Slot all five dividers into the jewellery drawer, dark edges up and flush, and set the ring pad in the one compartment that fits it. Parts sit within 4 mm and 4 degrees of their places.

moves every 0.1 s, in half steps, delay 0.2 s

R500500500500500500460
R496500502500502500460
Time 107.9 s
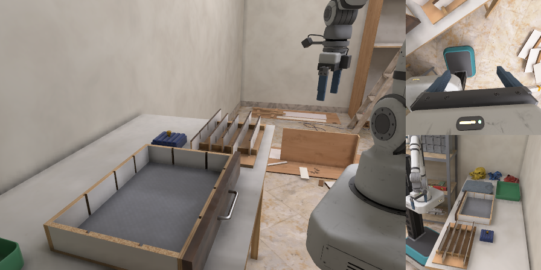C521 R593551453500600499566501575110e598443374

R492500506500504500460
R475500519500512500460
R451500535500524500460
R428500554500534500460
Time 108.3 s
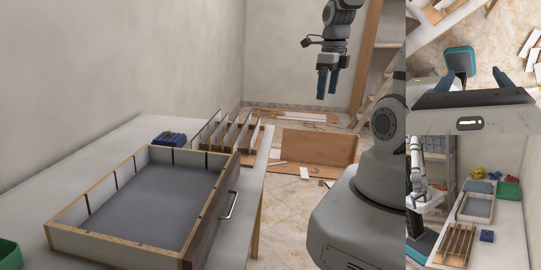C521 R591551455500600499569501573081e598443376

R414500567500542502462
R404500571500546502500
R400502573502548502500
R400518573502548500500
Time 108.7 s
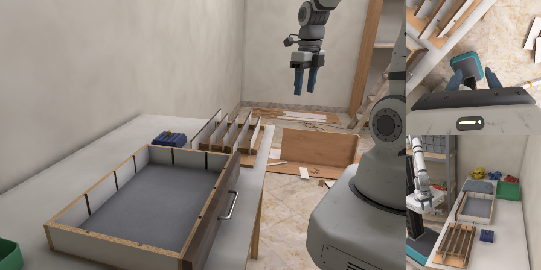C521 R574551468500600499587501550045e594445390

R400538575500550502500
R400562577500550502500
R400580577502548502500
R400590573502548502500
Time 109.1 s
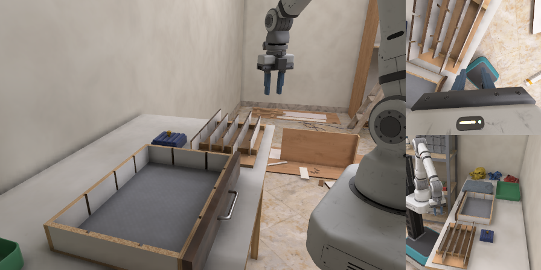C521 R553558483500600499599500516034e583451409

R402594573502548502500
R410588569500544502500
R424576558500538502500
R447554542502526502500
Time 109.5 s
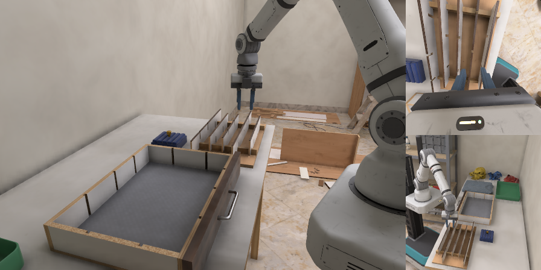C521 R533577498500600499598500483034e568466429

R471530523502514500500
R488512510502506500500
hold
hold
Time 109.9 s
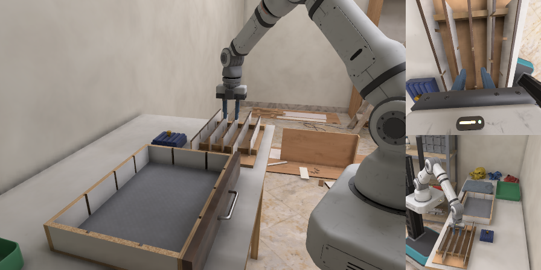C521 R525585504501600500595499470034e562474436

hold
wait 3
R504516496498502500496
R506534494498502500486
R504558496
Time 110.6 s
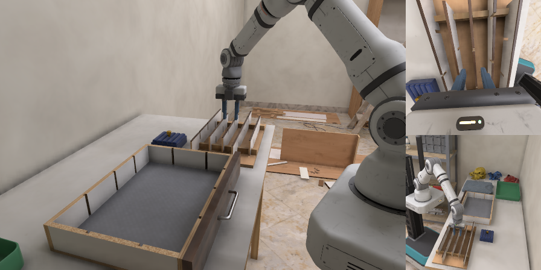C521 R525586504500600500595500470034e562475436

R502570498500500500483
R500564498
R500544500
R500520500
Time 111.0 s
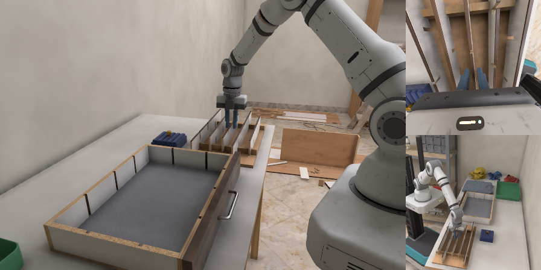C521 R526598503500600499595499469014e560480441

hold
hold
R500498500500500502486
hold
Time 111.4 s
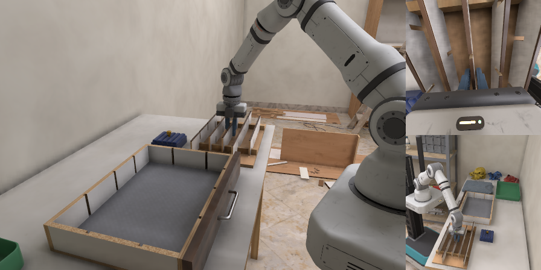C521 R526602503500600499595499469014e559482442

hold
hold
hold
hold
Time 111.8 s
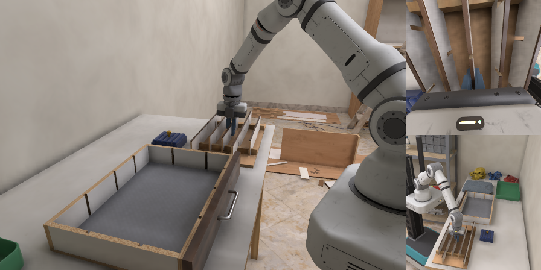C521 R526602503500600499595500469005e559481442

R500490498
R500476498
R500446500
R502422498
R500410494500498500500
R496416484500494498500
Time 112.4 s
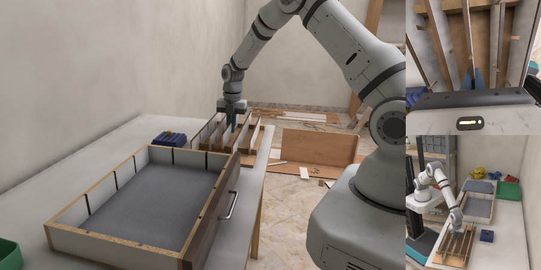C521 R526595503499600499595500469005e561476438

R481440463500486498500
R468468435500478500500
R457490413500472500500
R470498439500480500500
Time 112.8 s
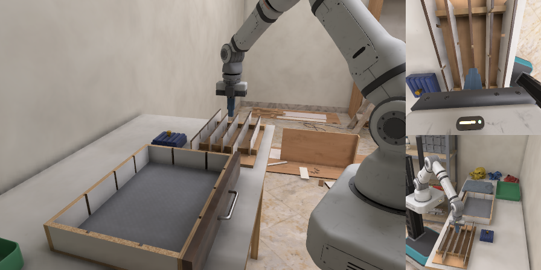C521 R523580498500600500597500476000e563468429

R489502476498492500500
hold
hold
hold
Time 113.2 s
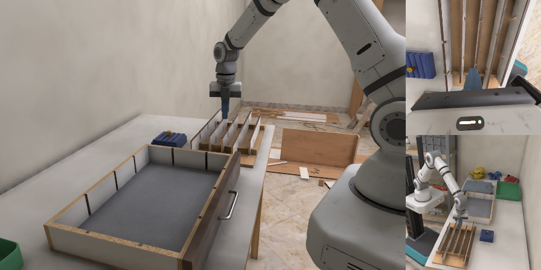C521 R518579487500600500599500487000e561466425

R502502504500502500534
R506504510500504500500
R511510520500508500500
R515516530500512500500
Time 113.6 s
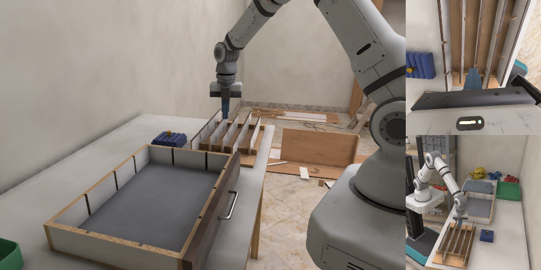C521 R518579488500600499599500486000e561466426

R519520537500514500500
R519520539500514498500
R519520539500514498500
R517518536500514500500
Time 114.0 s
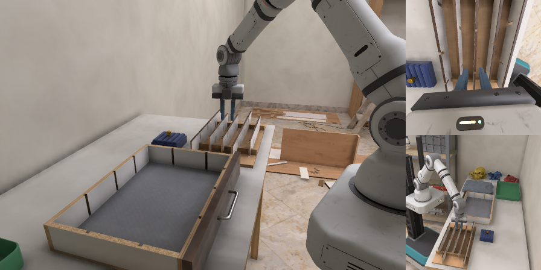C521 R521582494500600499598500479029e562469429

R513512526500510500500
R506506514
R502502504500502500500
hold
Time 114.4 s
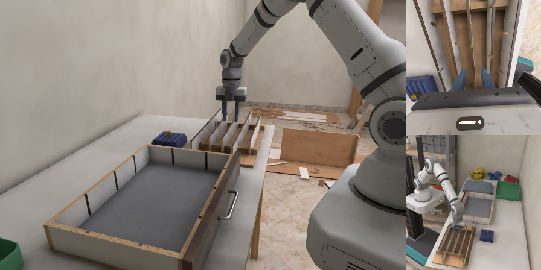C521 R525586501501600499595499470034e562474435

hold
R500500500
hold
hold
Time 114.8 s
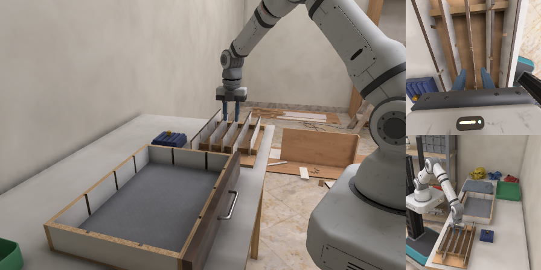C521 R525586502501600498595499469034e562474435

hold
R500514500500500500496
R500534500502500500486
R500556500
R500566500500500500487
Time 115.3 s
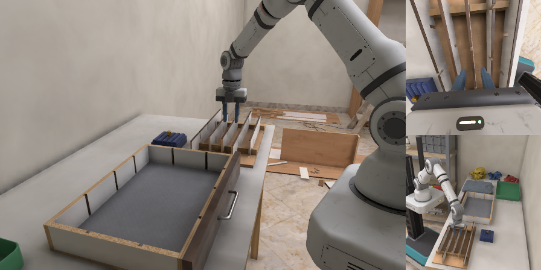C521 R525590502501600499595499469027e561475436

R500560500
R500540500
R500518500
hold
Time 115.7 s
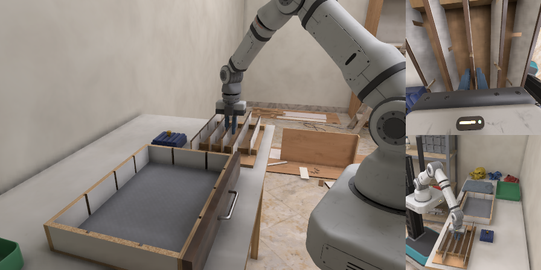C521 R525601502501600499595499469014e559481441

hold
R500500500500500502486
hold
R502498500500500500500
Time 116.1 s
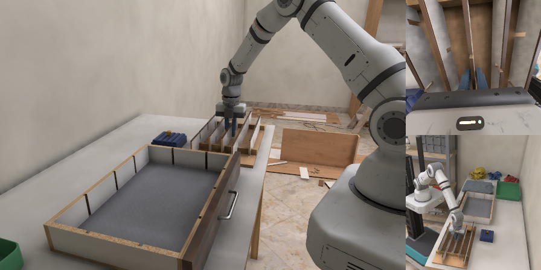C521 R525602502500600499595499469014e559481441

hold
hold
hold
R500500500
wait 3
R500490498
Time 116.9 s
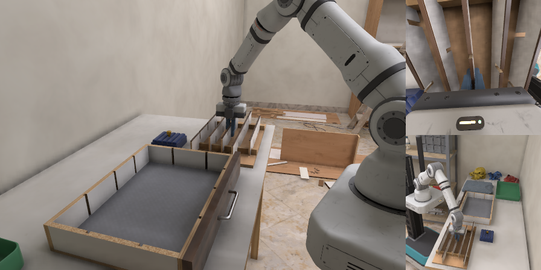C521 R525602502500600499595499469005e559481441

R500476498
R500448500
R500422500
R500408494500498500500
R496414484500496500500
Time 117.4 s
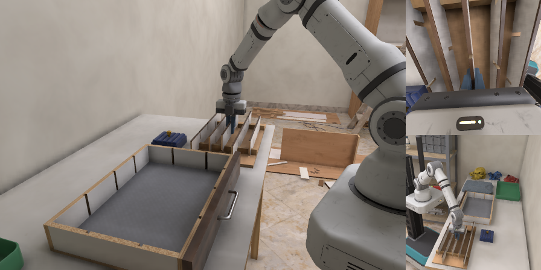C521 R525595502500600499595500469005e561476437

R483440462500488500500
R468468437500478500500
R455488411500468500500
R447498394500462500500
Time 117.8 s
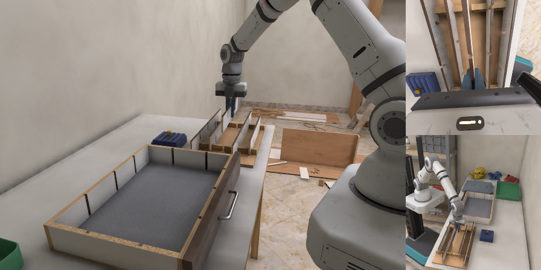C521 R523580496500600499597500475005e562468428

R442500384498460500500
R442500382498460500500
R442500384500460500500
R444500382500458500500
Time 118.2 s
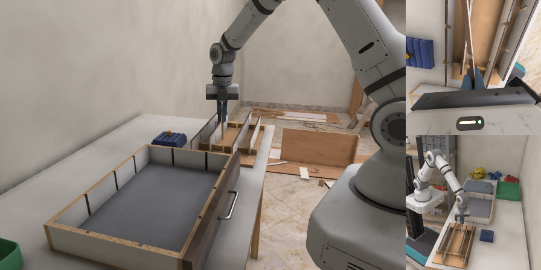C521 R511579474500600499600500503005e558462416

R444498382498458500500
R444498384498460500500
R442500384498460500500
R440500384498458500500
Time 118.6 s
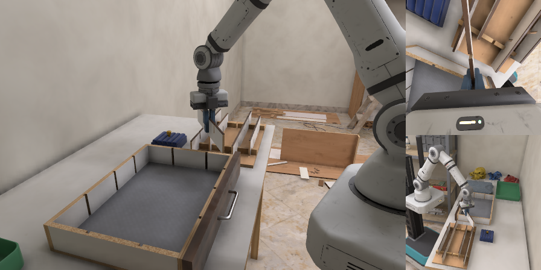C521 R499579449501600500595499532005e554459404

R442498384498458500500
R442498384500460502500
R442500382500460502500
R442500382498460500500
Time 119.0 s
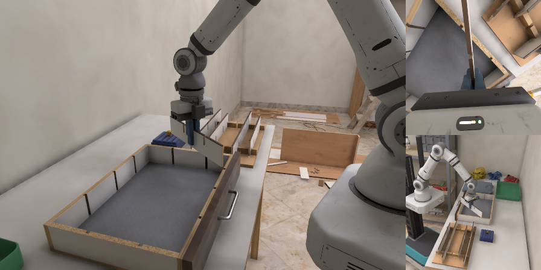C521 R487579425501600500580499559005e549458393

R442500384498460500500
R442498384498458500500
R442502384498458500500
R445506388500460500500
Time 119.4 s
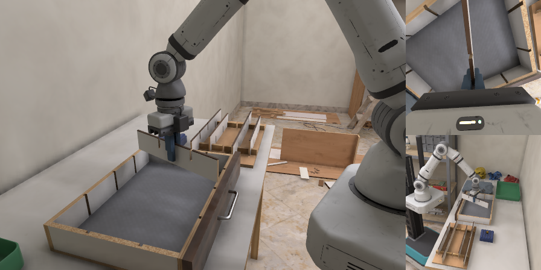C521 R475579400501600500560499580005e543460383

R451516403500468500500
R464524425498474500500
R477524457498484502500
R489516480498492502500
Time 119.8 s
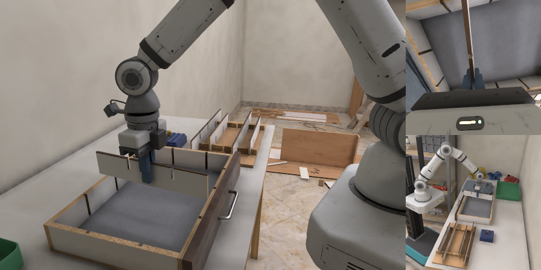C521 R464582378502600500536499593005e535465374

R498506494
R498500498500500500500
hold
hold
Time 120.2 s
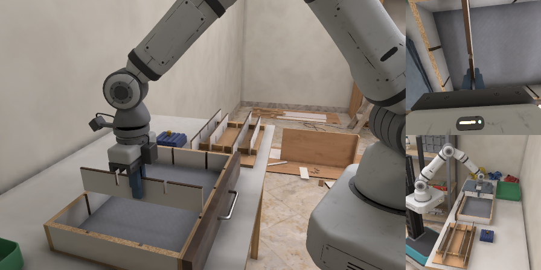C521 R462585374501600499531500595005e534466373

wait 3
R498502502
R494506504
R494512502
R498518500
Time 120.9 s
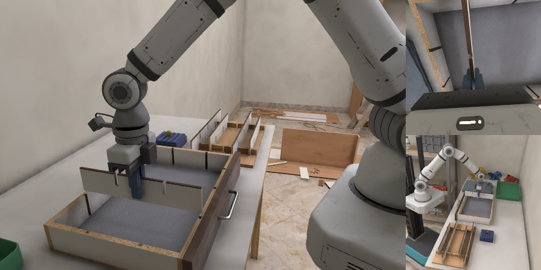C521 R461585374501600500531500595005e533467373

R500518500
R500516500
R500518500
R500524500
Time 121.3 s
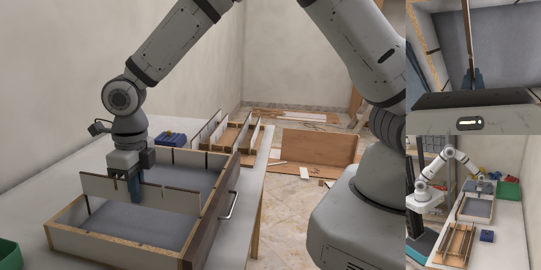C521 R461588374501600500531500595005e531469373

R500534500
R500538500
R500540500
R500538500
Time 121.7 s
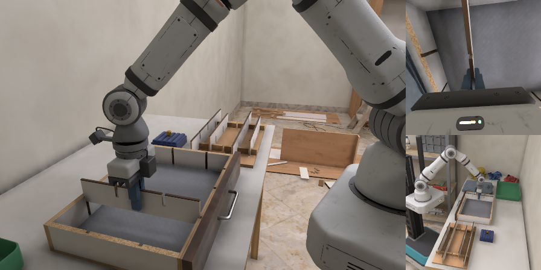C521 R461595374501600500531500595005e528472373

R500530500
R500522500
R500514500
R500510500
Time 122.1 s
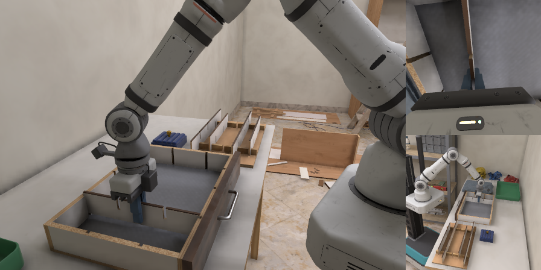C521 R461602374501600500531500595005e524475373

hold
hold
hold
R502502500500500500528
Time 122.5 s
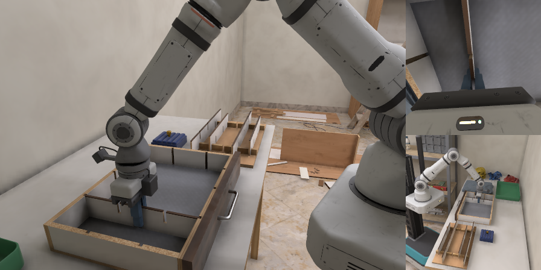C521 R461603374501600500531500595005e524476373

hold
R502500500
R500498498
R500496498
R500494500
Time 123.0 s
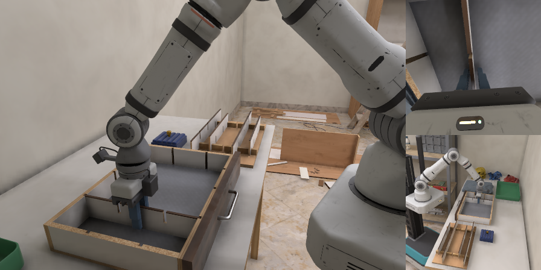C521 R461603374501600500531500595029e524476373

R500488500
R500476500
R500448500
R502422502
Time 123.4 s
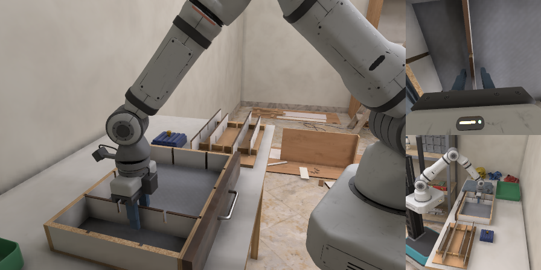C521 R461601374501600500531500595033e525474373

R506410506500502500500
R510416516500506500500
R523440539500514500500
R540468567500524500500
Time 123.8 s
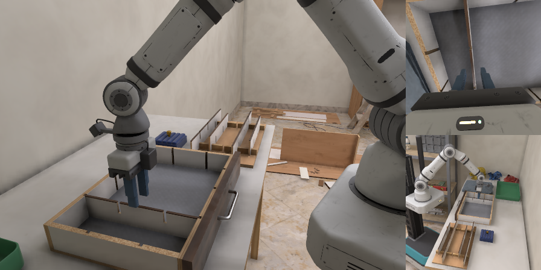C521 R462584375501600500533500595033e534466374

R555488592500532498500
R563498606500538500500
R567500610500540500500
R569500612500540500500
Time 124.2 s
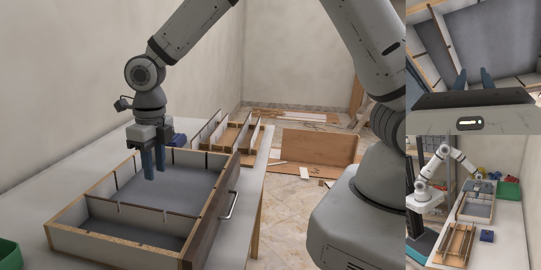C521 R472579393501600499552500585033e542460381

R567500612502540498500
R567500612502540498500
R567500612502540500500
R567500612500540500500
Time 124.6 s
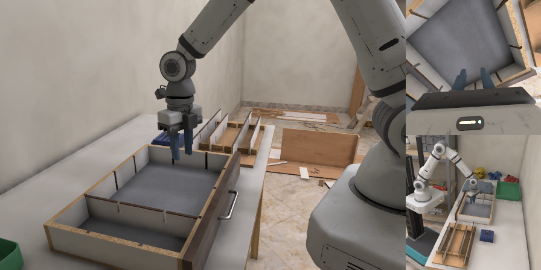C521 R487579416501600499575500566033e550457391

R567500612500540500500
R565500612502540498500
R565500612502540498500
R567500612502540498500
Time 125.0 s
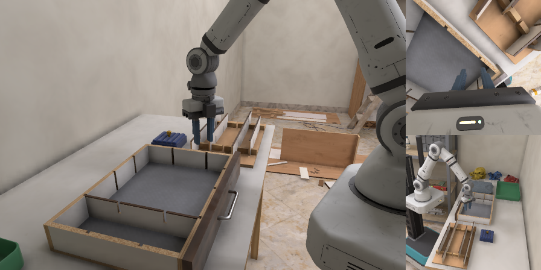C521 R501579440500600499591500541033e557456401

R567500612502540500500
R567498612502538500500
R567500612500538500500
R567500612500540498500
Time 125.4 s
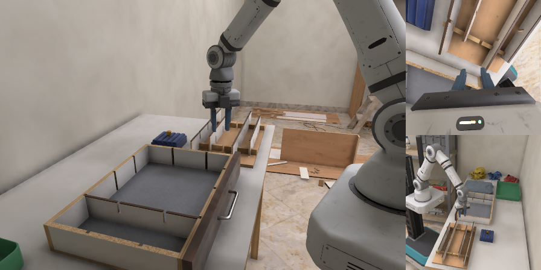C521 R515579463500600499599500513033e562458412

R565504612502540498500
R565510610502538500500
R559524598502536500500
R549534583502530500500
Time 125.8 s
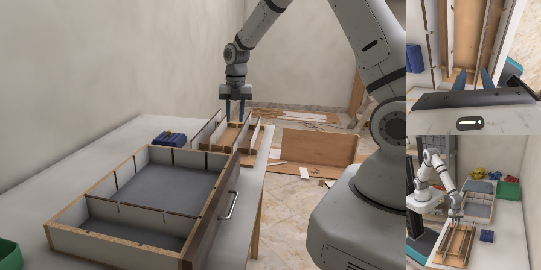C521 R529580487500600499599500485033e567463424

R530530553502518498500
R517518528500510500500
R506506508
R502502502
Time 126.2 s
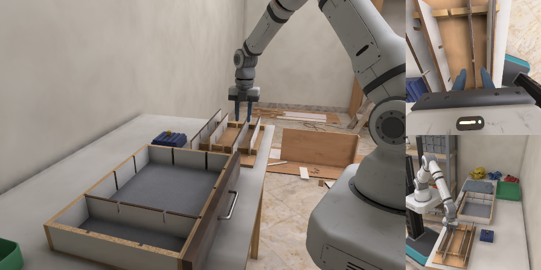C521 R537586499500600499595500469033e568469433

hold
hold
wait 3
R500514500500500500496
R500532500500500500486
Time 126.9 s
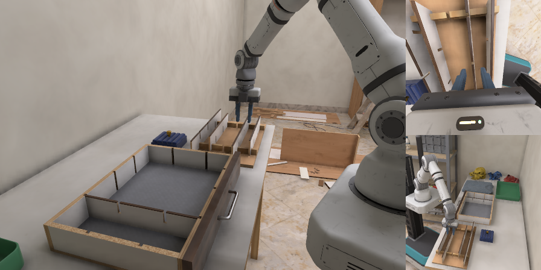C521 R537587499500600499595500469033e568469434

R500554500
R498566500500500500483
R500558498
R500540500
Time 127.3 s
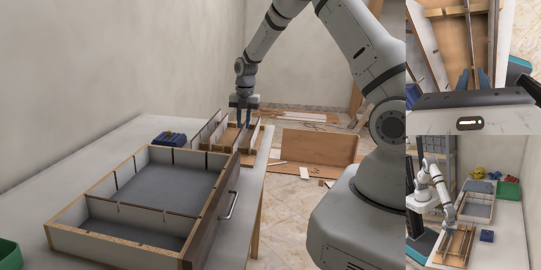C521 R537595499500600499595500469018e567472436

R500518500
R500506500
hold
R500498500502500500486
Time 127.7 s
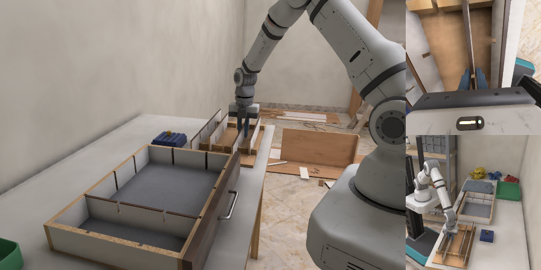C521 R537602499500600499595500469014e565477440

hold
hold
hold
hold
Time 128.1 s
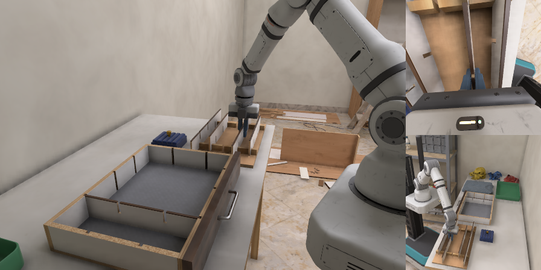C521 R537602499500600500595500469006e565476440

hold
R500492498
R502478498
R502448500
R500424500
R498410496
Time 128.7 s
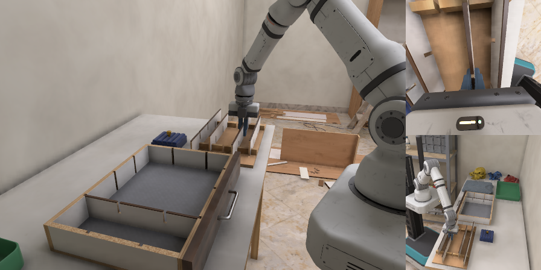C521 R537599499500600499595500469006e566474438

R496414486
R485438464
R470464441
R455486415
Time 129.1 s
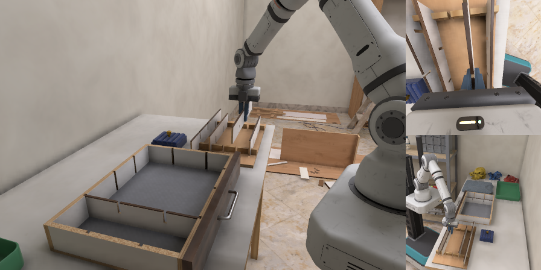C521 R536581498500600500595500469006e569465429

R449496395
R447500386
R444500384
R444500384
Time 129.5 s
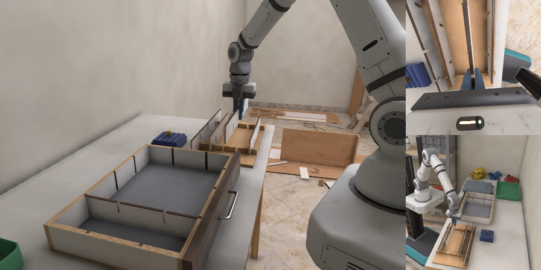C521 R527579479500600500595500469006e566459417

R442498384
R443498386
R445500386
R444500384
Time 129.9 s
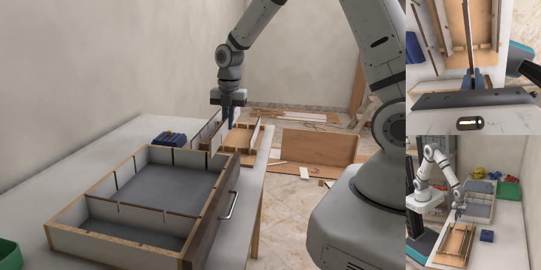C521 R515579454500600500595500469006e563455405

R442500384
R443500386
R443500386
R442498384
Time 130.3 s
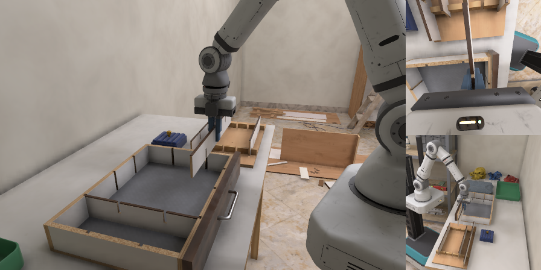C521 R504579433501600500595500469006e560454397

R442500384
R447506392
R451514401
R462526427
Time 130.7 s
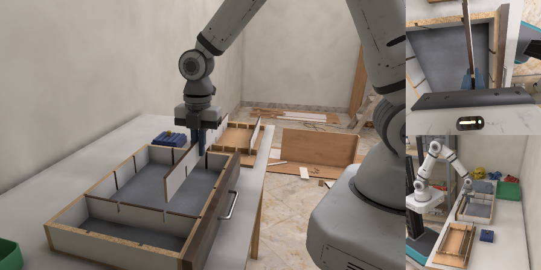C521 R491579406501600500595500469006e553454385

R477536455
R487530480
R496518494
hold
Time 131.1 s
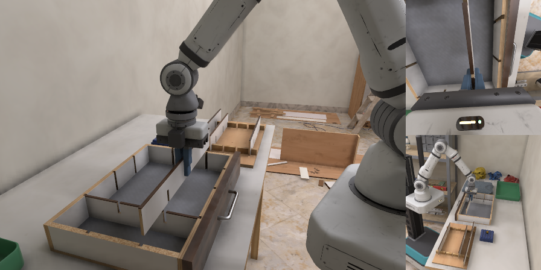C521 R485585392501600500595499469006e547458381

R500502500
hold
hold
hold
hold
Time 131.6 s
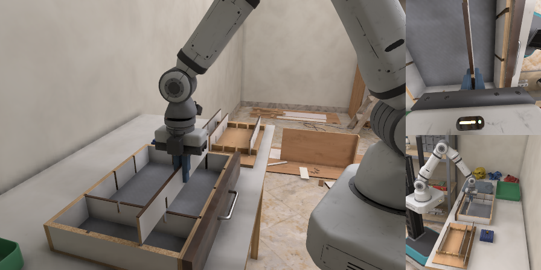C521 R484586392500600500595500469006e546458381

hold
R498500500
R496502502
hold
R498502502
R500504500
R500510500
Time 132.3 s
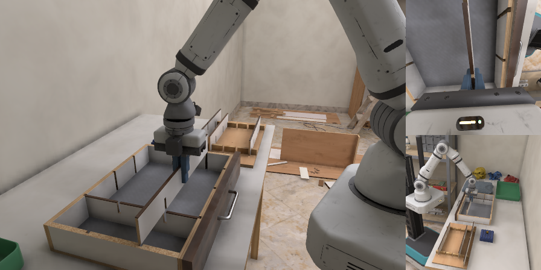C521 R484587392500600500595500469006e545459381

R500516500
R500522500
R500526500
R500528500
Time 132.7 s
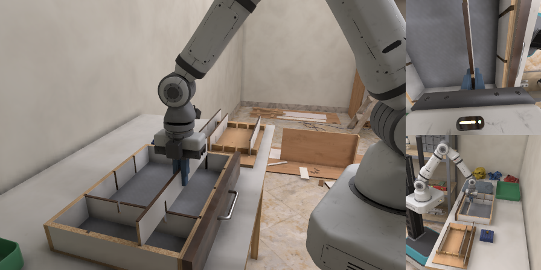C521 R484590392500600500595499469006e543460382

R500526500
R500524500
R500524500
R500526500
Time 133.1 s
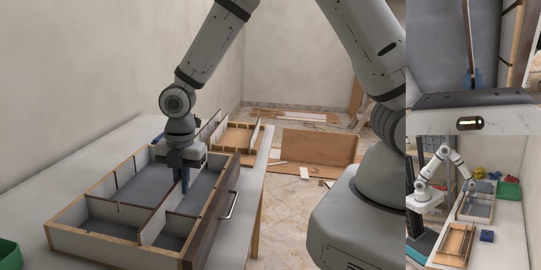C521 R484596392500600500595500469006e540462382

R500526500
R500522500
R500518500
R500512500
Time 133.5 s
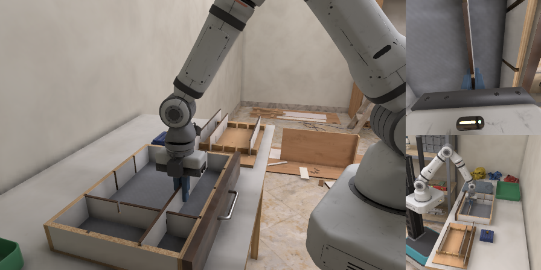C521 R484601392501600500595499469006e536465383

hold
R500502500
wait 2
R500502500500500500528
hold
R500500500
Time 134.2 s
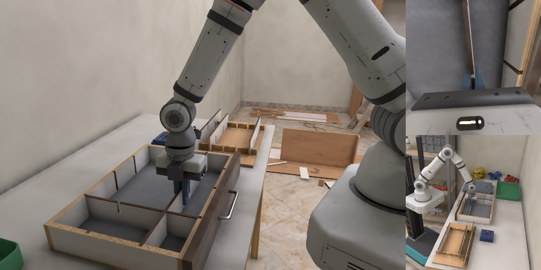C521 R484603392500600500595500469006e535466383

R500498500
hold
R502494500
R500488500
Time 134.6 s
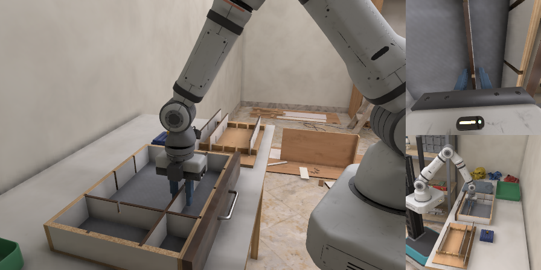C521 R484603392500600500595500469031e535466383

R500476500
R500448500
R502424500
R504412506
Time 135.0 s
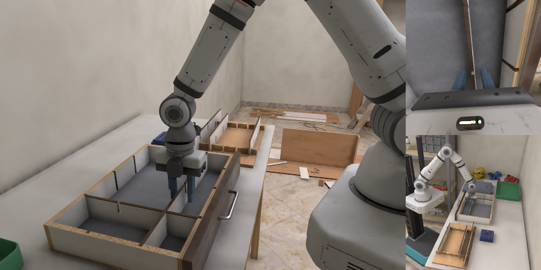C521 R484597392501600500595499469034e539463382

R505418520
R508442550
R512470580
R515490606
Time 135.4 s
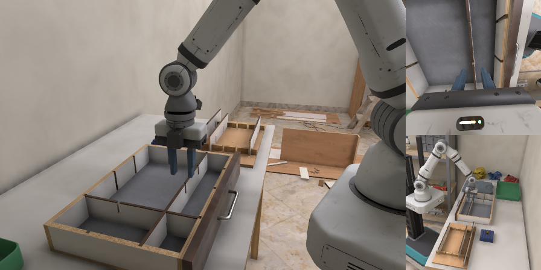C521 R484581397500600500595500469034e549456383

R518498622
R520500629
R522500629
R520500629
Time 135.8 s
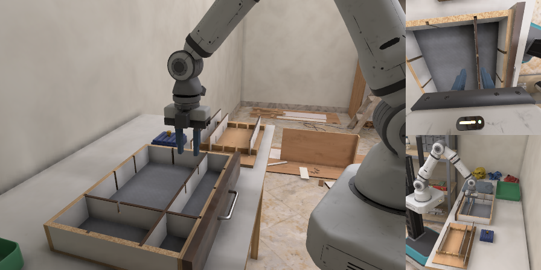C521 R488579421500600499595499469034e551457393

R522500629
R520500629
R520500629
R520500629
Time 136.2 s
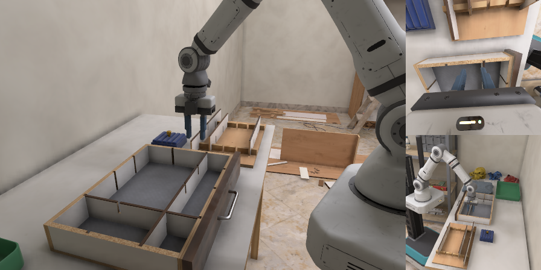C521 R493579449500600499595500469034e551461406

R522500629
R520500629
R520500629
R520504627
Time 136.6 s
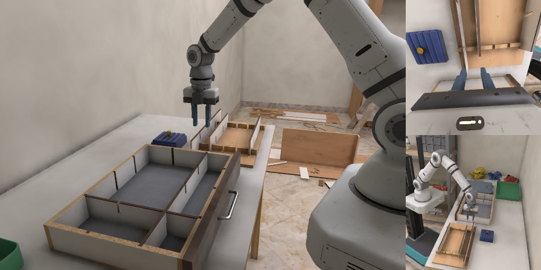C521 R497580476500600499595500469034e551469420

R520510625
R517522612
R515532594
R510528562
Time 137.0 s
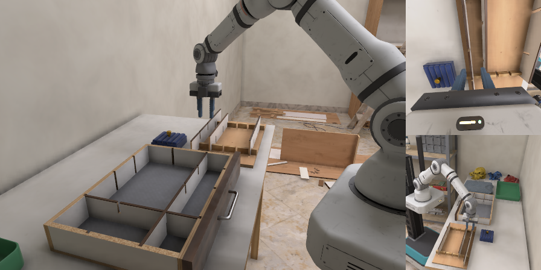C521 R501582502500600499595500469034e551481435

R505518532
R500508510
hold
R500500500500500500500
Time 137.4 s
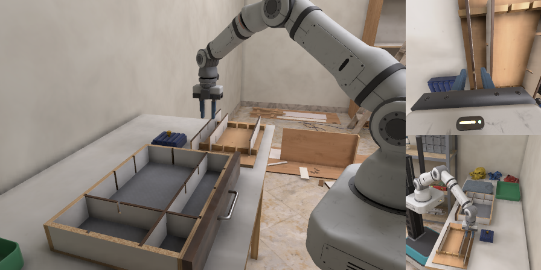C521 R503587511500600499595500469034e550488441

hold
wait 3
R500514498500500500496
R500532498500500500486
R500554500
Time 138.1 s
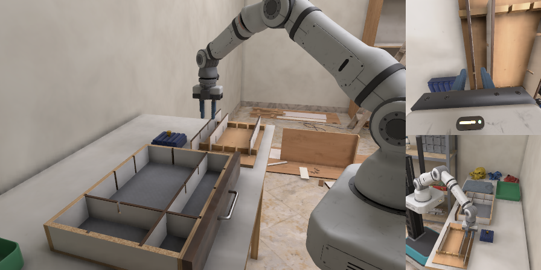C521 R503587511500600499595500469034e550488441

R500566500500500500483
R502558500
R500540500
R500518500
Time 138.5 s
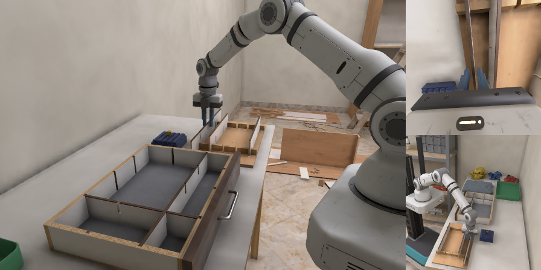C521 R503599511500600499595499469013e548494444

R500506500
hold
R502500500500500500487
hold
hold
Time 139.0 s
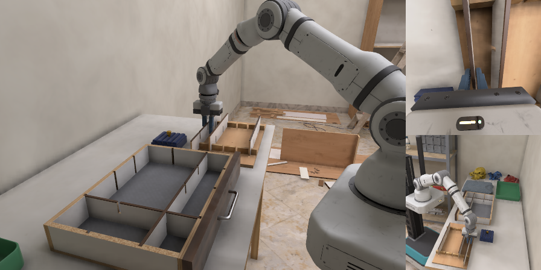C521 R503602511500600499595500469013e548495445

R500498498
hold
hold
hold
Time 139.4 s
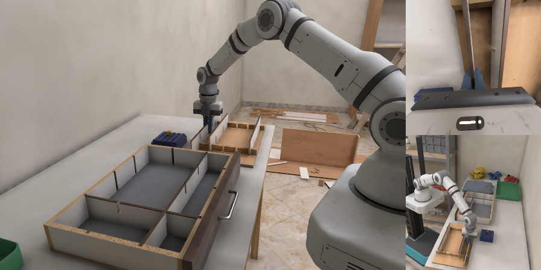C521 R503602511500600499595500469006e548495445

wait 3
R500498500
hold
hold
R500488500
R500474500
R502444500
R502420498
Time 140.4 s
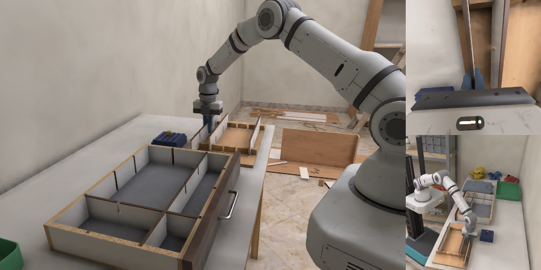C521 R503600511500600499595500469006e548494444

R500406494500498500500
R496414488500492500500
R489442472500478500500
R481470455500462498500
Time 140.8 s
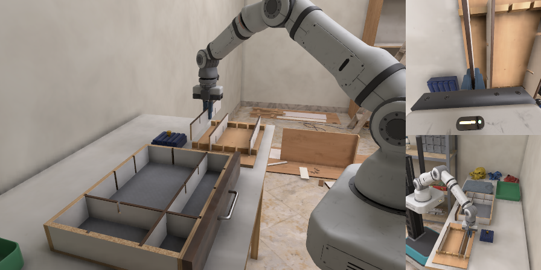C521 R502582510500600499596500472006e551485439

R472490435500448498500
R468496425500440500500
R468498421500436500500
R468498421500434500500
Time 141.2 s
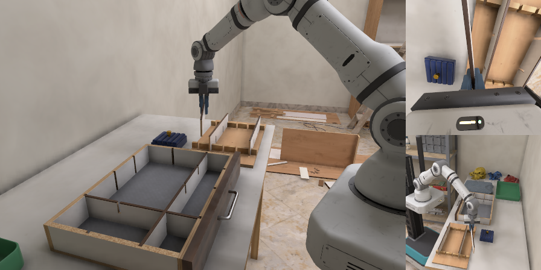C521 R498579499501600500600499501006e550480434

R468500421498434500500
R468500421498436500500
R468498421500436500500
R466498421500434500500
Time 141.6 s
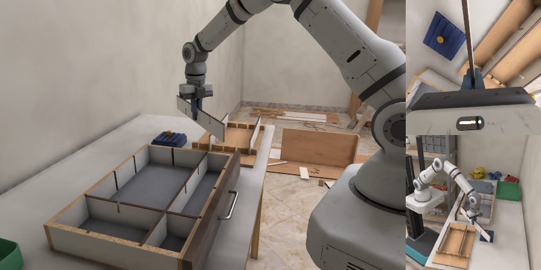C521 R490579481501600500585500552006e547473423

R466498421500434500500
R468500421498436500500
R468500421498436500500
R468498421500436500500
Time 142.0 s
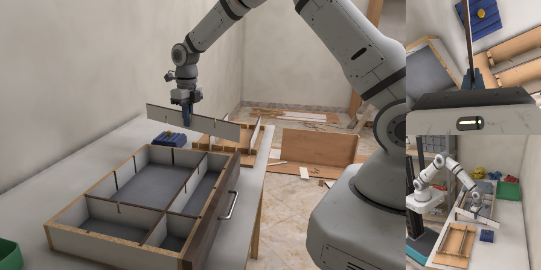C521 R483579464501600500551500586006e544470414

R466500421500434500500
R468498421500434500500
R468498421500436500500
R468498421500436500500
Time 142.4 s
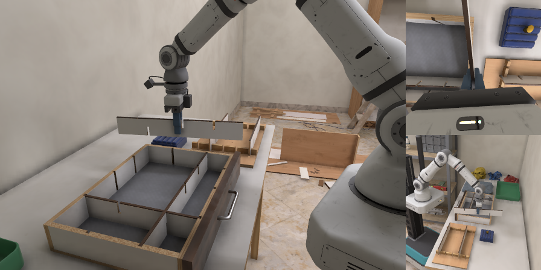C521 R476579447501600500505500600006e542467406

R466500421498436500500
R466500421498436500500
R468500421500434500500
R468498421500434500500
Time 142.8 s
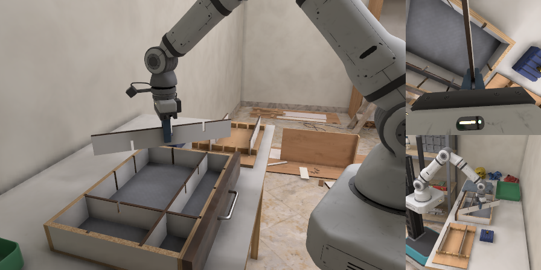C521 R468579431501600500458501591006e539467399

R468498421500436500500
R468500421500436500500
R468504425500438500500
R470510431498444500500
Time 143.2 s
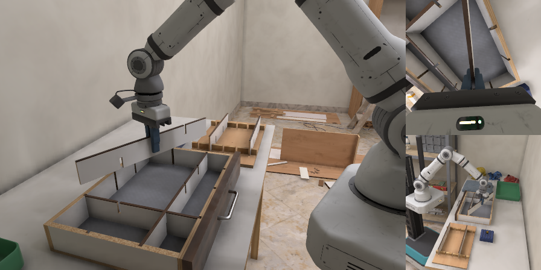C521 R462579416501600500425500566006e536467393

R478526449498458500500
R487536466500472500500
R494532484500486500500
R498518496
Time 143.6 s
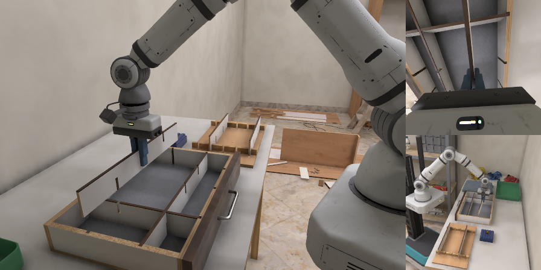C521 R457584402501600500405501532006e531470386

R500508500
hold
hold
hold
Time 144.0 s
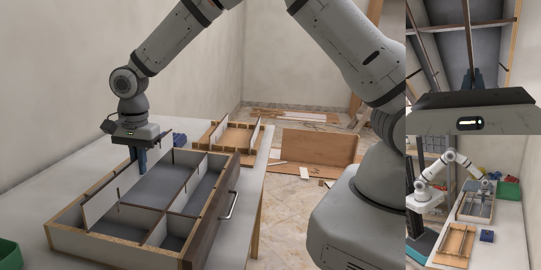C521 R456587402501600500405501531006e529471386

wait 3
R502500500
R502504500
R500508500
R500512500
R500516500
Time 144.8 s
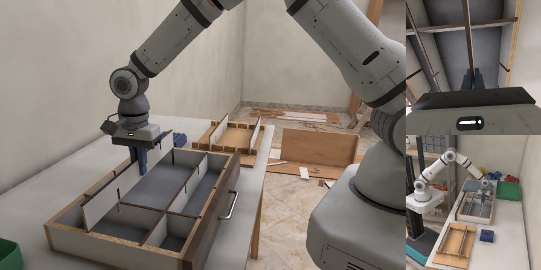C521 R457588402501600500405501531006e529472386

R500520500
R500526500
R502528500
R502526500
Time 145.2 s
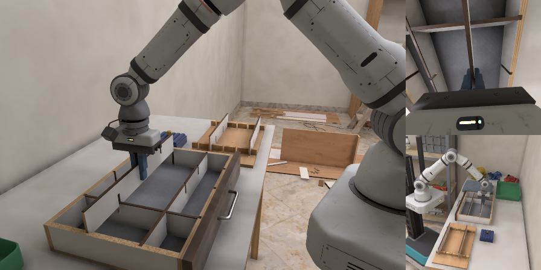C521 R456591402501600500405501531006e528473386

R500522500
R500524500
R500526500
R500526500
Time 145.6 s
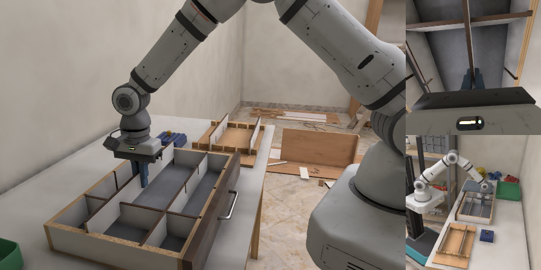C521 R457598402501600500405501531006e525476387

R500522500
R500518500
R500512500
hold
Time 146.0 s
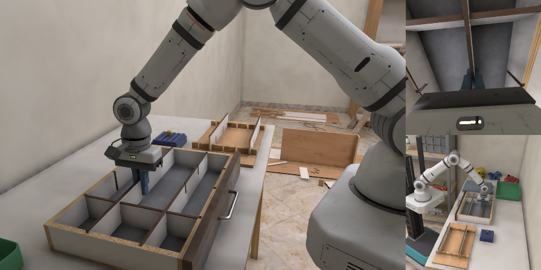C521 R457602402501600500405501531006e523479387

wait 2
R500500500500500500528
hold
R500498500
R500496500
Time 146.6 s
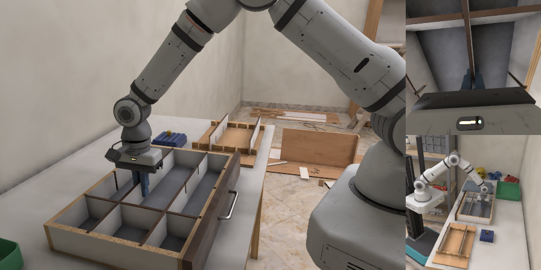C521 R457603402501600500405501531006e522479388

hold
R502496500
R502488500
R500476500
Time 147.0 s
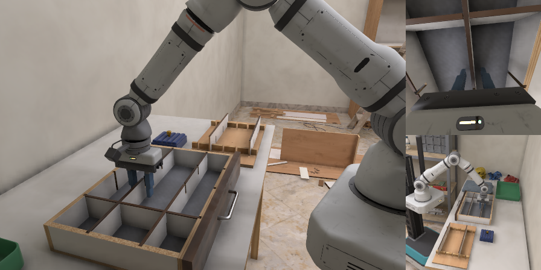C521 R457603402501600500405501531034e522479388

R500450500
R502426500
R506410504
R514414512
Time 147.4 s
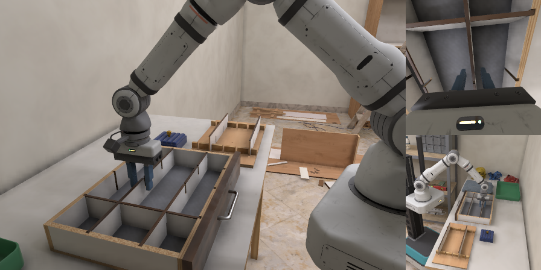C521 R457593402501600500405501531034e527474387

R533440533
R554468556
R572488576
R583496588
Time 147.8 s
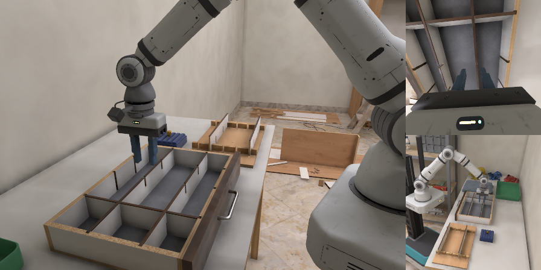C521 R463580408501600500405501531034e536466389

R589500591
R591500593
R591500593
R589500593
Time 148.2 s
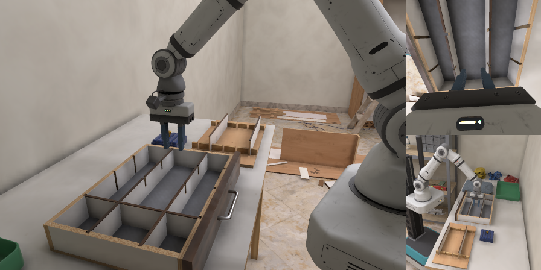C521 R481579427500600499405501531034e546461396

R589500593
R591500593
R591500593
R591500591
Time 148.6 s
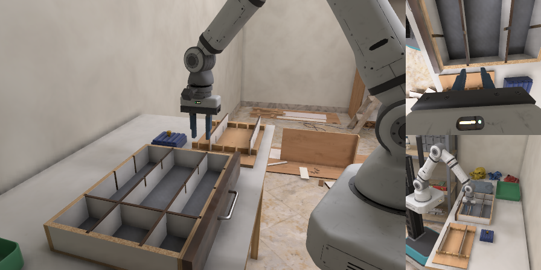C521 R500579447500600499405500531034e556458404

R589500591
R589500593
R589500593
R589500593
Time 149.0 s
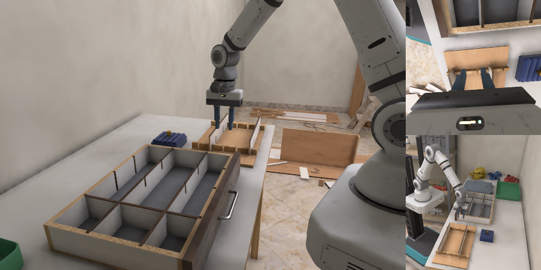C521 R520579466500600499405500530034e564458413

R589504593
R589510591
R578524582
R564532568
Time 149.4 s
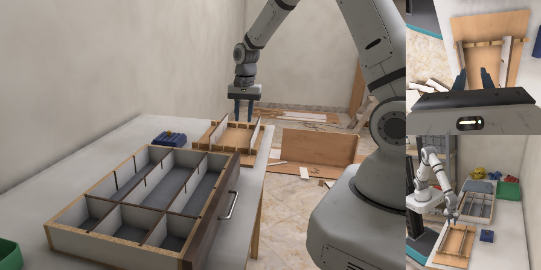C521 R539580486500600499405500530034e571461423

R541530545
R521518523
R506506508
hold
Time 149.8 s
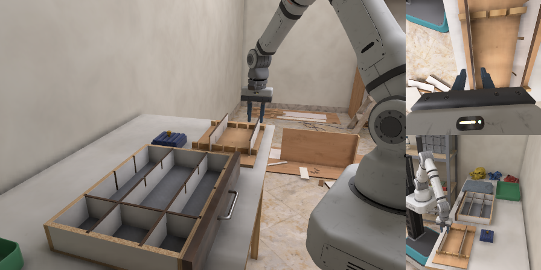C521 R548586496500600499405500530034e574465431

hold
hold
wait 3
R500516500500500500496
R500534500500500500486
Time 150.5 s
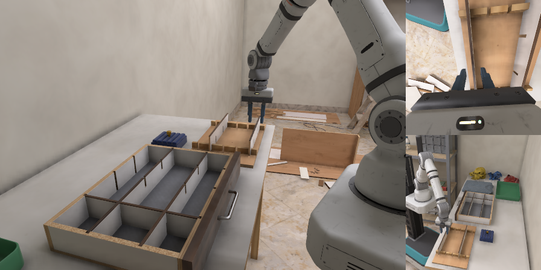C521 R549586496500600499405500531034e574465431

R500556500
R500566500500500500485
R500558500
R500540500
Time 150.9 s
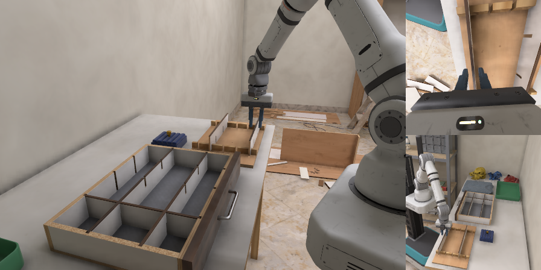C521 R549595496500600499405501531016e572470436

R500518498
hold
hold
R500500500500500500486
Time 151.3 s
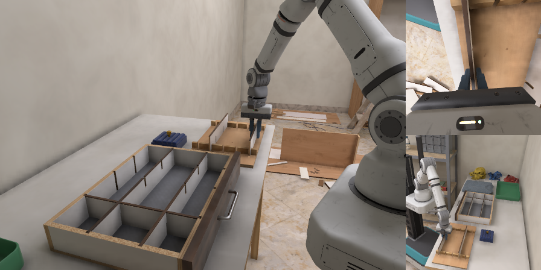C521 R549602496500600499405501531013e571473439

hold
hold
hold
hold
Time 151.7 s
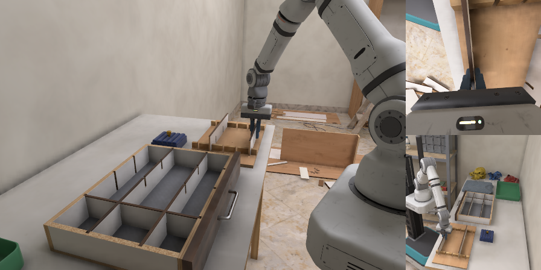C521 R548602496500600499405501531006e571473439

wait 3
R502488500
R502474500
R500446500
R500422498
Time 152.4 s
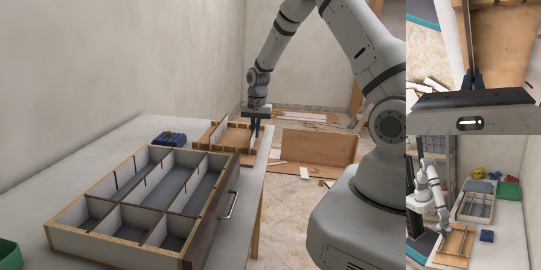C521 R549600496500600499405501531005e571471437

R498410494500502500500
R492416488500506500500
R473442469500516500500
R452470445500526500500
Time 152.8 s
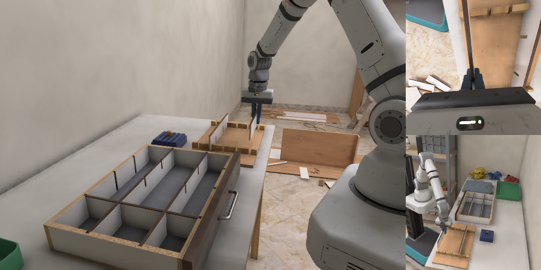C521 R548583495500600500405500532005e574463429

R434490420500536500500
R423498406500544502500
R417500400500548502500
R417498398498548502500
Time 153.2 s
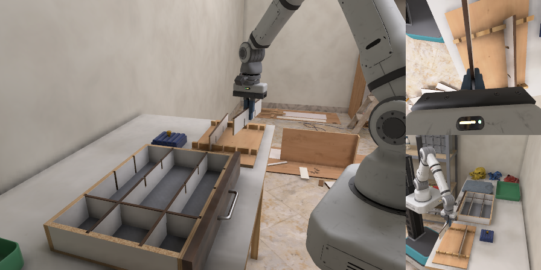C521 R535579480500600500416500555005e570458419

R417500398498548500500
R417500398500548500500
R415500399500548502500
R415500399498548502500
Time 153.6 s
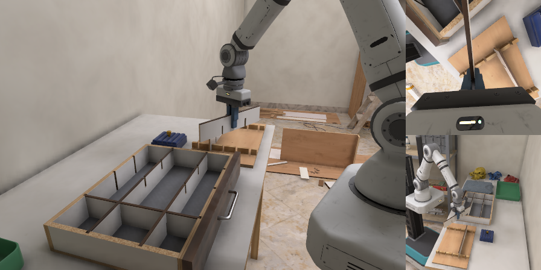C521 R517579459501600500441500580005e564456408

R417500398498548502500
R417500398498548500500
R415498399498548500500
R415498399498548500500
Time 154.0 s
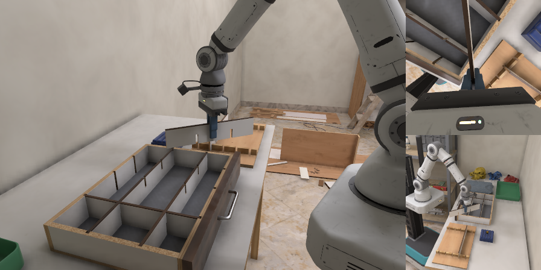C521 R502579440500600500468500595005e558456401

R415500399500548502500
R415502401500546502500
R421506404498544500500
R427514414498542500500
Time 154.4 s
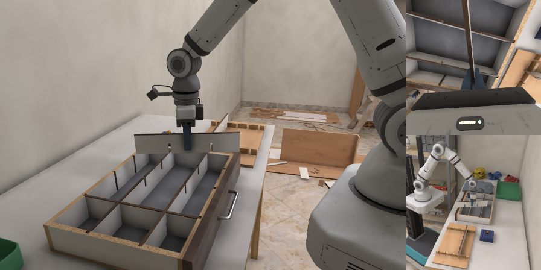C521 R482579416501600501506499600005e548458391

R444526436498532500500
R465536459498520502500
R483532482
R494520494
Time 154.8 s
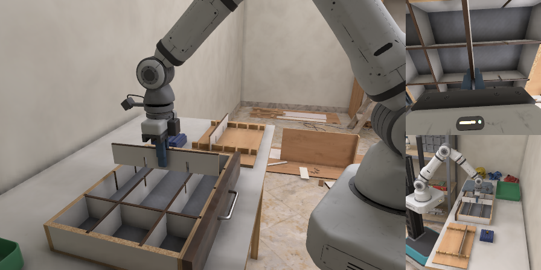C521 R470584402501600500530500596005e538464386

R500508500500500500500
hold
hold
hold
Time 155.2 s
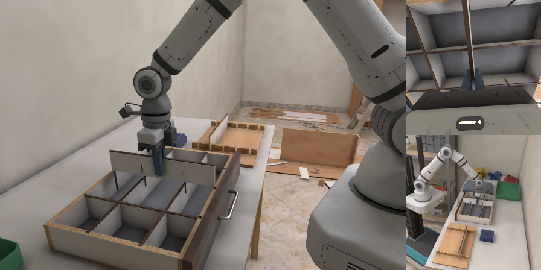C521 R470587401501600500531500595005e537465386

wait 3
R500500498
R500504498
R500508500
R500512500
R500516500
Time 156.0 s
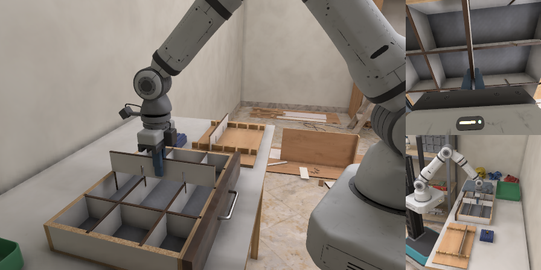C521 R470588401501600500531500595005e536465386

R500520500
R500526500
R500528500
R500526500
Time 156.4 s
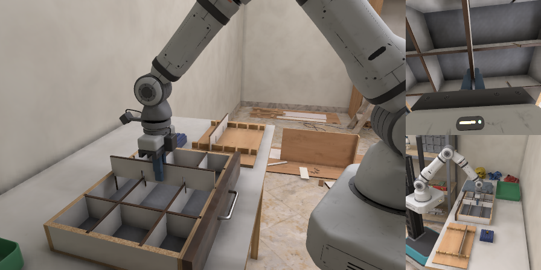C521 R469591401501600500531500595005e535467386

R500522500
R502524500
R500528500
R500526500
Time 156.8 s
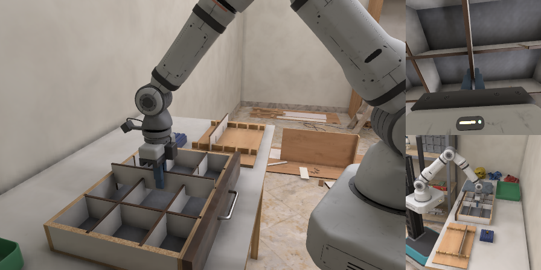C521 R470598401501600500531500595005e531470387

R500522500
R500516500
R500512500
hold
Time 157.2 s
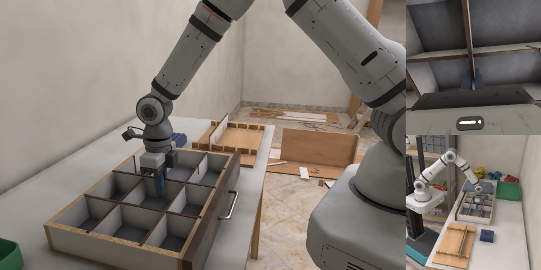C521 R470603401501600500531500595005e528473388

hold
hold
R500502500500500500528
hold
R500500500
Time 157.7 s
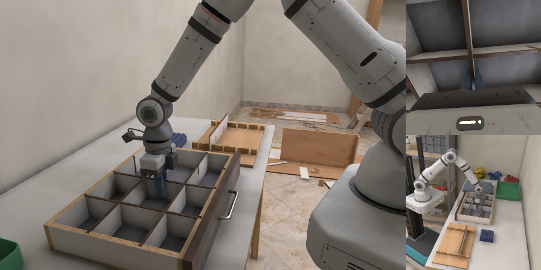C521 R469603401501600500531500595005e528473388

R502496500
hold
R500494500
R500488500
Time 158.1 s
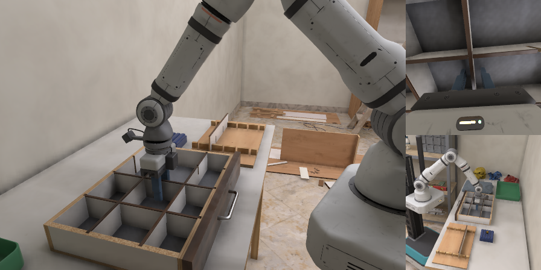C521 R470603401501600500531500595033e528473388

R500478500
R500452500
R500426500
R504412504500502500500
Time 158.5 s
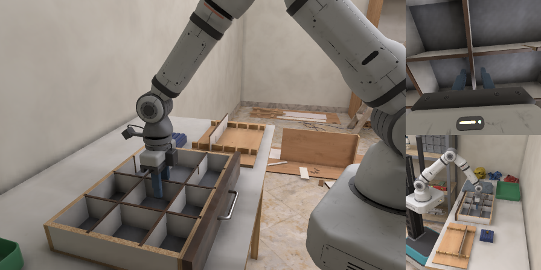C521 R469598401501600500531500595033e531470387

R508416514500506500500
R517438539500516500500
R528464565500528500500
R539486591500540498500
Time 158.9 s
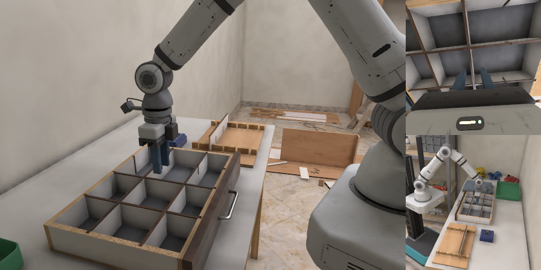C521 R471581405500600500536500593033e541462387

R545496609500546498500
R548500617500548500500
R550500617500550500500
R550500617502550500500
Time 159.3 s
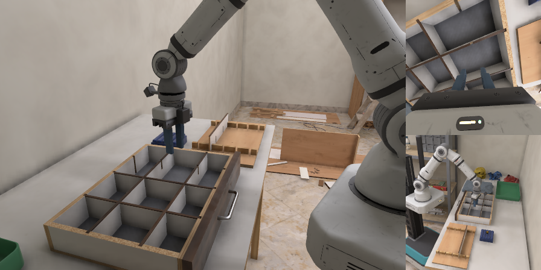C521 R480579426501600499563500578033e546461396

R550500617502550500500
R548500619500550500500
R548498619500550500500
R550500617502550498500
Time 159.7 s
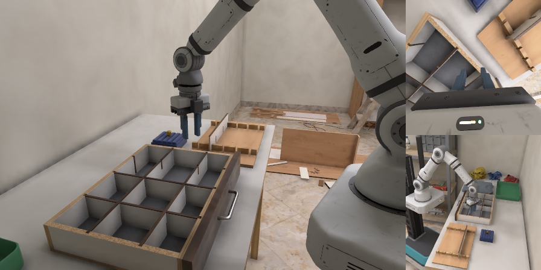C521 R491579451500600499587501549033e550463408

R549500615502550498500
R550500617502548500500
R550500619502548500500
R550504617500550500500
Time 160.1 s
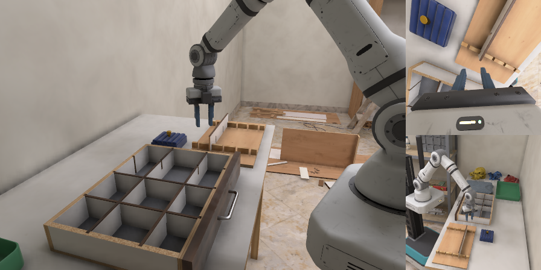C521 R500579473501600499598500519033e552466417

R545510613500548500500
R541524601502542500500
R535532583502536500500
R522528553502524500500
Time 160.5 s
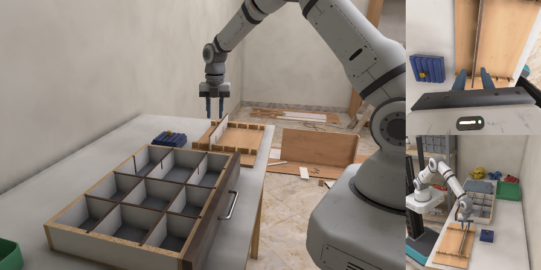C521 R511582499500600499598500481033e556475433

R511518528502512500500
hold
hold
R500500500
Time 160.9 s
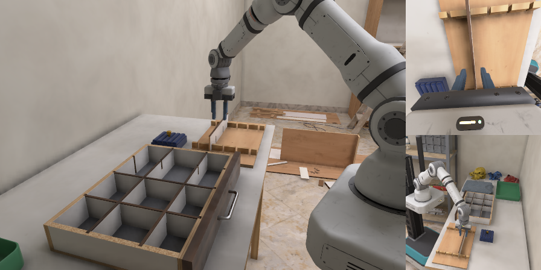C521 R514586507500600499595500469033e556480438

hold
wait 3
R500514498500500500496
R500532500500500500486
R500556500
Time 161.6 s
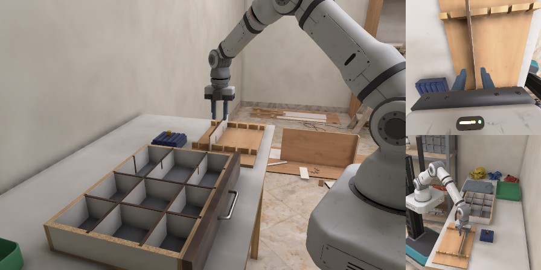C521 R514587507500600500595500469033e556480439

R500568500500500500489
R500558500
R500540500
R500520500
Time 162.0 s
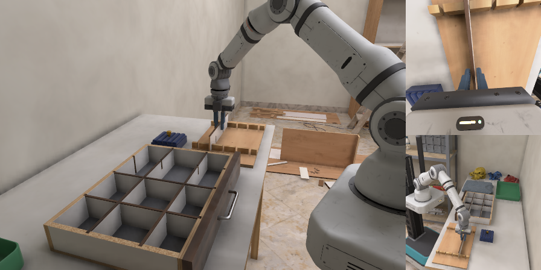C521 R514600507500600499595499469014e554486442

hold
hold
R500498500500500500486
hold
hold
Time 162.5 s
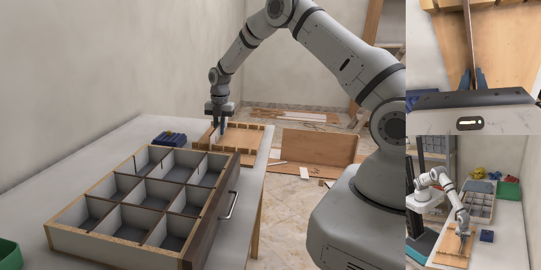C521 R514602507500600499595500469014e553488443

hold
hold
hold
hold
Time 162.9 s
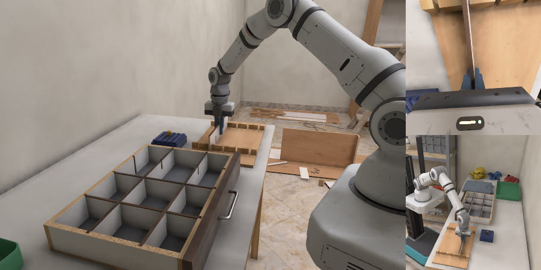C521 R514602507500600499595500469005e553488443

hold
R500490500
R500478498
R502450498
R502424498
R500410496500498500500
R496414488498494500500
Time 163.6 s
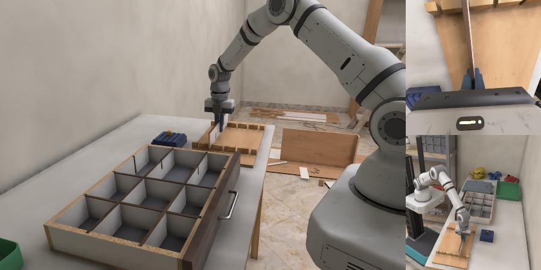C521 R514597507500600500595500469005e554485441

R485438466498482500500
R474464443500468500500
R461486415500454500500
R455496395500444500500
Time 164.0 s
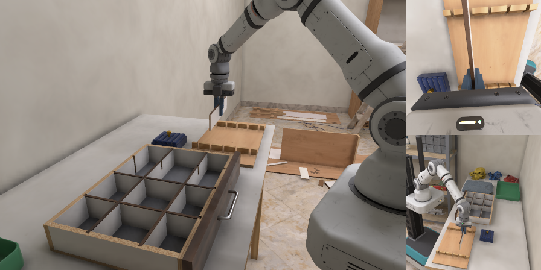C521 R512580502500600499598500478005e557474433

R451500387500440500500
R451500385500438500500
R451500385500436500500
R449498385498438500500
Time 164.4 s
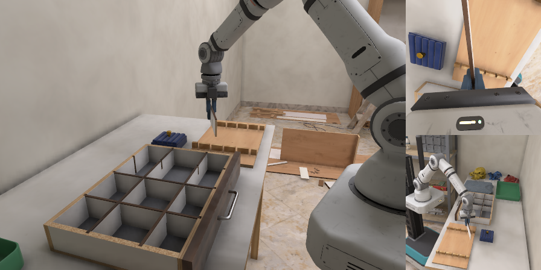C521 R502579481500600500598500519005e553467420

R449498385498438500500
R451500385498438500500
R451500385500438500500
R451500385500438500500
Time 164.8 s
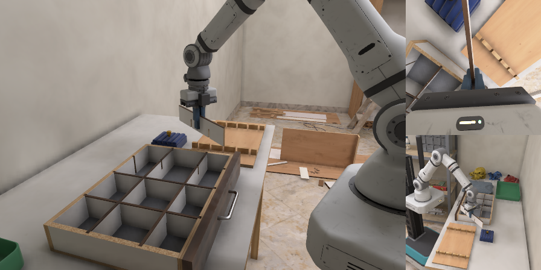C521 R492579456501600500579500561005e549463408

R453506391498442500500
R457514403498448500500
R468526431498462500500
R481534457500476500500
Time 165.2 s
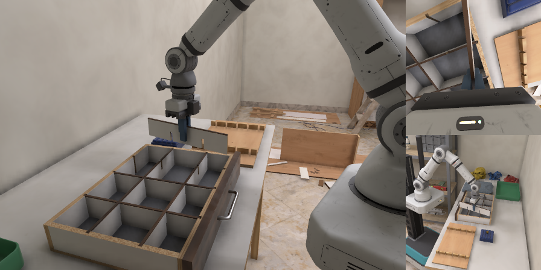C521 R481580433501600500545500589005e545462398

R491530480500488502500
R498520494
R500508500
hold
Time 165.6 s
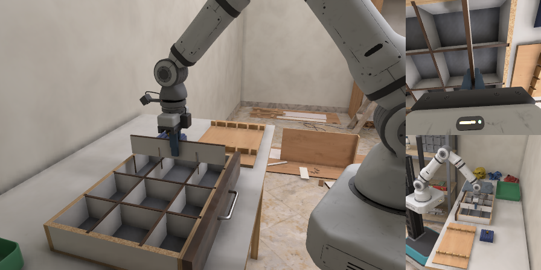C521 R477586425500600500530500595005e541464397

hold
hold
hold
hold
hold
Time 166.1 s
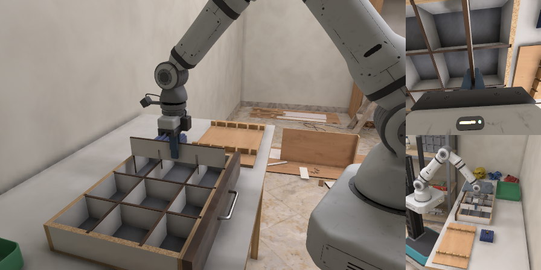C521 R477587425500600500531500595005e541465397

R500500500
R500502502
R500508502
R500512500
R500518498
R500522498
R500526500
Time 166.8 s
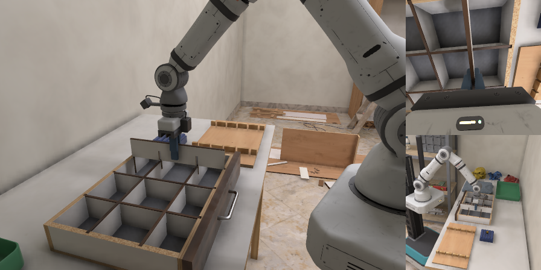C521 R477589425500600500531500595005e539466398

R500526500
R500526500
R500522500
R500524500
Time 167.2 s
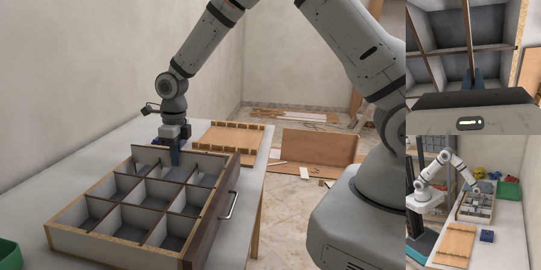C521 R477594425500600500531500595005e536469399

R500526500
R500526500
R500522500
R500518500
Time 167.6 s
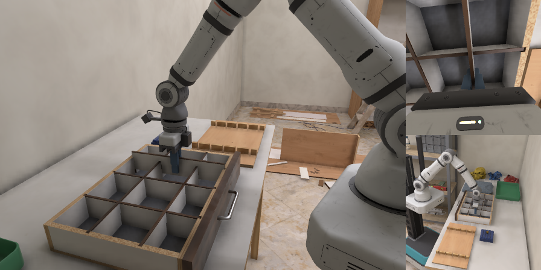C521 R477600425500600500531500595005e534471400

R500512500
hold
R500504500
hold
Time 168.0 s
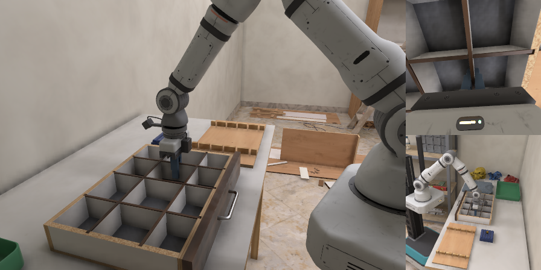C521 R477603425500600500531500595005e532473400

hold
R500502500500500500528
hold
R500500500
R500498500
hold
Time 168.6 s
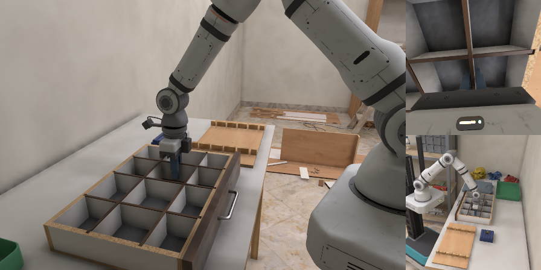C521 R477603425500600500531500595019e532473400

R500494500500500500518
R500488500
R500476500
R502450500
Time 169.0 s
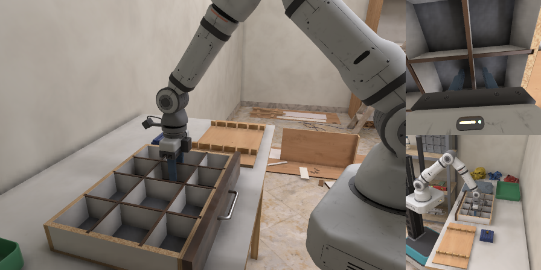C521 R477602425500600500531500595046e533472400

R502424500
R500412506
R499416518
R491442546
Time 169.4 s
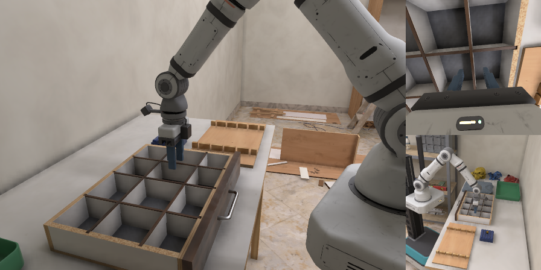C521 R477588425500600500531500595046e540465398

R486468574
R481488603
R478496619
R476500625
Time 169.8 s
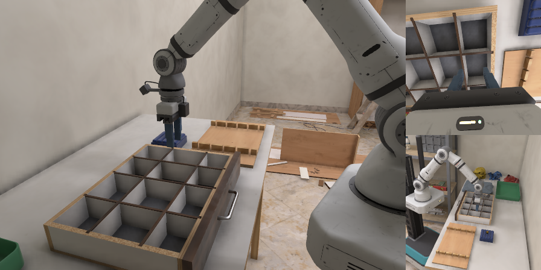C521 R475580437500600499531500595046e542465400

R476500627
R476500627
R478502627
R478508623
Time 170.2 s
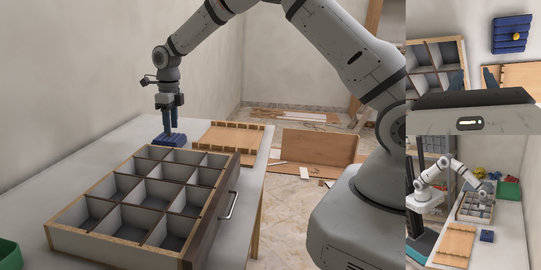C521 R470579467500600499531501595046e536478417

R479518613
R483532587
R488540558
R493534530
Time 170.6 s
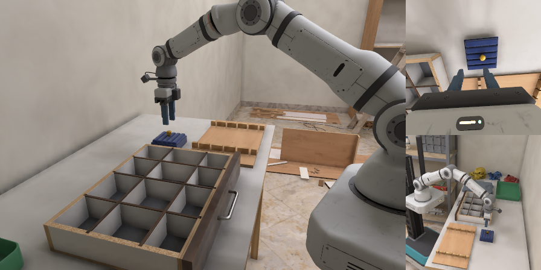C521 R466582488500600499530501595046e533491428

R496520510
R500508500
hold
R500500500
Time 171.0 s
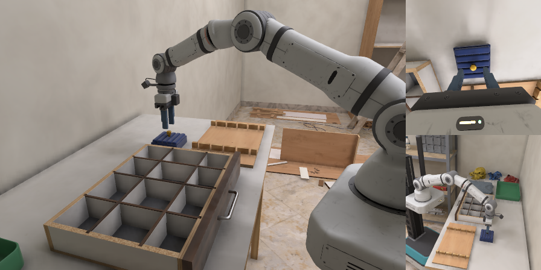C521 R465589494500600499530501595046e530502434

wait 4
R500508500500500500496
R500518500500500500488
R500532500
R500538500500500500480
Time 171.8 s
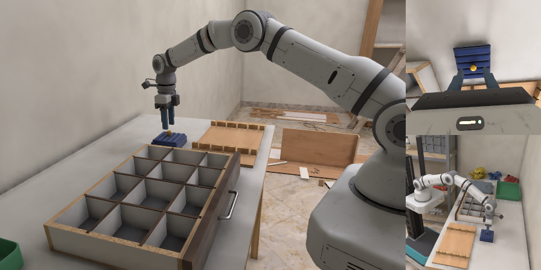C521 R465590494500600499530501595046e530502434

R500534498
R500522500
hold
R500502500
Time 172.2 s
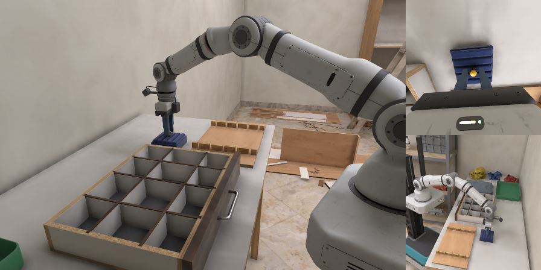C521 R465597494500600499531501595026e529505435

R500500500500500500474
hold
hold
hold
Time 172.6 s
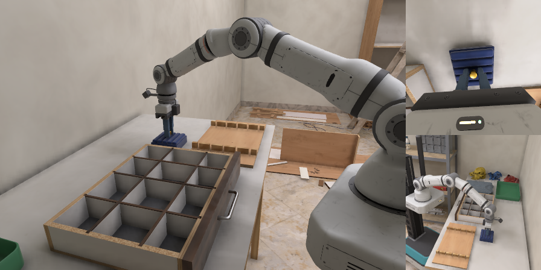C521 R465598494500600499531501595017e529506435

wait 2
R500490500
R500476500
R502444498
R502418498
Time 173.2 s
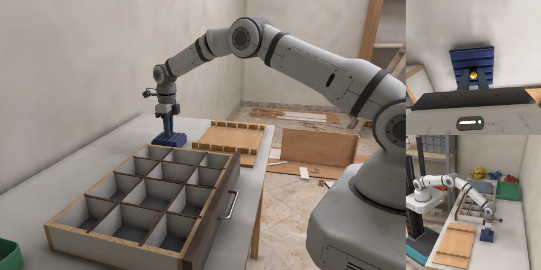C521 R465597494500600499531501595017e529505435

R502402498
R502406492
R501426470
R500452444
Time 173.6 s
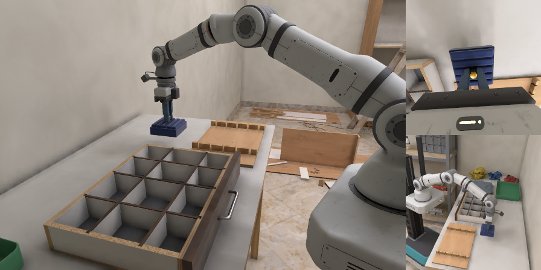C521 R465578493500600499530501595017e532497432

R501476410
R503492386
R504498372
R504500368
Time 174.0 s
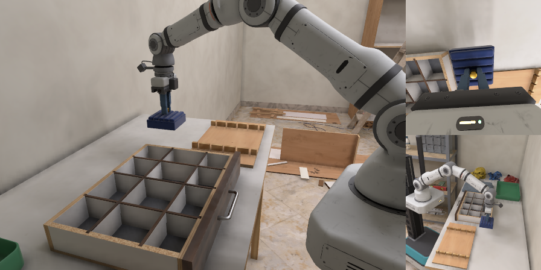C521 R465571476500600500531500595017e535483421

R504498368
R504498368
R504498370
R504500370
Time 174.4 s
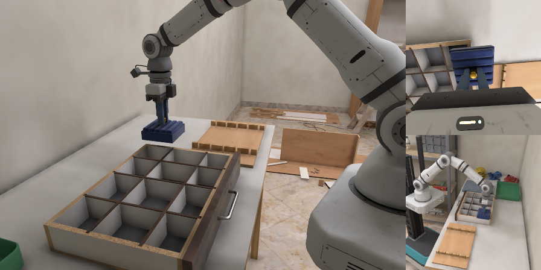C521 R466571448500600500531500595017e538470406

R502500370
R502498368
R504498368
R504500370
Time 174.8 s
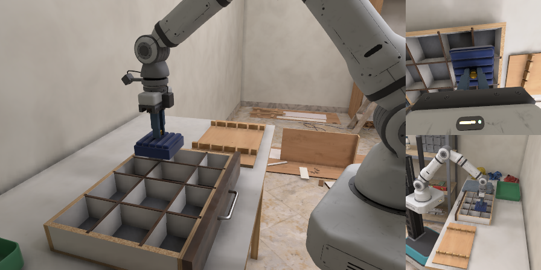C521 R466571420501600500531500595017e541463393

R502506376
R503512388
R501526416
R500536448
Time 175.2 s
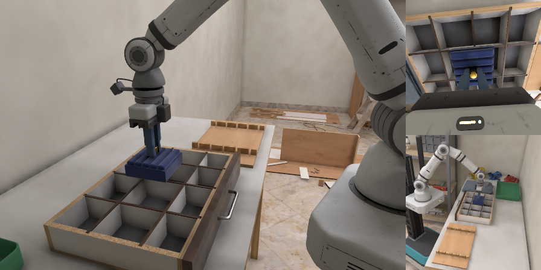C521 R467573394501600500531500595017e542460381

R499532476
R500520494
hold
hold
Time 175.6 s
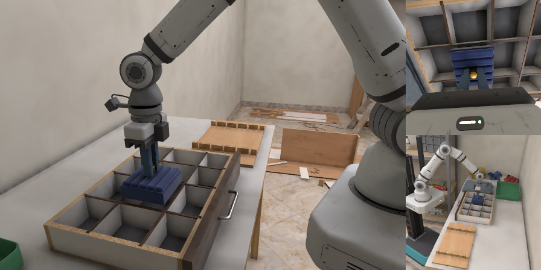C521 R467579387501600500531500595017e540462379

hold
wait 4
R500502500
R498504500
R498506500
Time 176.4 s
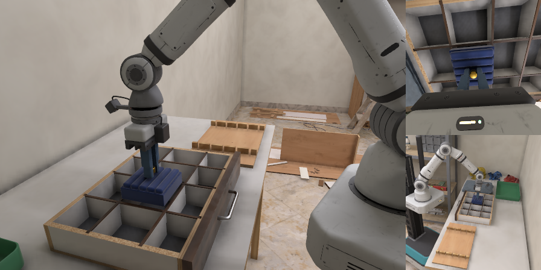C521 R467579387501600500531500595017e539462379

R500508500
R500514500
R500518500
R500526500
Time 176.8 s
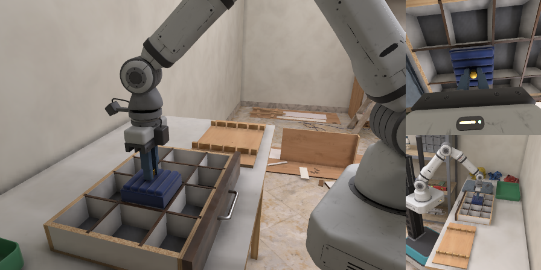C521 R466581387501600500531500595017e538463379

R502532498
R500538498
R500540500
R500536500
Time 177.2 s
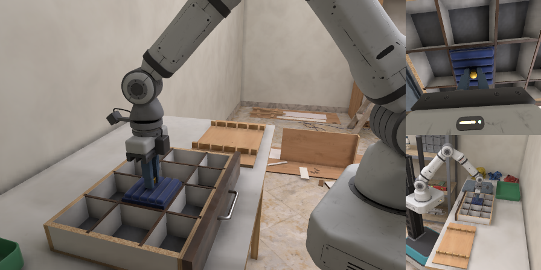C521 R467588387501600500531500595017e535466379

R500528500
R500520500
R500512500
R500506500
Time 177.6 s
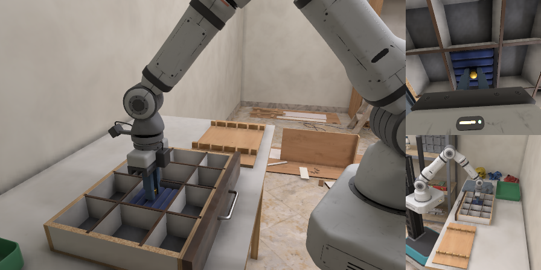C521 R466594387501600500531500595017e532468379

hold
hold
R500500500498500500529
hold
R500498500500500500500
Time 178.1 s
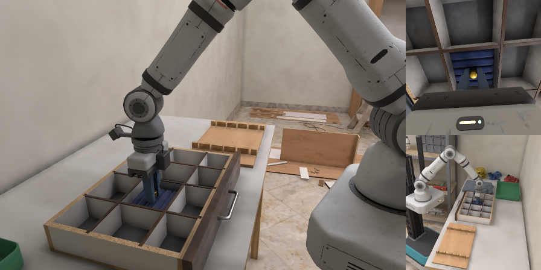C521 R466595387501600500531500595017e531469380

hold
R502496500
R502494500500500500514
R500492500
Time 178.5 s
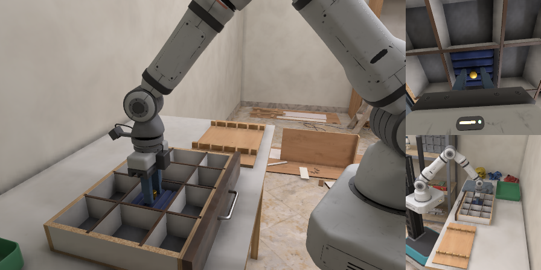C521 R466595387501600499531500595041e531469380

R500484500500500500510
R500452500
R502418500500500500521
R502394500
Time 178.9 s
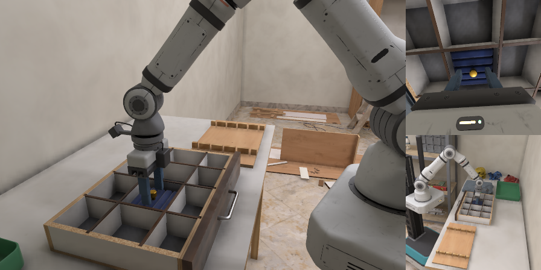C521 R467592387501600499530500595060e534467379

R500388500500500500531
R500392500
R502404500500500500523
R502434500
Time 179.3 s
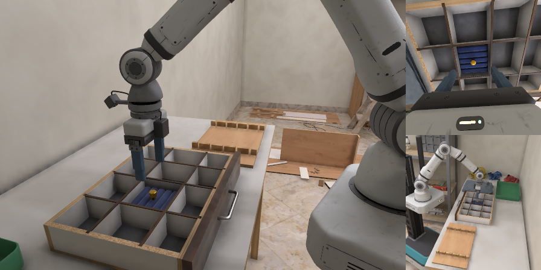C521 R466570387500600499530500595091e545458378

R500464500
R500488500
hold
hold
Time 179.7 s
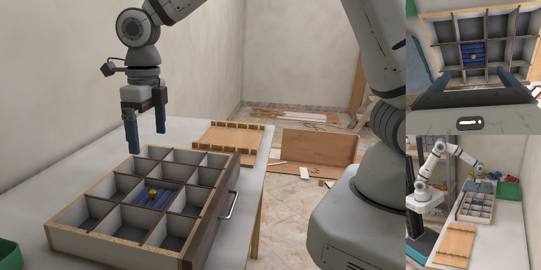C521 R467558387500600499530500595110e549456378

R500500500
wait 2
R498502500
hold
R500500500
hold
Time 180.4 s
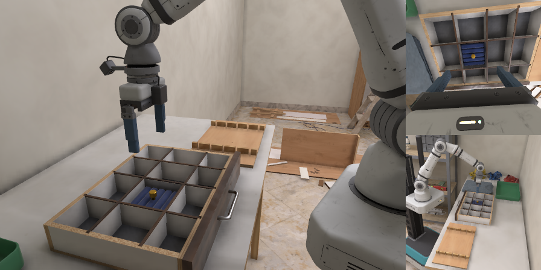C521 R466558387500600499530500595110e549456378

hold
hold
hold
hold
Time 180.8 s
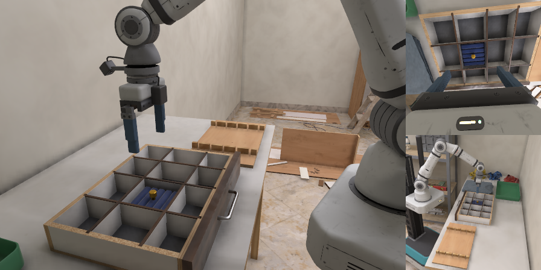C521 R466558387500600499530500595110e549456378

hold
hold
hold
hold
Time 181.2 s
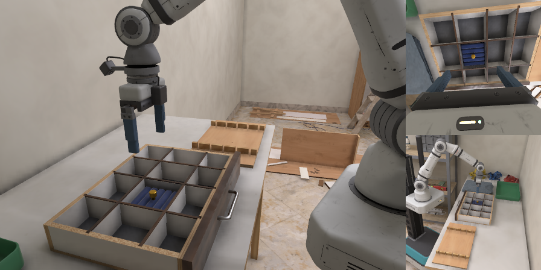C521 R466558387500600499530500595110e549456378

hold
hold
hold
hold
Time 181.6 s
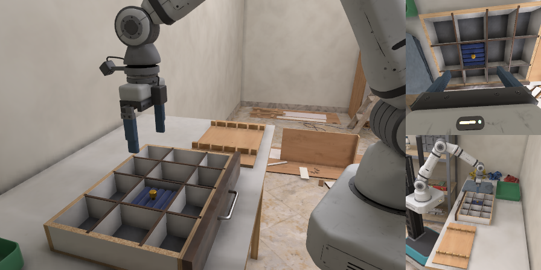C521 R466558387500600499530500595110e549456378

done
